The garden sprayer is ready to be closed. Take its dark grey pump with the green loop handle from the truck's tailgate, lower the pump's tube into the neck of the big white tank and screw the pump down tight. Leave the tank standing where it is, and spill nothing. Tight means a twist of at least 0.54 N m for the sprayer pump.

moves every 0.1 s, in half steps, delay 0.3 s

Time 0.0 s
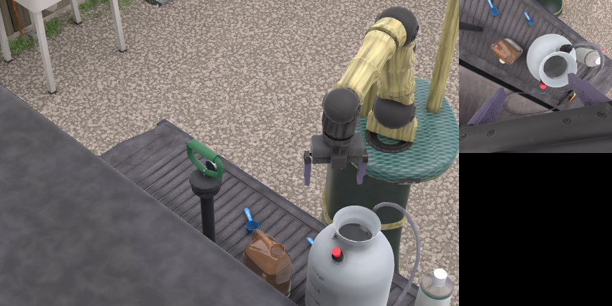C545 R552825549500600500600500502110e591765617

hold
R495500504500498500500
R487498512500496500500
R471498525500492500500
R456498540500486500500
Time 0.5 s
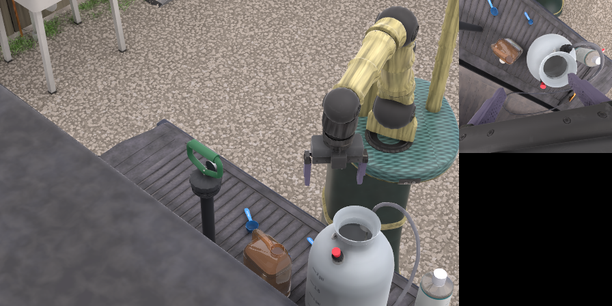C545 R552825549500600500600500503110e591765617

R440496555500482500500
R427494564500478500500
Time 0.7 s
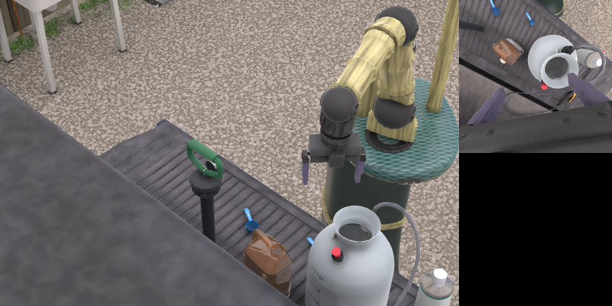C545 R549825551500600500600500506110e590765618

R420494569500476500500
R420496569500476500500
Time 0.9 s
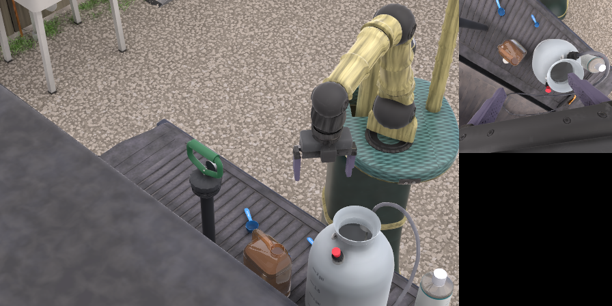C545 R542824557500600500599500512110e589765620

R420496569500476500500
R418496570500474500500
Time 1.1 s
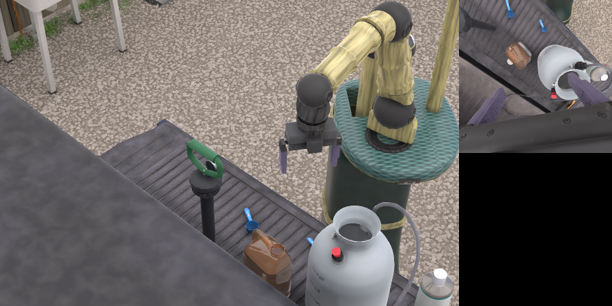C545 R534824564500600500598500521110e586764622

R419496572501474502500
R419496572501476502500
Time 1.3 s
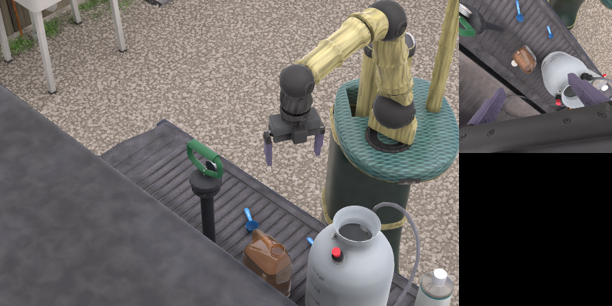C545 R527823570500600499596500528110e585764623

R420496569500476500500
R420496569500474500500
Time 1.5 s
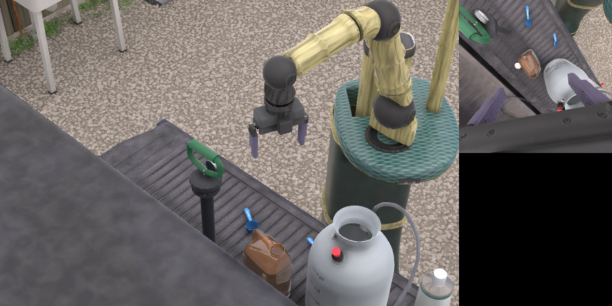C545 R516823579500600499592500539110e580765625

R418496570501474502500
R418496570501476502500
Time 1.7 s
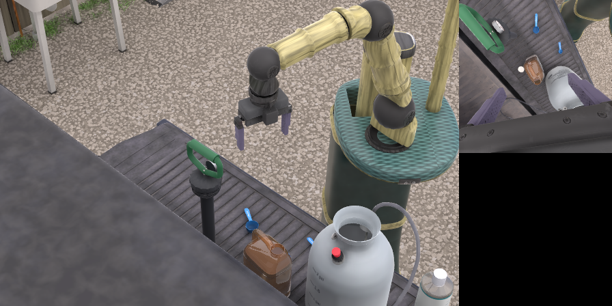C545 R508822587500600499588500547110e576767625

R420496569500476500500
R420496569502476499500
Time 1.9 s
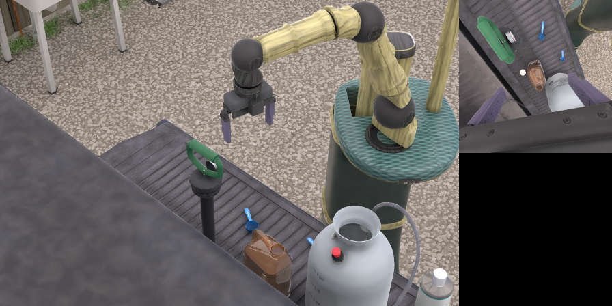C545 R499822594500600500583500556110e570768626

R425496565501478502500
R435498557501480502500
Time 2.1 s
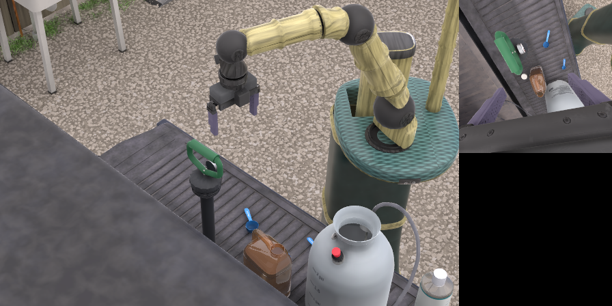C545 R490822601500600499578500563110e564771627

R453498543500484500500
R470498527500490500500
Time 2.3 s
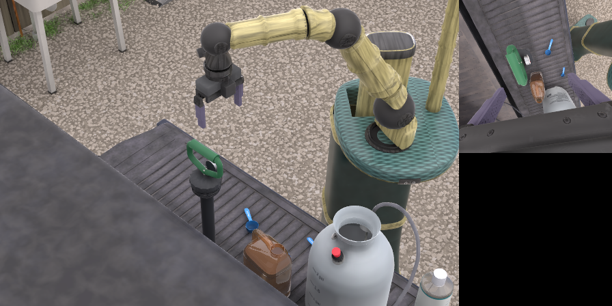C545 R482821608500600500572500569110e557775629

R486498512
hold
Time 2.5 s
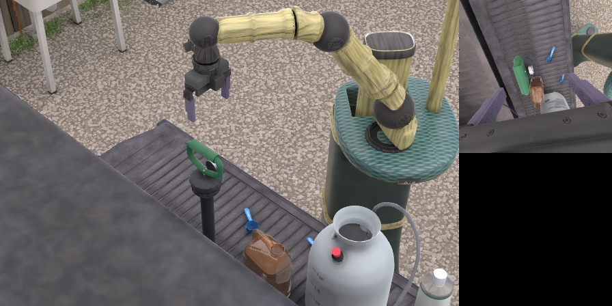C545 R476821614500600500567500574110e551778630

R500500500
hold
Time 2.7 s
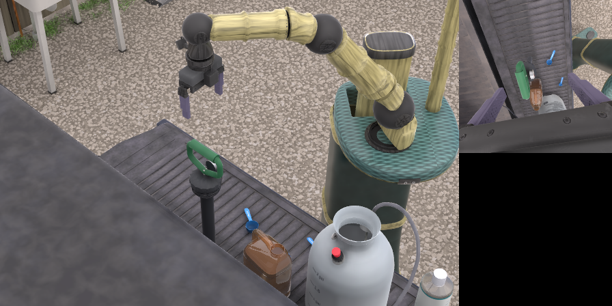C545 R474821615500600500566500575110e549779631

R498500501500500500496
R500504496
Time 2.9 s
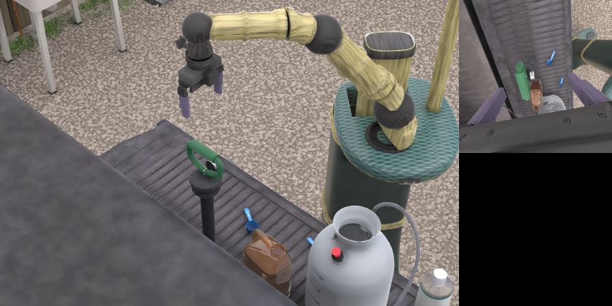C545 R474821615500600500566500575110e549779631

R501514487500500500485
R501532471
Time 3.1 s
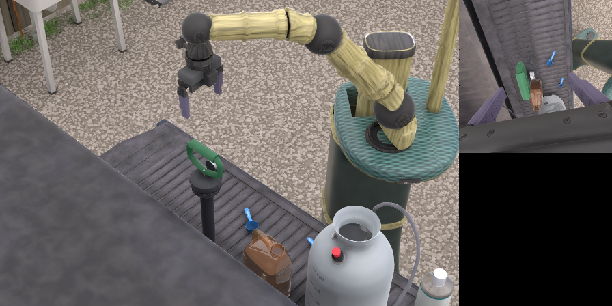C545 R474821615500600500566500575109e549779631

R502550456500502500487
R501562445500504500500
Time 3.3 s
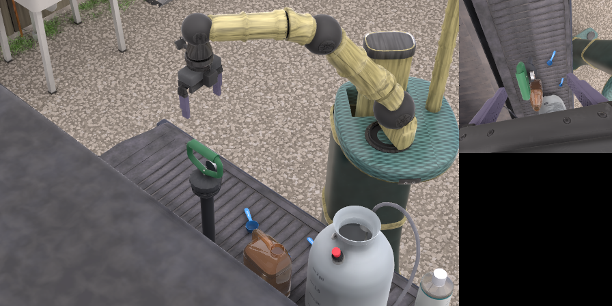C545 R474822614500600500566500575094e549779630

R502566441500504500490
R501574450500504500500
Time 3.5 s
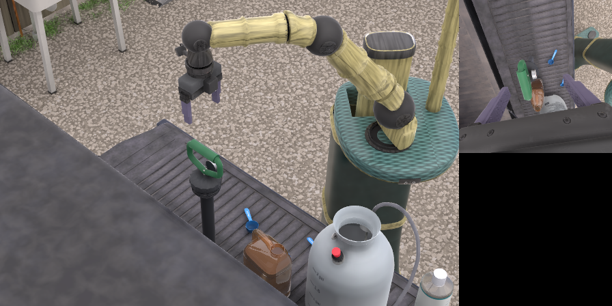C545 R474828610500600500566500575081e550779628

R500580463500504500496
R501576480
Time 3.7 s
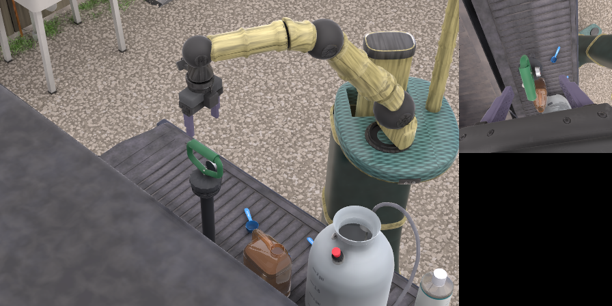C545 R475835603500600500568500574071e550780625

R501562493
R502546499
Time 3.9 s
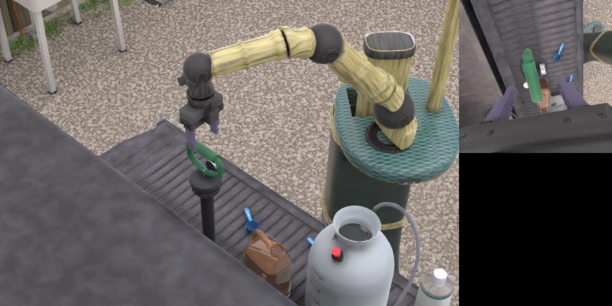C545 R475841600501600500568500573067e549781624

R500528500
R500514500
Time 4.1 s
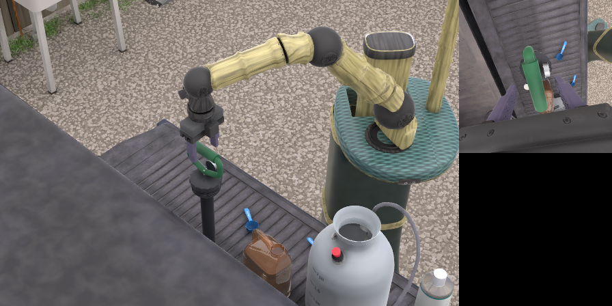C545 R475851598500600500569500572067e548782622

R500504500500500500497
R500500500500500500497
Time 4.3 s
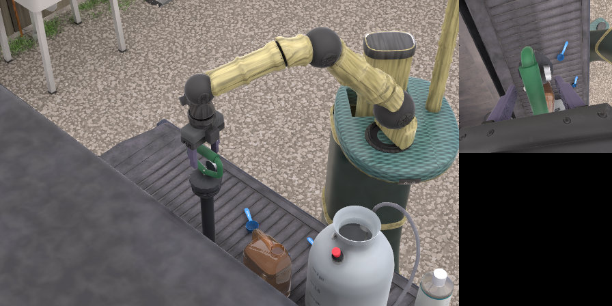C545 R475854598501600500569500572067e548782622

R500500500500500500460
R500500500500500500460
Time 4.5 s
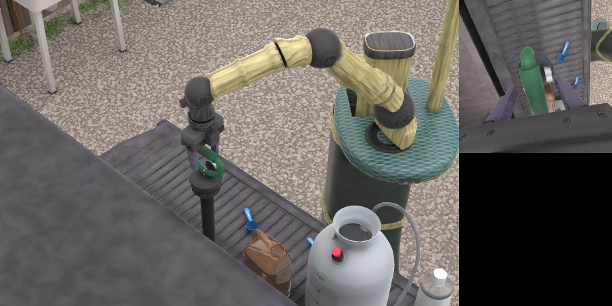C545 R475855598500600500569500573066e548783622

R501498502500500500460
R501498502500500500475
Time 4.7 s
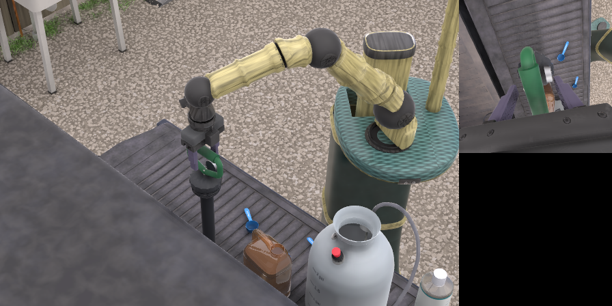C545 R475855598500600500569500573043e548783622

hold
R500498500
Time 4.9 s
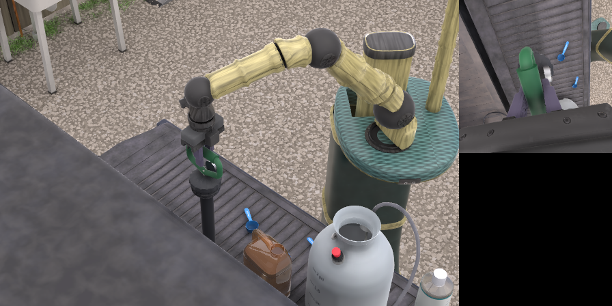C545 R475855598500600500569500573024e548783622

hold
hold
hold
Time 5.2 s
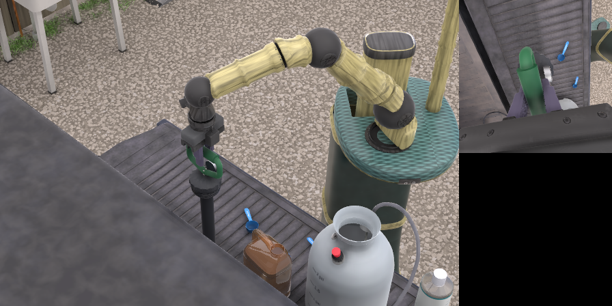C545 R475855598500600500569500572024e548783622

hold
hold
R501496502
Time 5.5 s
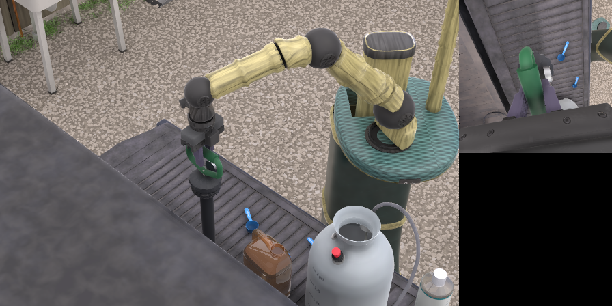C545 R475855598501600500569500573024e548783622

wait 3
R500494500
R500486500e502486499
R500472500e502472499
R500460500e502460499
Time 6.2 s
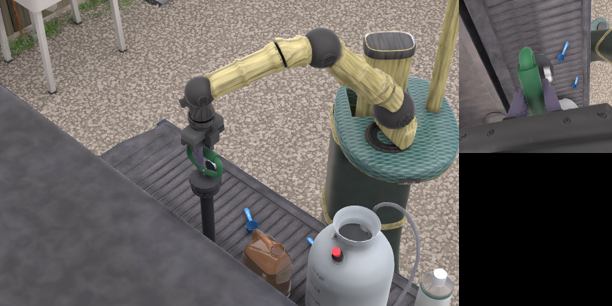C545 R475855598501600500569500573024e548783622

R502450499e503456501
R502442499e504454500
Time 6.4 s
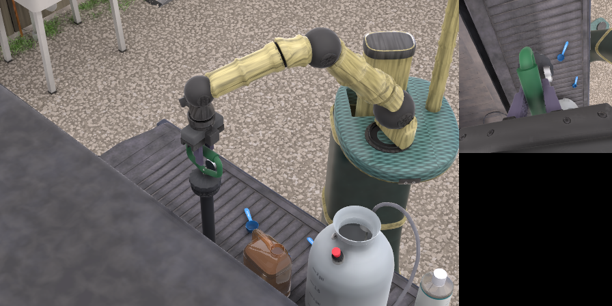C545 R475853598500600500569500573024e548780622

R501446502e503456501
R501454502e503456501
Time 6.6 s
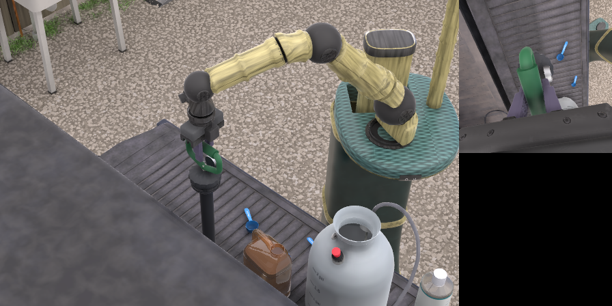C545 R475848598500600500569500572024e548775622

R500458500e500456500
R500454500e500454500
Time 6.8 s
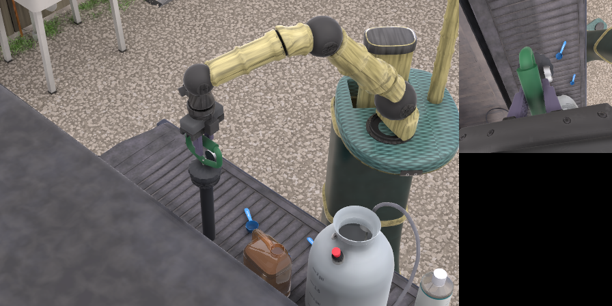C545 R475842598500600500569500573024e548770622

R500454500e500454500
R501452502e503454501
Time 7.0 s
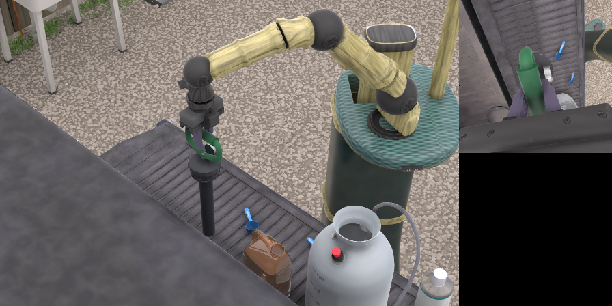C545 R475838598500600500569500573024e548768622

R501454502e503456501
R500454500e503456501
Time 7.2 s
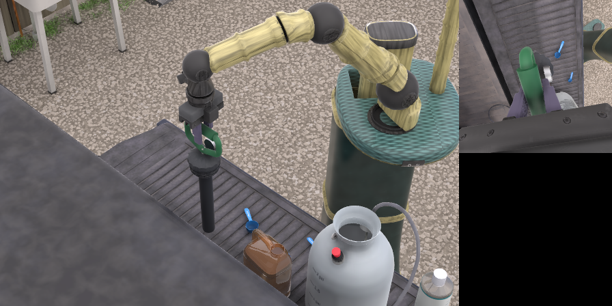C545 R475833598501600500569500573024e548761622

R500454500e502456499
R500456500e502456499
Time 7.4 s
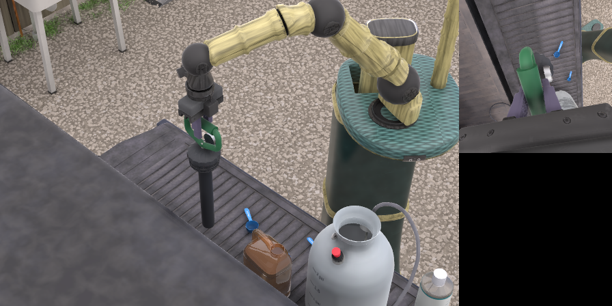C545 R475828598500600500569500573024e548756622

R500456500e501456502
R500462500e500456500
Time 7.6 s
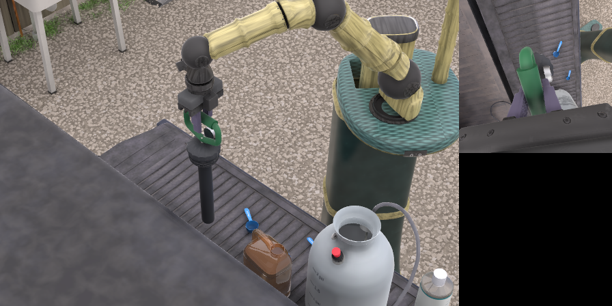C545 R475824598500600500569500573024e548754622

R501472502e500462500
R503486501
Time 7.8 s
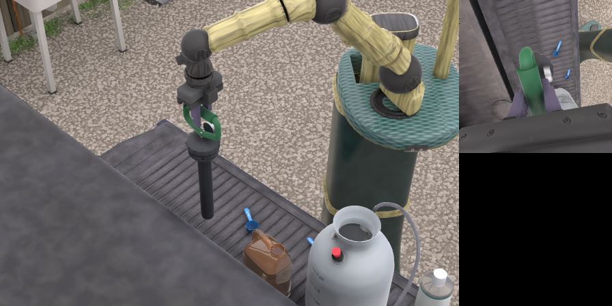C545 R475819598500600500569500572024e548749622

hold
R500496500
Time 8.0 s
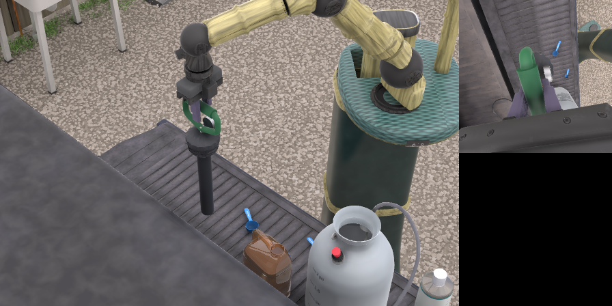C545 R475815598500600500569500572024e548742622

hold
hold
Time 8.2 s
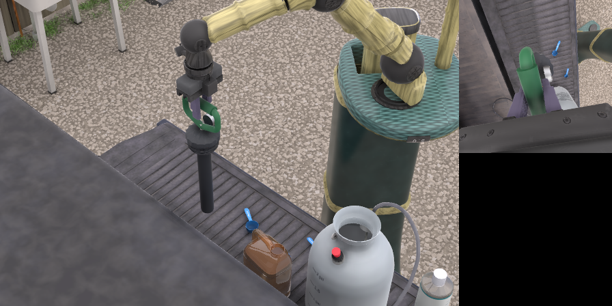C545 R475814598501600500569500572024e548742622

R500486500501498502500
R502472499501496502500
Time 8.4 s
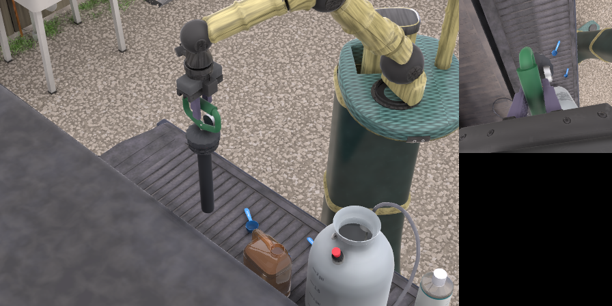C545 R475814598501600500569500573024e548742622

R504448498500494500500
R504428498500490500500
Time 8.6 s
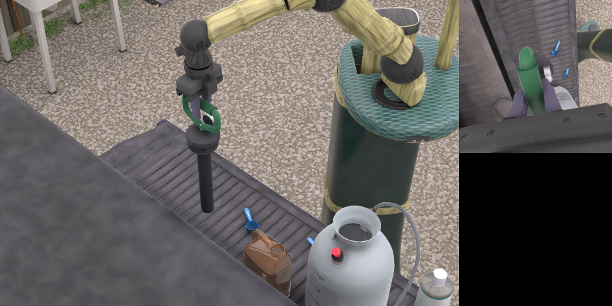C545 R475813598500600500569500573024e548742622

R507408497498484501500
R514398492498482501500
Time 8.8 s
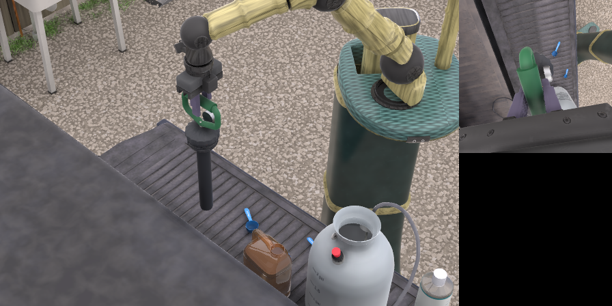C545 R475808598500600501567499574024e549741622

R523392486500478500500
R532396483501476502500
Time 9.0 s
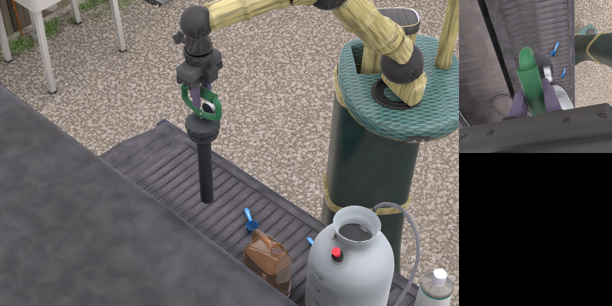C545 R475802597500600501564499577024e549741622

R542402476499476503500
R551408472498474501500
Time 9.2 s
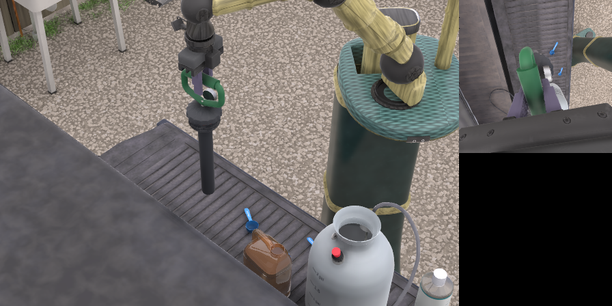C545 R477790597500600500558500581024e550740623

R563416468498472501500
R570426465499472503500
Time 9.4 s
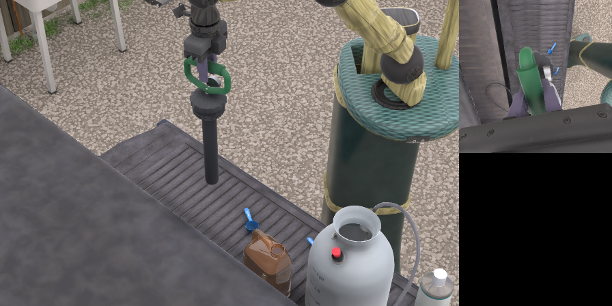C545 R482777594500600500549500587024e553738623

R578434457499472503500
R582444453498472501500
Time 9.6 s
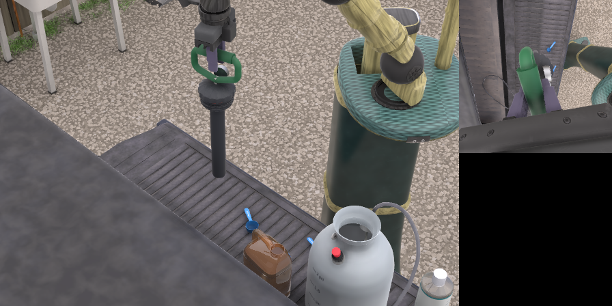C545 R487770591500600500542500591024e554738622

R583454449500470500500
R581464445502468499500
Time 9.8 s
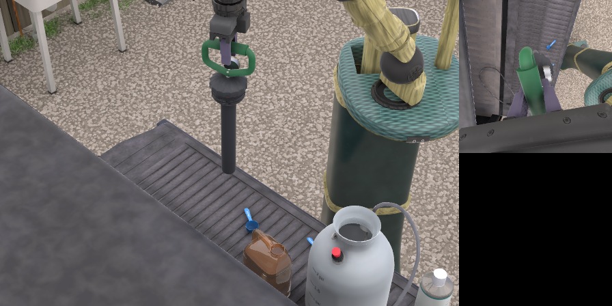C545 R497761586498600500529501596024e561734622

R583472440501470497500
R585480439499470498500
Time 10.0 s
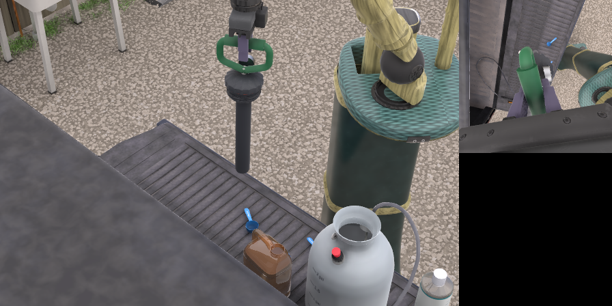C545 R504757582498600499522501598024e563733621

R589484442499470498500
R591486443499472498500
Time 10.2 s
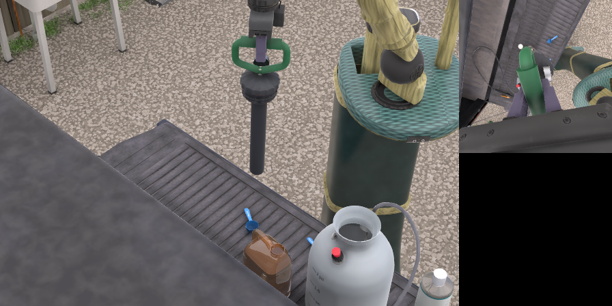C545 R515753574499600500507500600024e569730619

R591488443500472500500
R593490442500472500500
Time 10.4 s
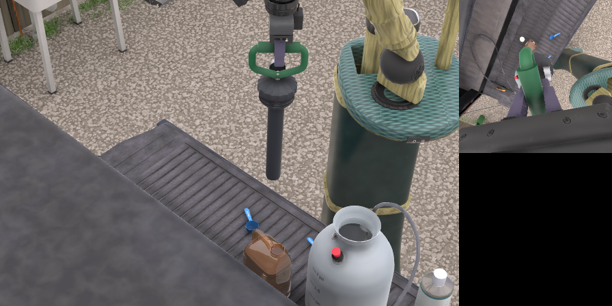C545 R524752568500600500496500600024e574729618

R593490442500474500500
R592488445499476498500
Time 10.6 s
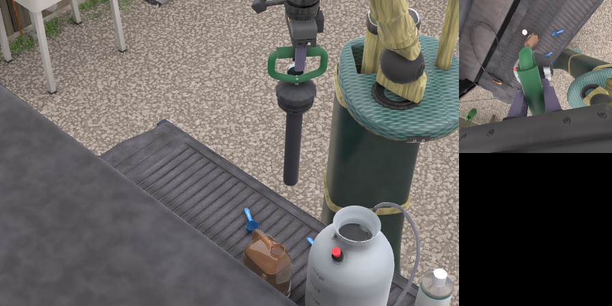C545 R534751562500600500485500599024e578728616

R593490447497478499500
R591494448500480500500
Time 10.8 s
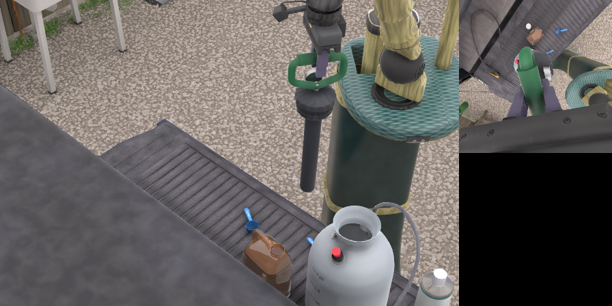C545 R544750556499600500476500597024e582727615

R579508455500484500500
R559524461499488498500
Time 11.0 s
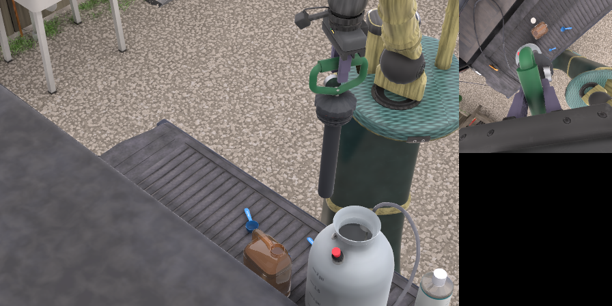C545 R552749552500600500469500595024e583728613

R532530478499492498500
R510524494500496500500
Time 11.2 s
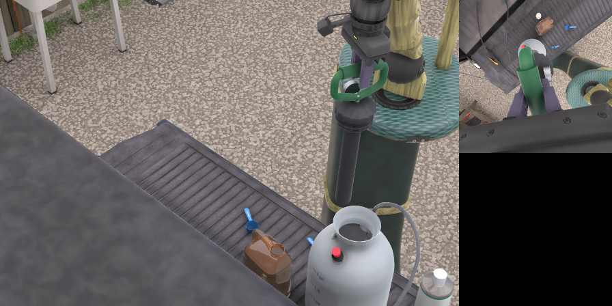C545 R563750545499600500462500592024e587728610

R501512502500498500500
hold
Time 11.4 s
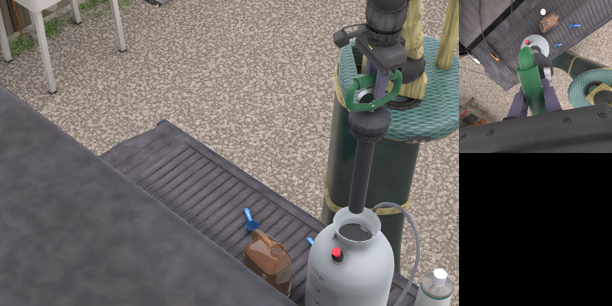C545 R568753542500600500459500591024e589728610

hold
hold
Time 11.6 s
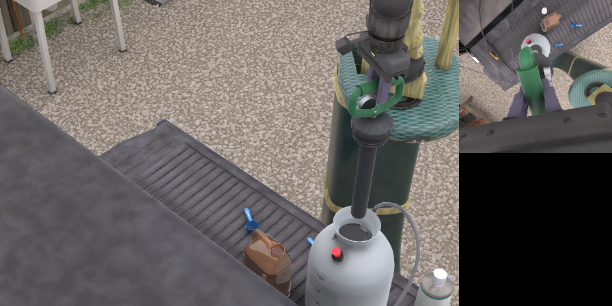C545 R568755542500600500458500591024e589727611

hold
hold
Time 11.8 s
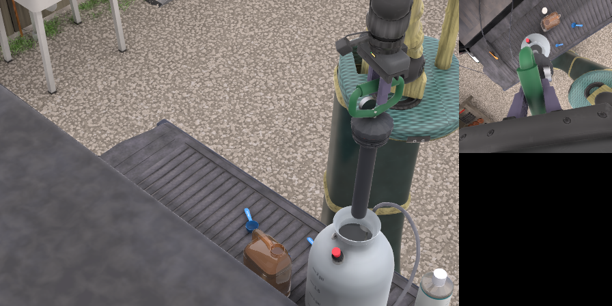C545 R568755542500600500458500591024e589727611

R498498501
hold
hold
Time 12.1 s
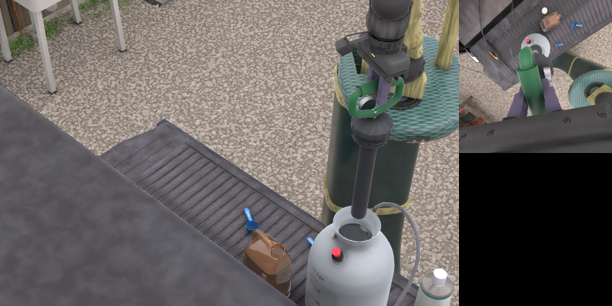C545 R568755542500600500458500591024e589727611

hold
hold
R501506502500498500500
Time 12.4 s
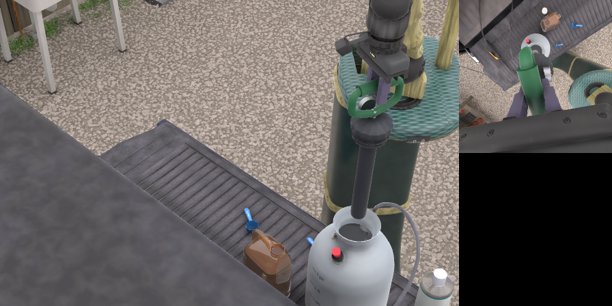C545 R567755542500600500458500591024e589727611

R500516500500496500500
R500534500500492500500
R500550500500486500500
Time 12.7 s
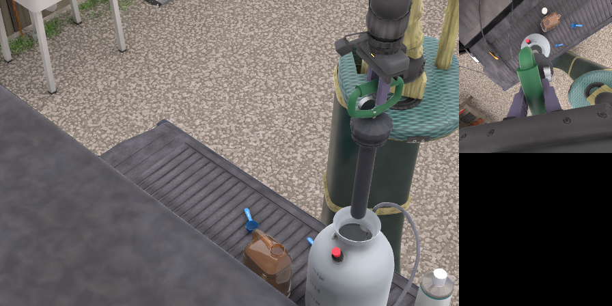C545 R567755542500600500458500591024e589727611

R501566502500482500500
R503574501500482500500
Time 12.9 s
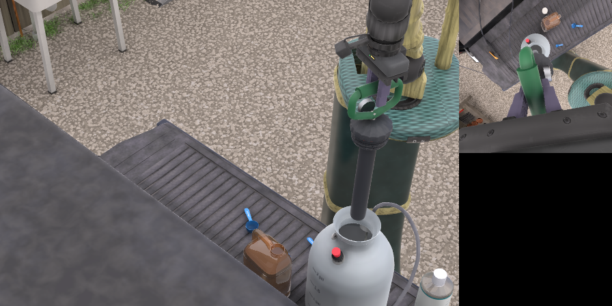C545 R567757542500600500457500590024e589727612

R501584502502480499500
R501590502502476499500
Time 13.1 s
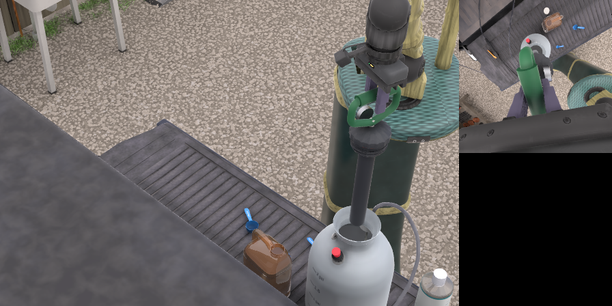C545 R567762542500600500452500588024e590726614

R500592500500476500500
R501592502500476500500
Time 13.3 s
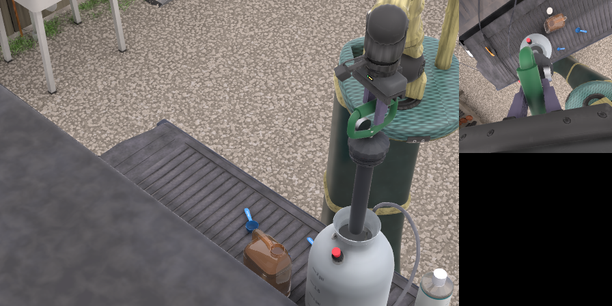C545 R568773542500600500445500583024e590725616

R501592502500476500500
R501594502502478499500
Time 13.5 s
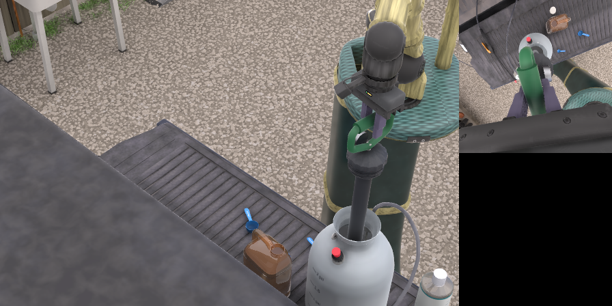C545 R568783542500600500437500578024e590725617

R501594502502478499500
R499594503500476500500
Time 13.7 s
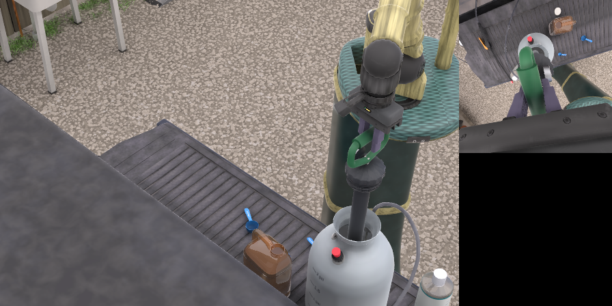C545 R568794542500600500431500572024e589725616

R499590503500476500500
R501586502502478499500
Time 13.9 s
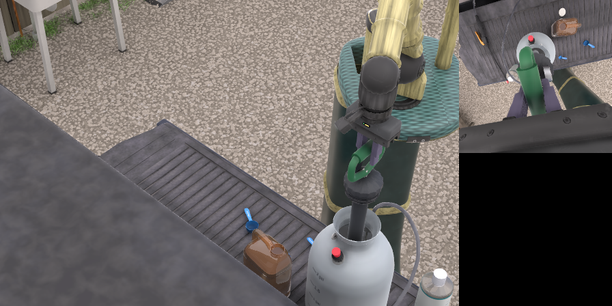C545 R568804542500600500425500566024e588726614

R501572502502482499500
R500554500500486500500
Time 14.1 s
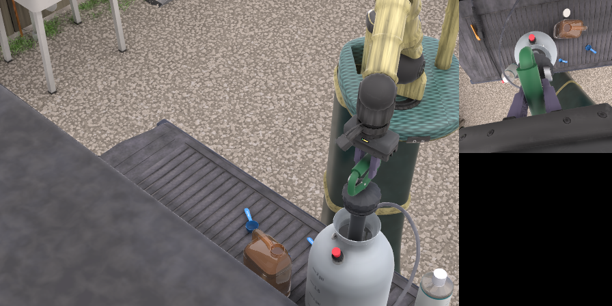C545 R568812541500600500421500561024e587727613

R501534502500492500500
R502518504500496500500
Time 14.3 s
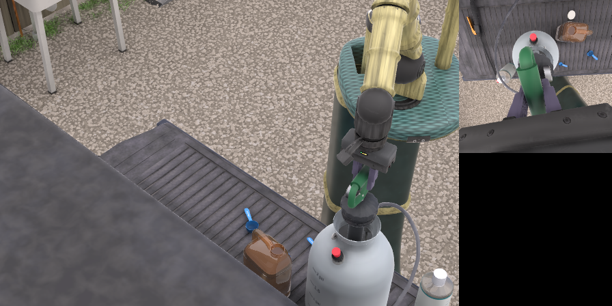C545 R567821542500600500416500554024e585728610

R501506502
hold
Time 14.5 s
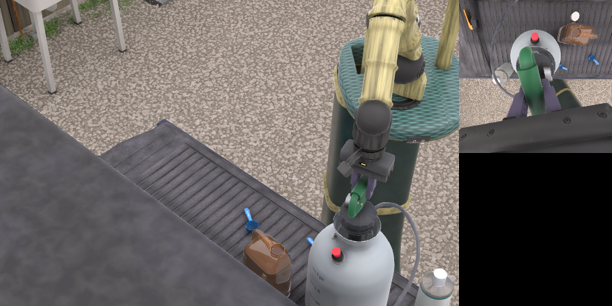C545 R567828541500600500413500549024e583730608

hold
hold
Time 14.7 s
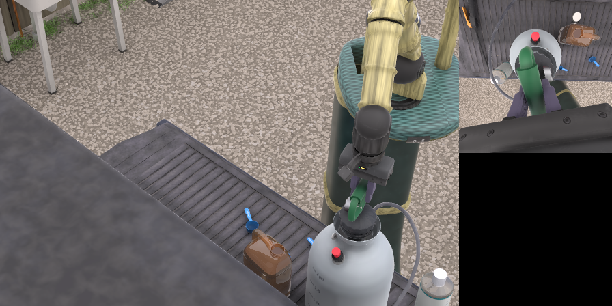C545 R568831542500600500412500547024e583730607

R500504500
R500512500
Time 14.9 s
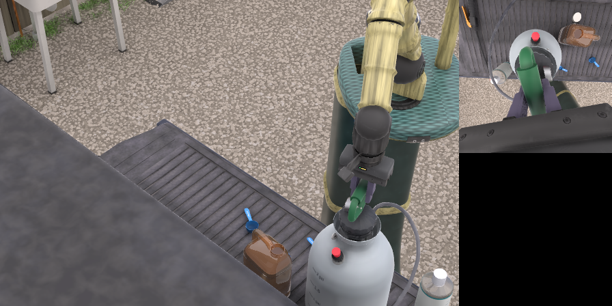C545 R568831542500600500412500547024e583730607

R501522502
R501526502
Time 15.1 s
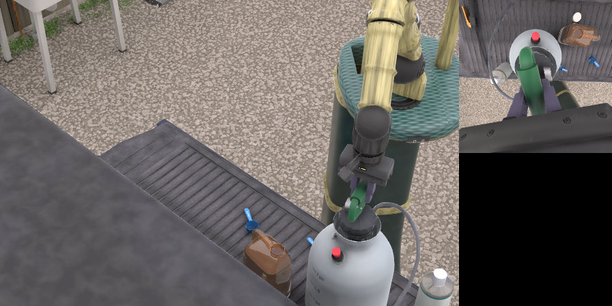C545 R568831542500600500412500548024e582731607

R501524502
R500518500502500499500
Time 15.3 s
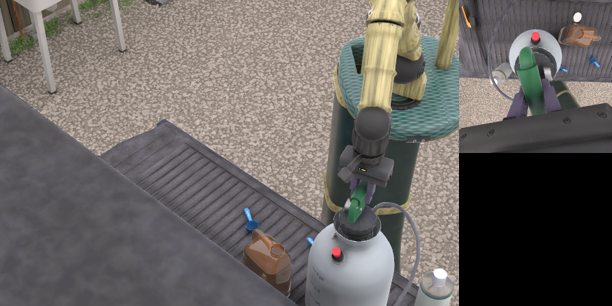C545 R567832542500600499412500548024e582731606

R500514500
R500510500500502500500
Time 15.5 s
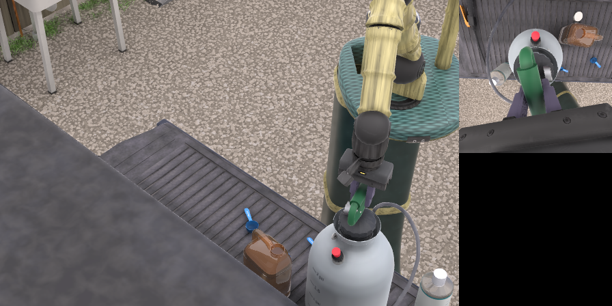C545 R568835542500600500412500547024e582732605

R501508497500514500500
R499508498500532500500
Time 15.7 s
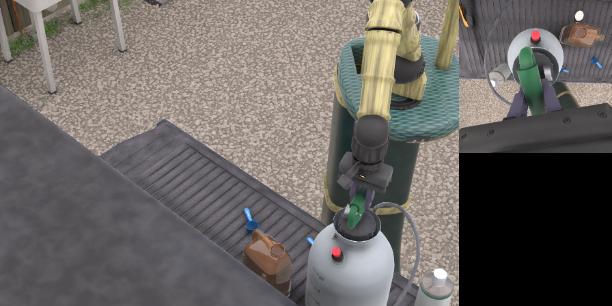C545 R568837542500600501412500548024e581733604

R499508498500562500500
R499508498500588500500
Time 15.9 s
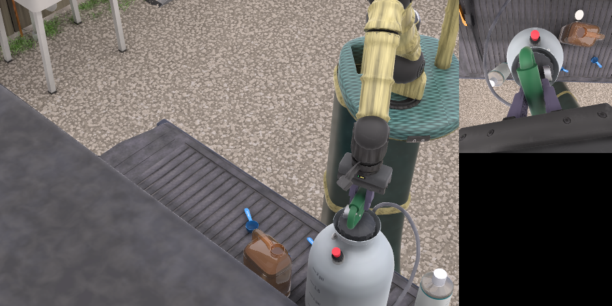C545 R568837542500600500413500549024e581733604

R499508498500602500500e531500487
R499508498500608500500e533500486
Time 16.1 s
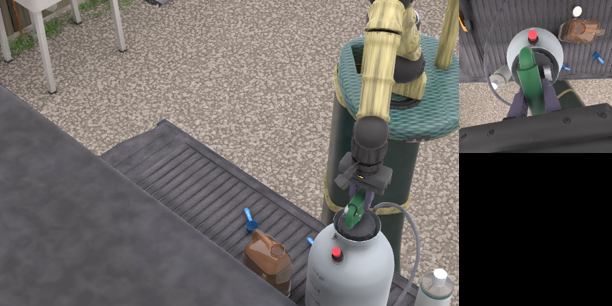C545 R568837542500600500421500561024e582732603

R498508501501610502500e527500487
R498508501501612502500e525500488
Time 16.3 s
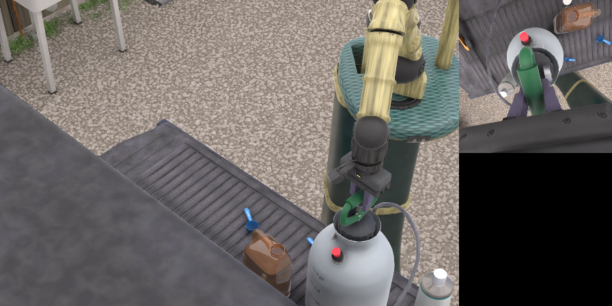C545 R568838542500600500447500585024e585732602

R498506501500612500500
R498506501500612500500
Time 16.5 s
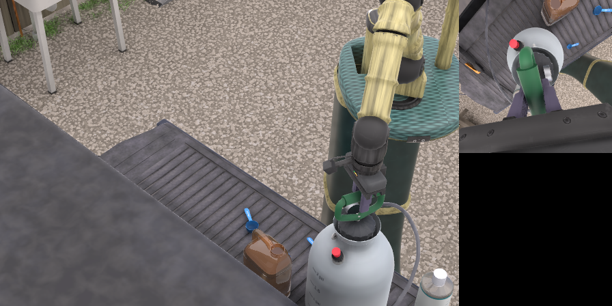C545 R568838542500600500483500599024e588732601

R499506503500612500500
R499506503500612500500
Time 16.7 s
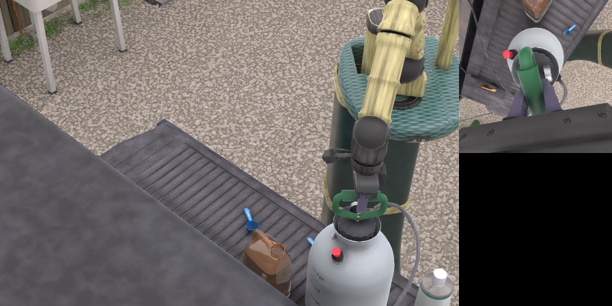C545 R568838542500600500524500597024e591732600

R499506503500612500500
R500506504500612500500
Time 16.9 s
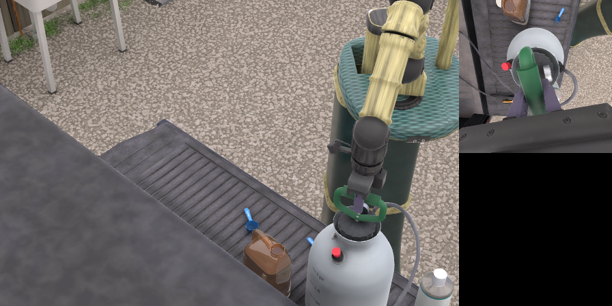C545 R568838542500600500552500585024e592732599

R500506504500612500500
R500506504502612499500
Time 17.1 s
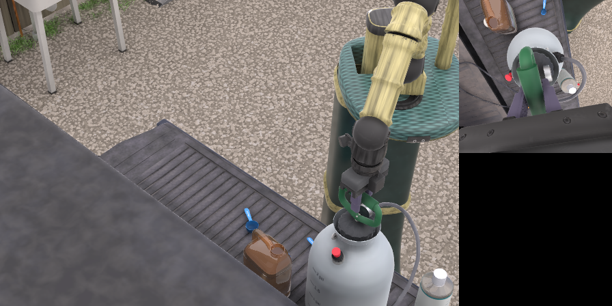C545 R568838541500600500587500549024e596733598

R502506504502610499500e536510481
R502504504500610500500
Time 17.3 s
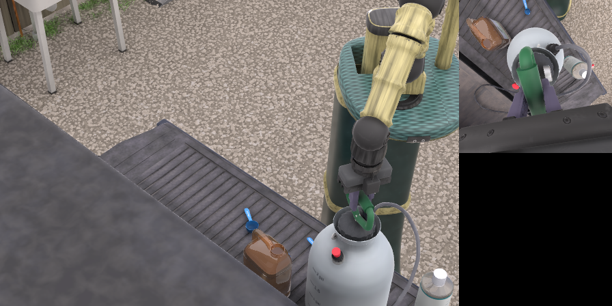C545 R568838541500600499598500521024e598733597

R502504504500612500500
R502504504502612499500
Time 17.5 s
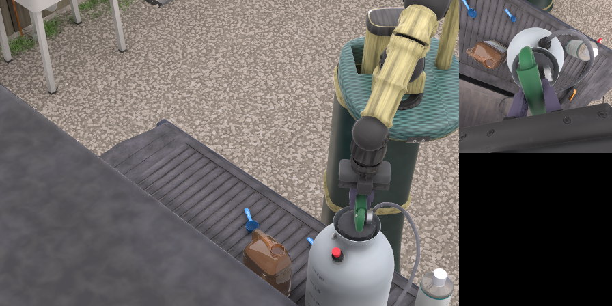C545 R567838541500600499596500471024e602734595

R503504503502612499500
R503504503500612500500
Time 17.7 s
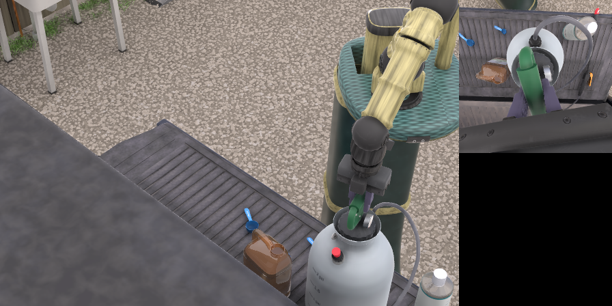C545 R567838541500600499583499444024e604734594

R503504503500612500500
R503504503500610500500
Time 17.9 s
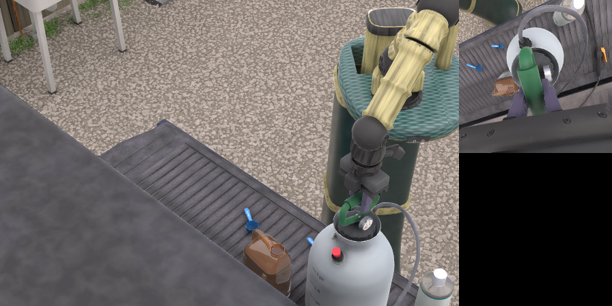C545 R567838542500600500545499411024e609736592

R503502501500610500500e544524476
R504502500502612499500
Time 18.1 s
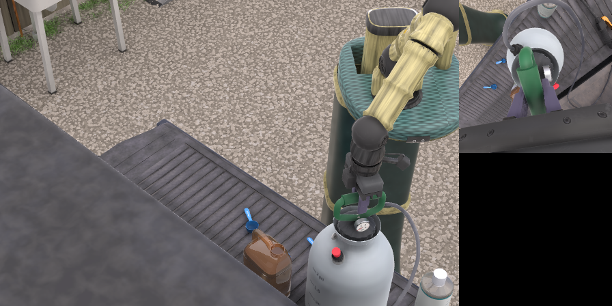C545 R567839542500600499506499400024e612737590

R504502500503612501500
R502502499501612502500
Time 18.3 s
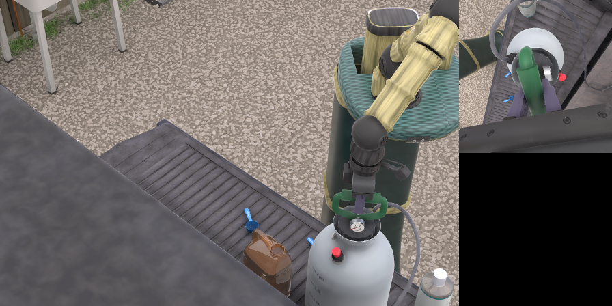C545 R567839542500600499475499403024e614738589

R502502499500612500500
R502502499500610500500
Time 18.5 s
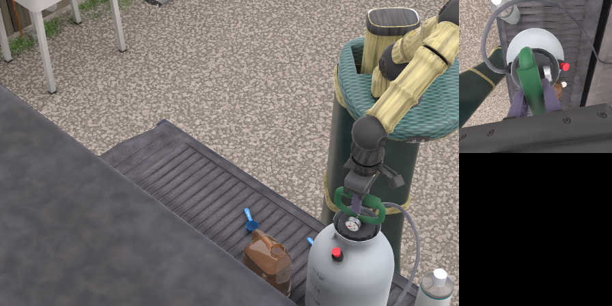C545 R567839542500600500439500421024e619741587

R502502499500606500500
R501502497501598502500
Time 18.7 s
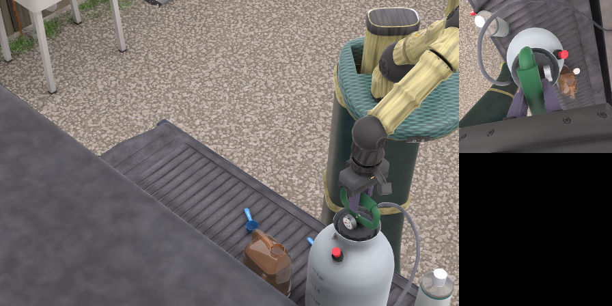C545 R567839542500600500408500461024e624745583

R501500497501574502500
R499500498501548502500
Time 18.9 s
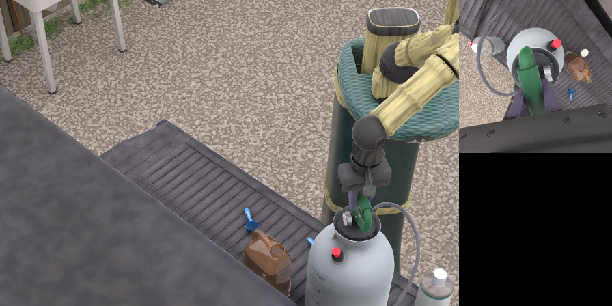C545 R567839542501600500400501499024e628749581

R499500498501524502500
hold
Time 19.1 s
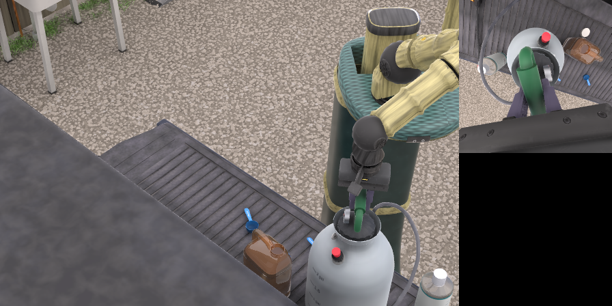C545 R568839542500600500405500533024e630751579

R499500498500502500500
hold
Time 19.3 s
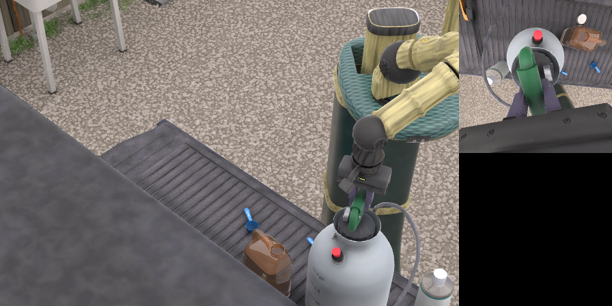C545 R568839542500600500410500544024e631752578

R499500498500500500536
hold
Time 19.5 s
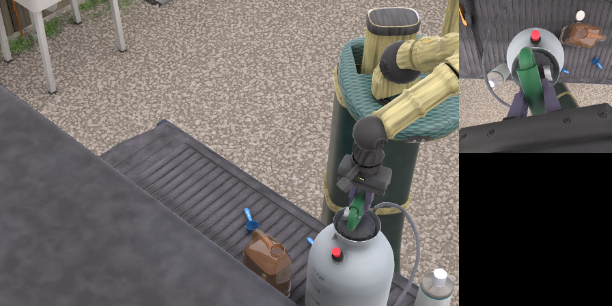C545 R568839542500600500412500547024e631752578

hold
hold
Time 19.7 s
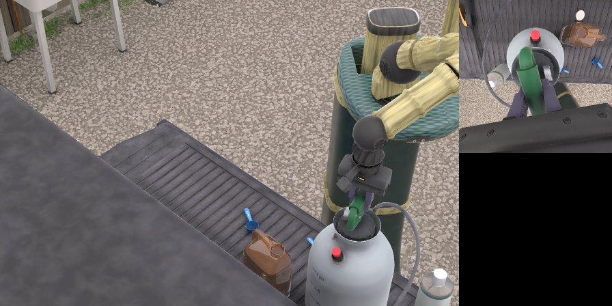C545 R568839542500600500412500547024e631752578

R501496502500498500500
R501474502500488500500
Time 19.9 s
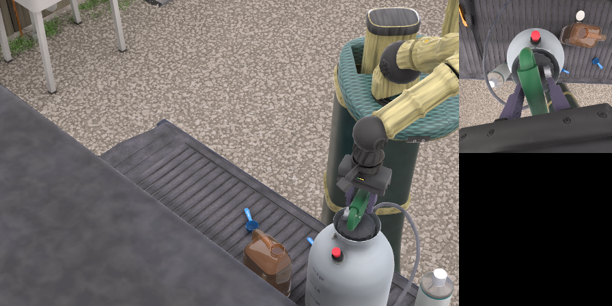C545 R568839542500600500412500547060e631752578

R499450503500478500500e500478522
R499438503500468500500
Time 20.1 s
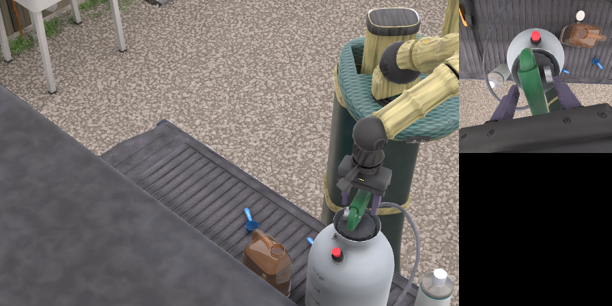C545 R568839542500600500412500547060e631752578

R501444502500458500500
R500466500500436500500
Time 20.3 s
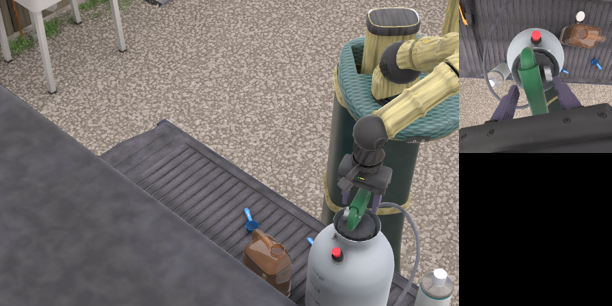C545 R568837542500600500410500544060e631751579

R500488500500412500500
R500500500500400500500
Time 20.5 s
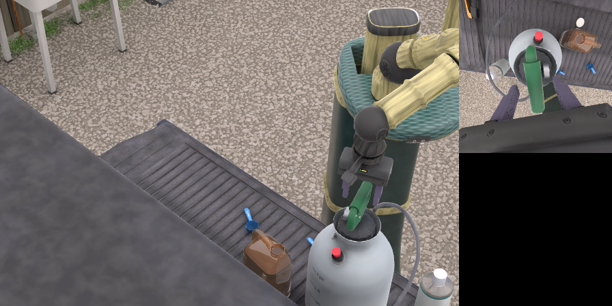C545 R568829542500600500405500530060e630746584

R500500500500400500500
R500500500500400500500
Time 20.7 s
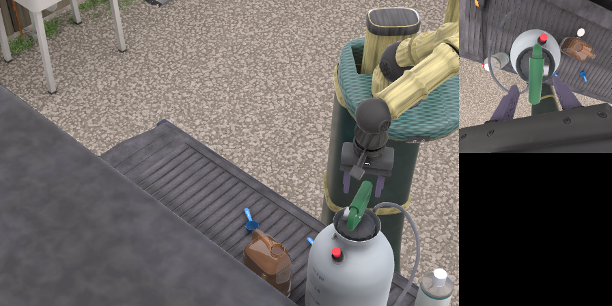C545 R568826542500600500400500503060e627743587

R500500500500398500500
R498500501500398500500
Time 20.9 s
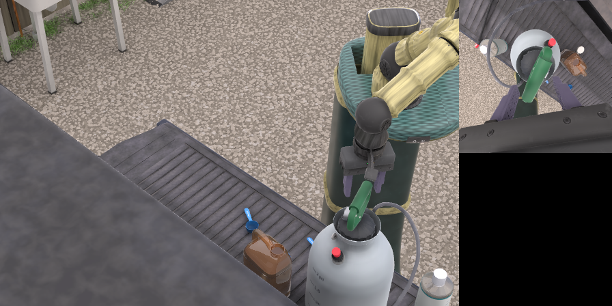C545 R568827542500600500406500466060e623740590

R498498501502400499500e474484515
R500498500500400500500
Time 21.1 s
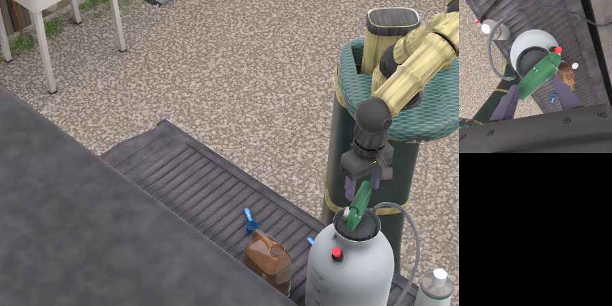C545 R568827542500600500425500434060e619737592

R502500499500398500500
R501500502500398500500
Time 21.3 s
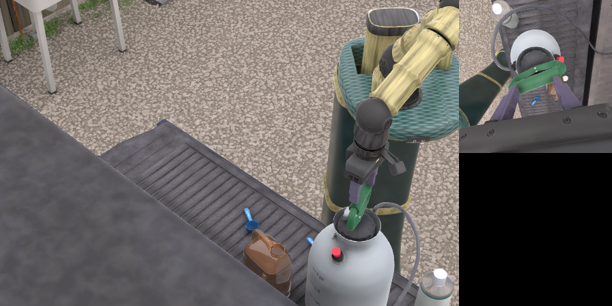C545 R567826542500600500455500411060e616735594

R499500503500398500500
R500500500500400500500
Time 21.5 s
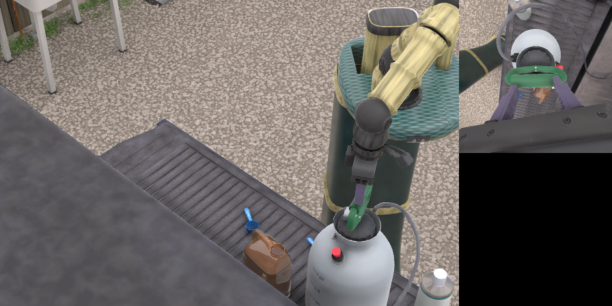C545 R567826542500600500481500402060e615734595

R500504500500404500500
R500524500502424499500
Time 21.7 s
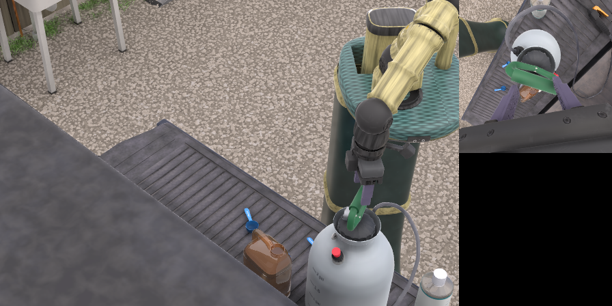C545 R568826542500600500528500404060e610732598

R500548500502448499500
R500560500500464500500
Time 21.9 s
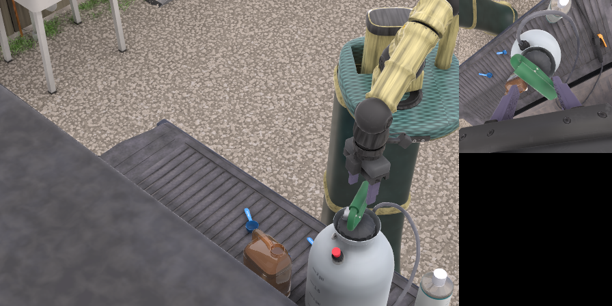C545 R567826542500600500553500415060e608732599

R500556500500472500500
R501532502500484500500
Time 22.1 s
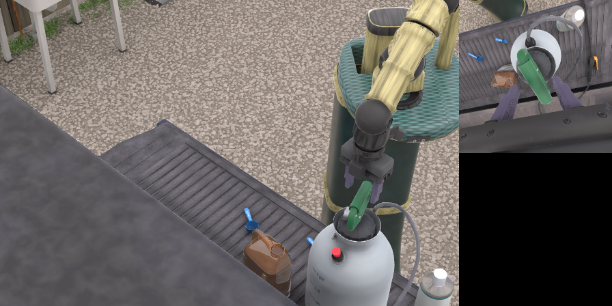C545 R567830542500600500579500439060e605732597

R501510502
hold
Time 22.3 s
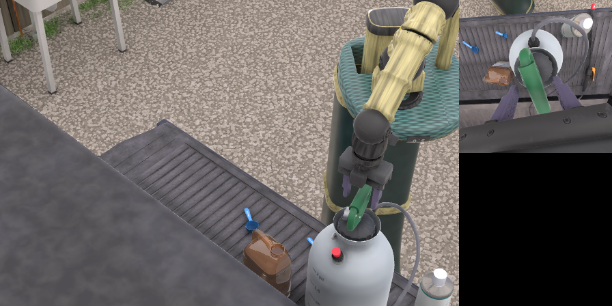C545 R567837542500600500586500449060e604734595

R500498500498500501460
R500500500498500501460
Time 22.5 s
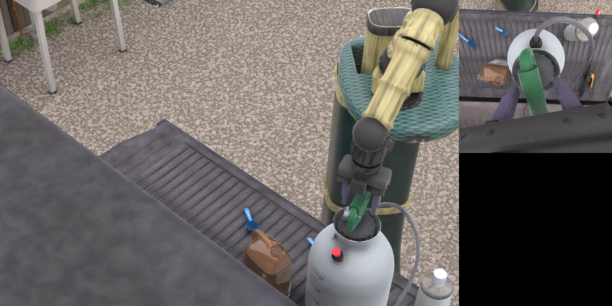C545 R567839542500600501588500453060e603734594

R500500500500500500460
hold
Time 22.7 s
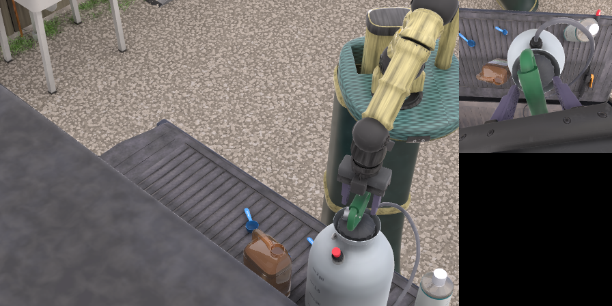C545 R568839542500600500588500453060e603734594

hold
R500500500500500500460
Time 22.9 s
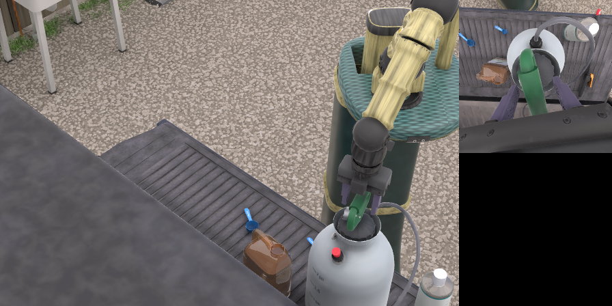C545 R568839542500600500588500453060e603734594

R500500500500500500471
hold
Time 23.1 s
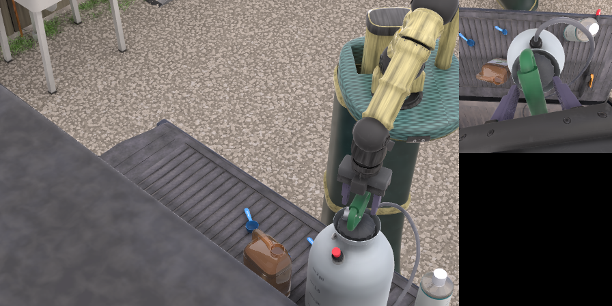C545 R568839542500600500588500453040e603734594

R500500500500504500500
R500500500500520500500e511504495
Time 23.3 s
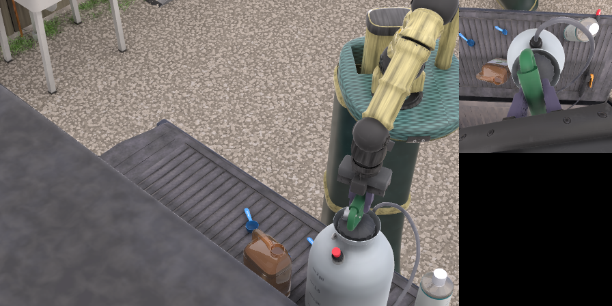C545 R568839542500600500588500453024e603734594

R500500500500540500500
R500500500500570500500
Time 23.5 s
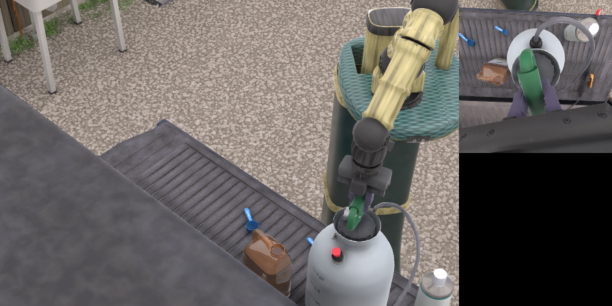C545 R568839542500600500588500453024e603734594

R500500500500594500500
R498500501500608500500
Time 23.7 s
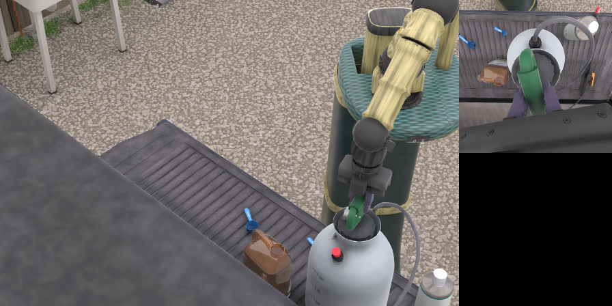C545 R568839542500600500585500448024e604735594

R498500501500612500500
R498500501498612501500e539518480
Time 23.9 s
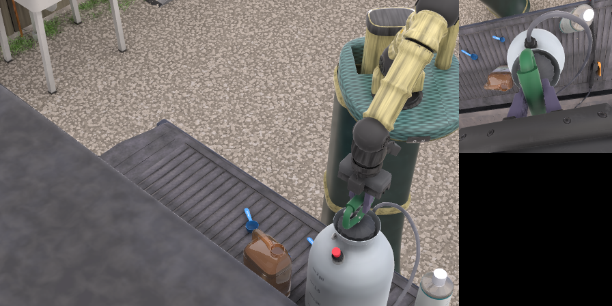C545 R568840542500600500571500429024e606735593

R499500503499612503500
R497500503501612502500
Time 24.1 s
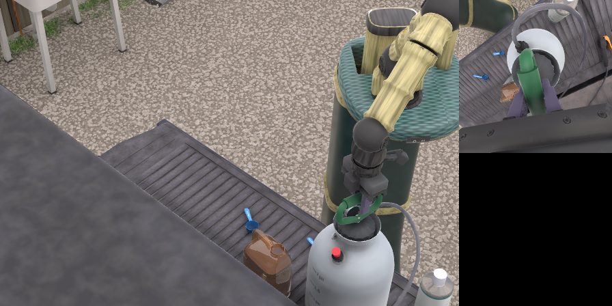C545 R568840542500600500538500408024e609737591

R497500503500610500500
R497500503500610500500
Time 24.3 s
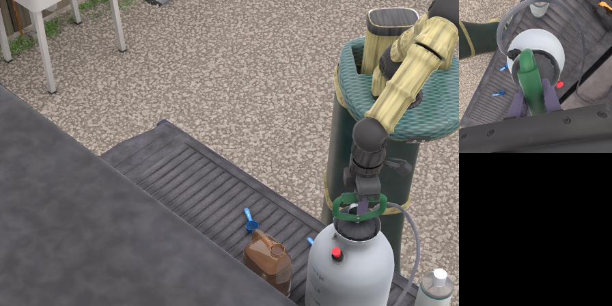C545 R568840542501600500498500400024e613738589

R498502505500612500500
R498502505501612502500
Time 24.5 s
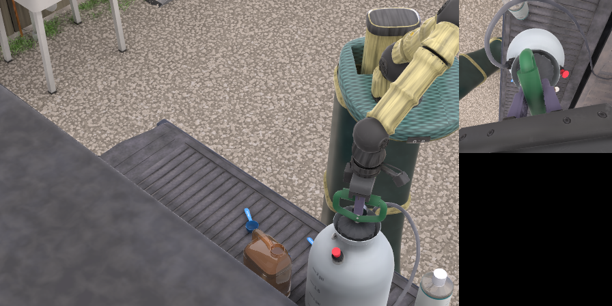C545 R568840542500600500449500414024e619742586

R500502504501610502500e541536473
R500502504501600502500
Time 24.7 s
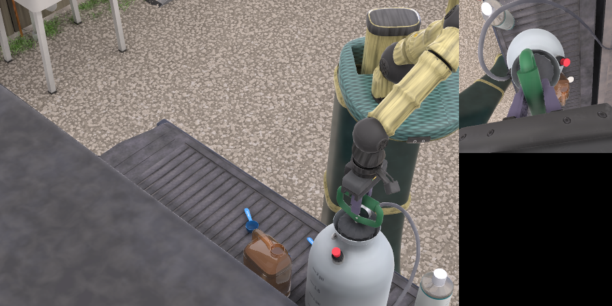C545 R568840542500600500425500434024e621743585

R500502504501586502500
R500502506501570502500
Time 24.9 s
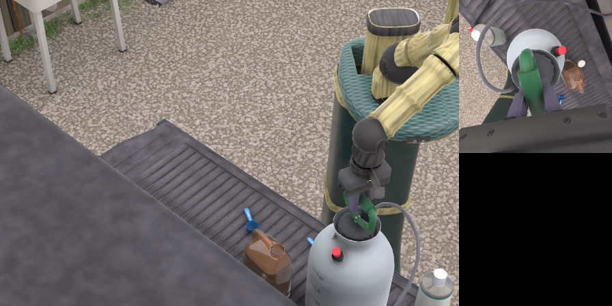C545 R568840541500600500402500479024e627748581

R502502506500556500500
R502502504500544500500
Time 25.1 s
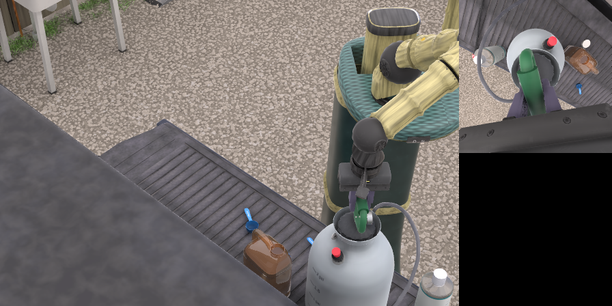C545 R567840541500600500401500514024e630751579

R502502504500534500500
R501500502500520500500
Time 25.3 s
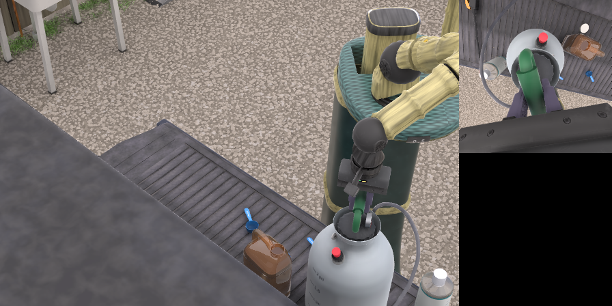C545 R567840542500600500405500532025e631752578

hold
hold
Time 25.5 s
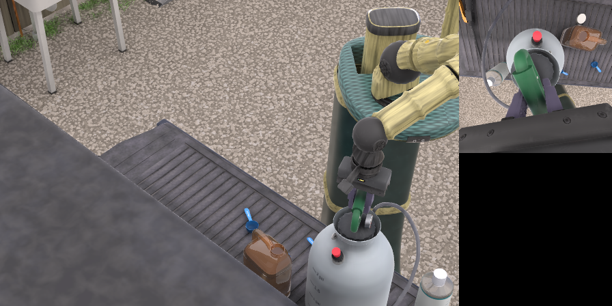C545 R567840542500600500411500545027e632754577

hold
hold
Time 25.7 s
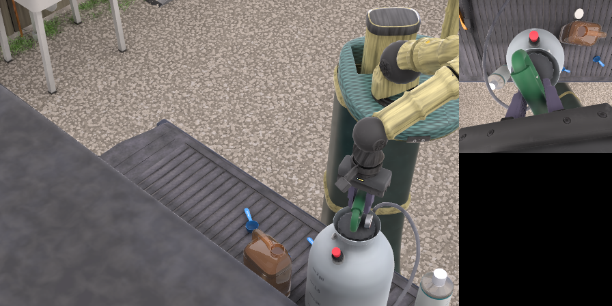C545 R568840542500600500414500551028e632754577

R501502502
hold
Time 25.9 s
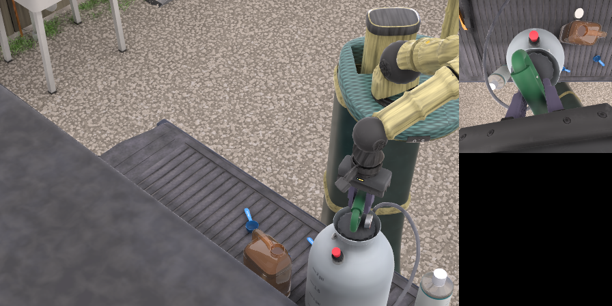C545 R568840542500600500414500551028e632754577

hold
R501502502500510500500e508512493
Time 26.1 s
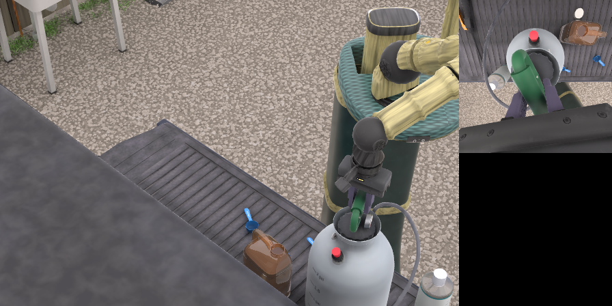C545 R568840542500600500414500551028e632754577

R501502502500516500500e510514492
R500502500500526500500
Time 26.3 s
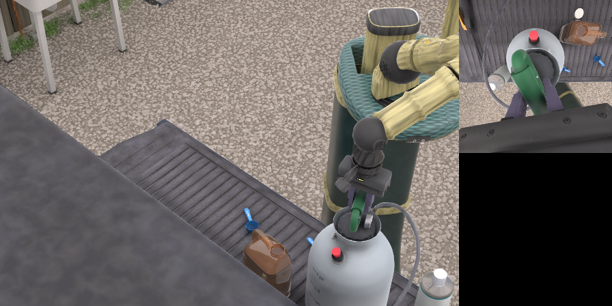C545 R568840542500600500414500551028e632754577

R500502500502532499500
R500502500500528500500
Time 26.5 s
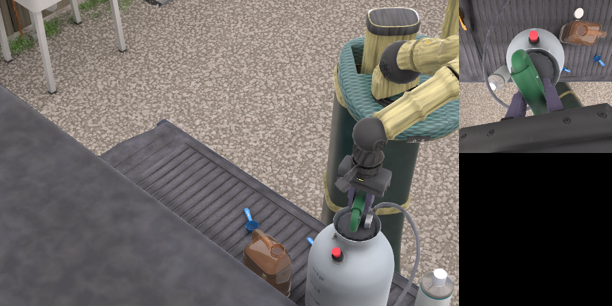C545 R568840542500600500415500552028e633755577

R500502500500522500500
hold
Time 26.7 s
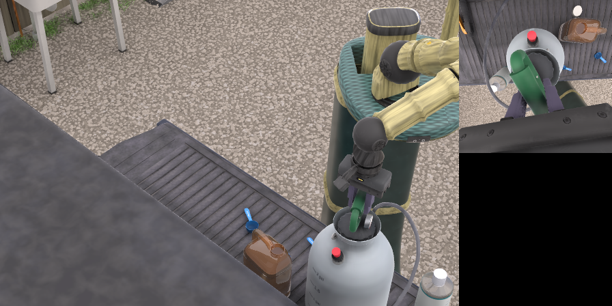C545 R568840542500600500420500559030e634756576

R500502500500510500500
hold
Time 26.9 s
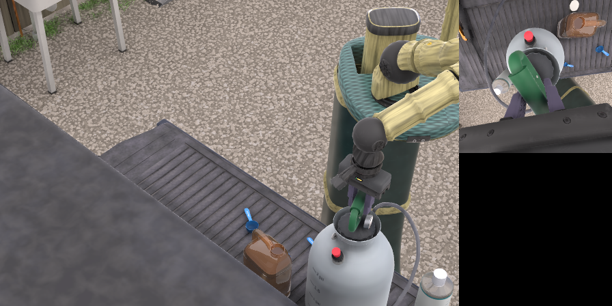C545 R568840542500600500424500565030e634757575

hold
R500500500500508500540
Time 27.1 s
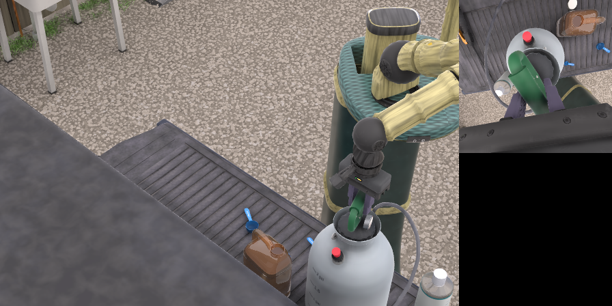C545 R568840542500600500425500566030e634757575

R500500500500508500540
R501500502500506500540
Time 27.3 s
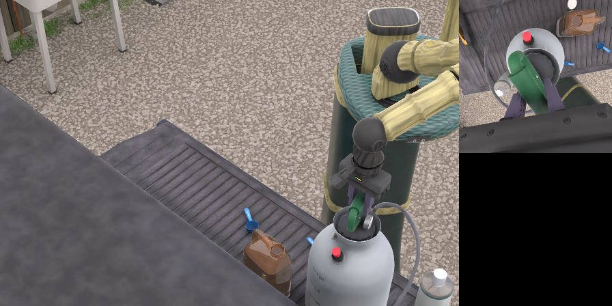C545 R568840542500600500425500567030e634757575

R503500501500502500522
hold
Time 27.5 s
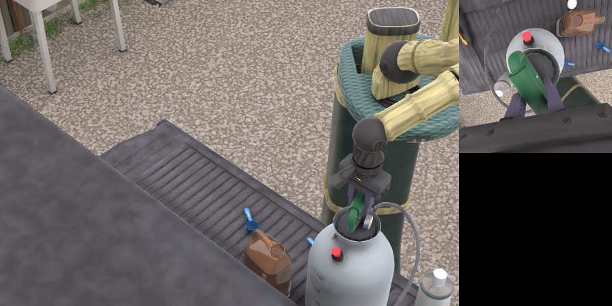C545 R567840542500600500426500568042e634757575

R500500500
R500494500500502500535
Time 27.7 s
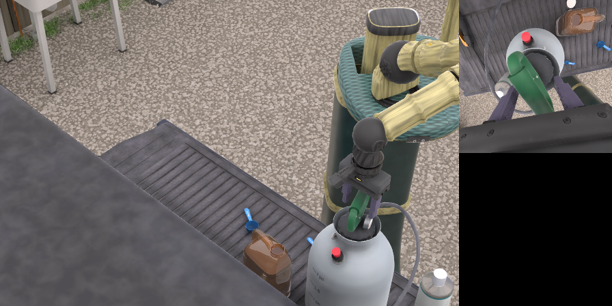C545 R568840542500600500427500568071e634757575

R500480500
R500458500
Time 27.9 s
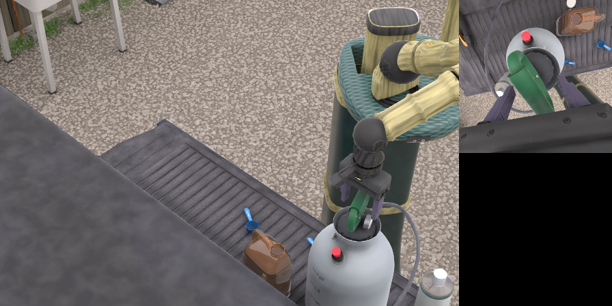C545 R568840542500600500427500569075e634757575

R499432503
R503416512
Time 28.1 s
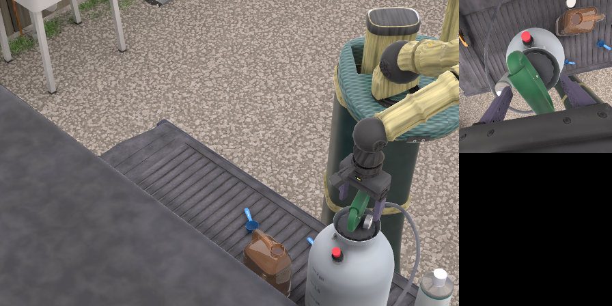C545 R568840542500600500428500569096e634757575

R508410525
R515418537
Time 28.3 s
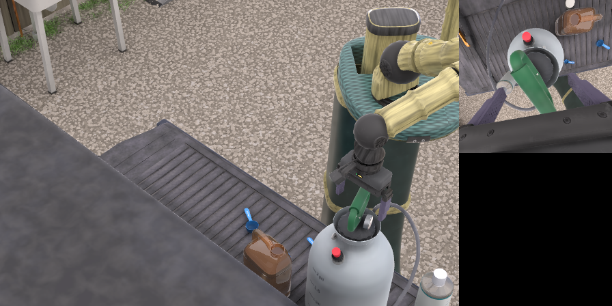C545 R568836542500600500428500569110e634755577

R517432543
R513452538
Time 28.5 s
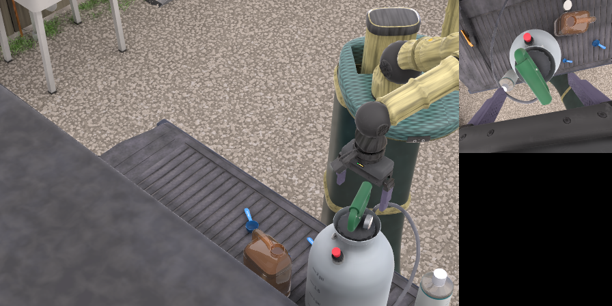C545 R568827543500600500428500569110e635751580

R508472525
R505486513
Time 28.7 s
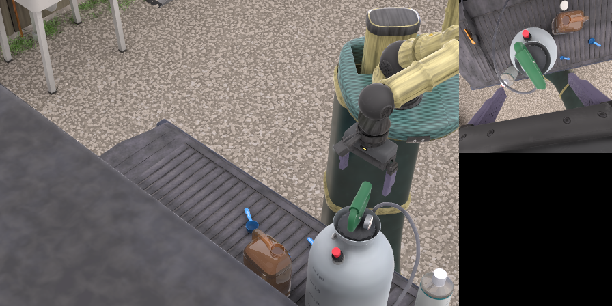C545 R570816548500600499428500569110e637744589

hold
R501498502
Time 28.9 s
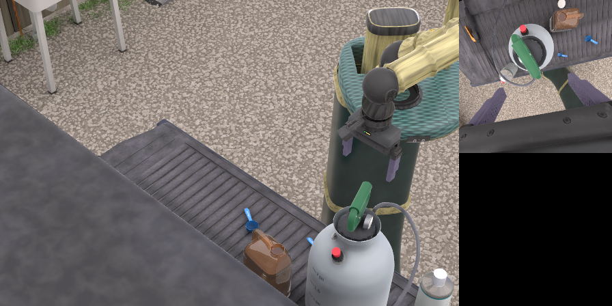C545 R571812551500600499428500569110e638743591

hold
hold
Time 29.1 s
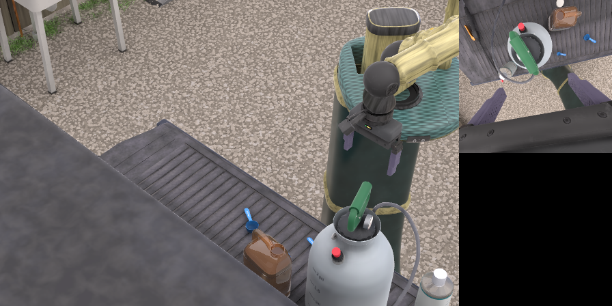C545 R572811553500600500428500569110e638742593

hold
hold
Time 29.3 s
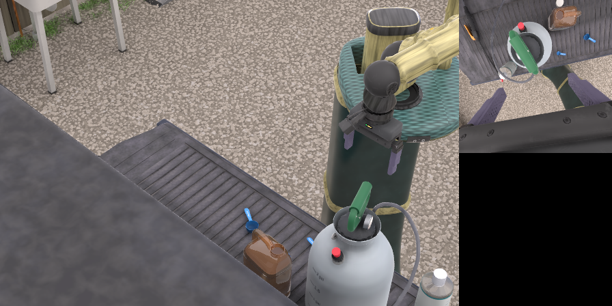C545 R572811553500600500428500569110e638742593

hold
hold
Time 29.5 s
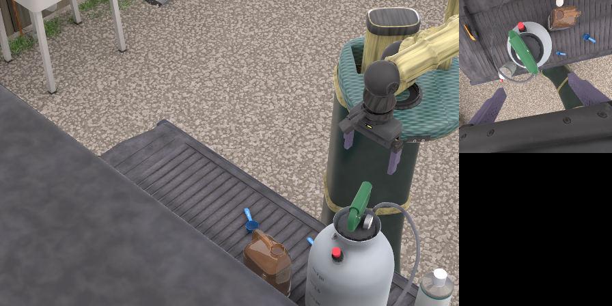C545 R572810553500600500428500569110e638742593

hold
hold
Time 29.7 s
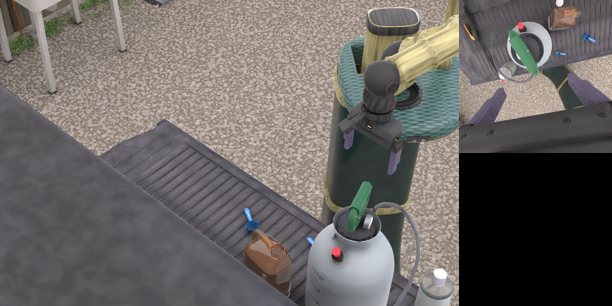C545 R572810553500600500428500569110e638742593

hold
hold
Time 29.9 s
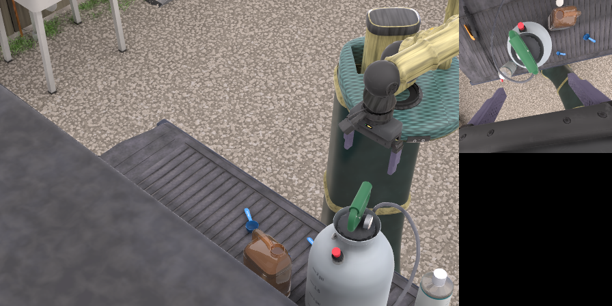C545 R572810553500600500428500569110e638742593

hold
hold
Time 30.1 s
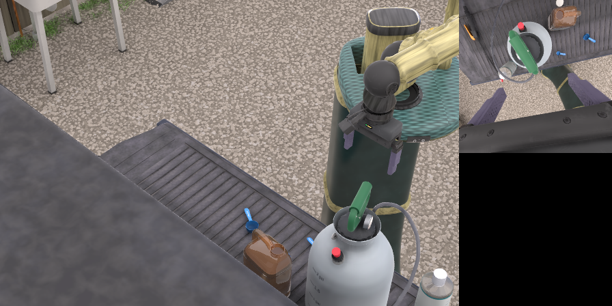C545 R572811553500600500428500569110e638742593

hold
hold
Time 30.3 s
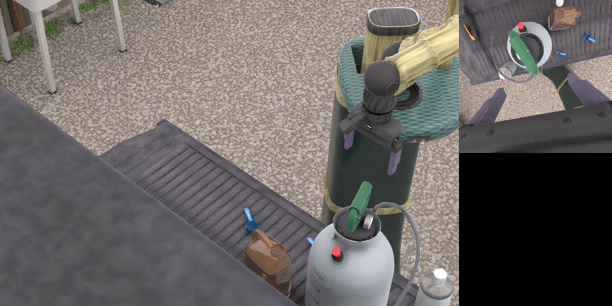C545 R572811553500600500428500569110e638742593

hold
hold
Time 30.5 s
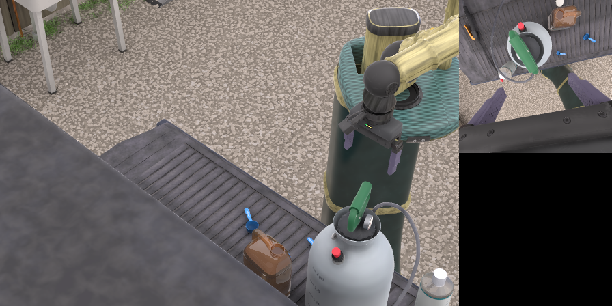C545 R572811553500600500428500569110e638742593

done
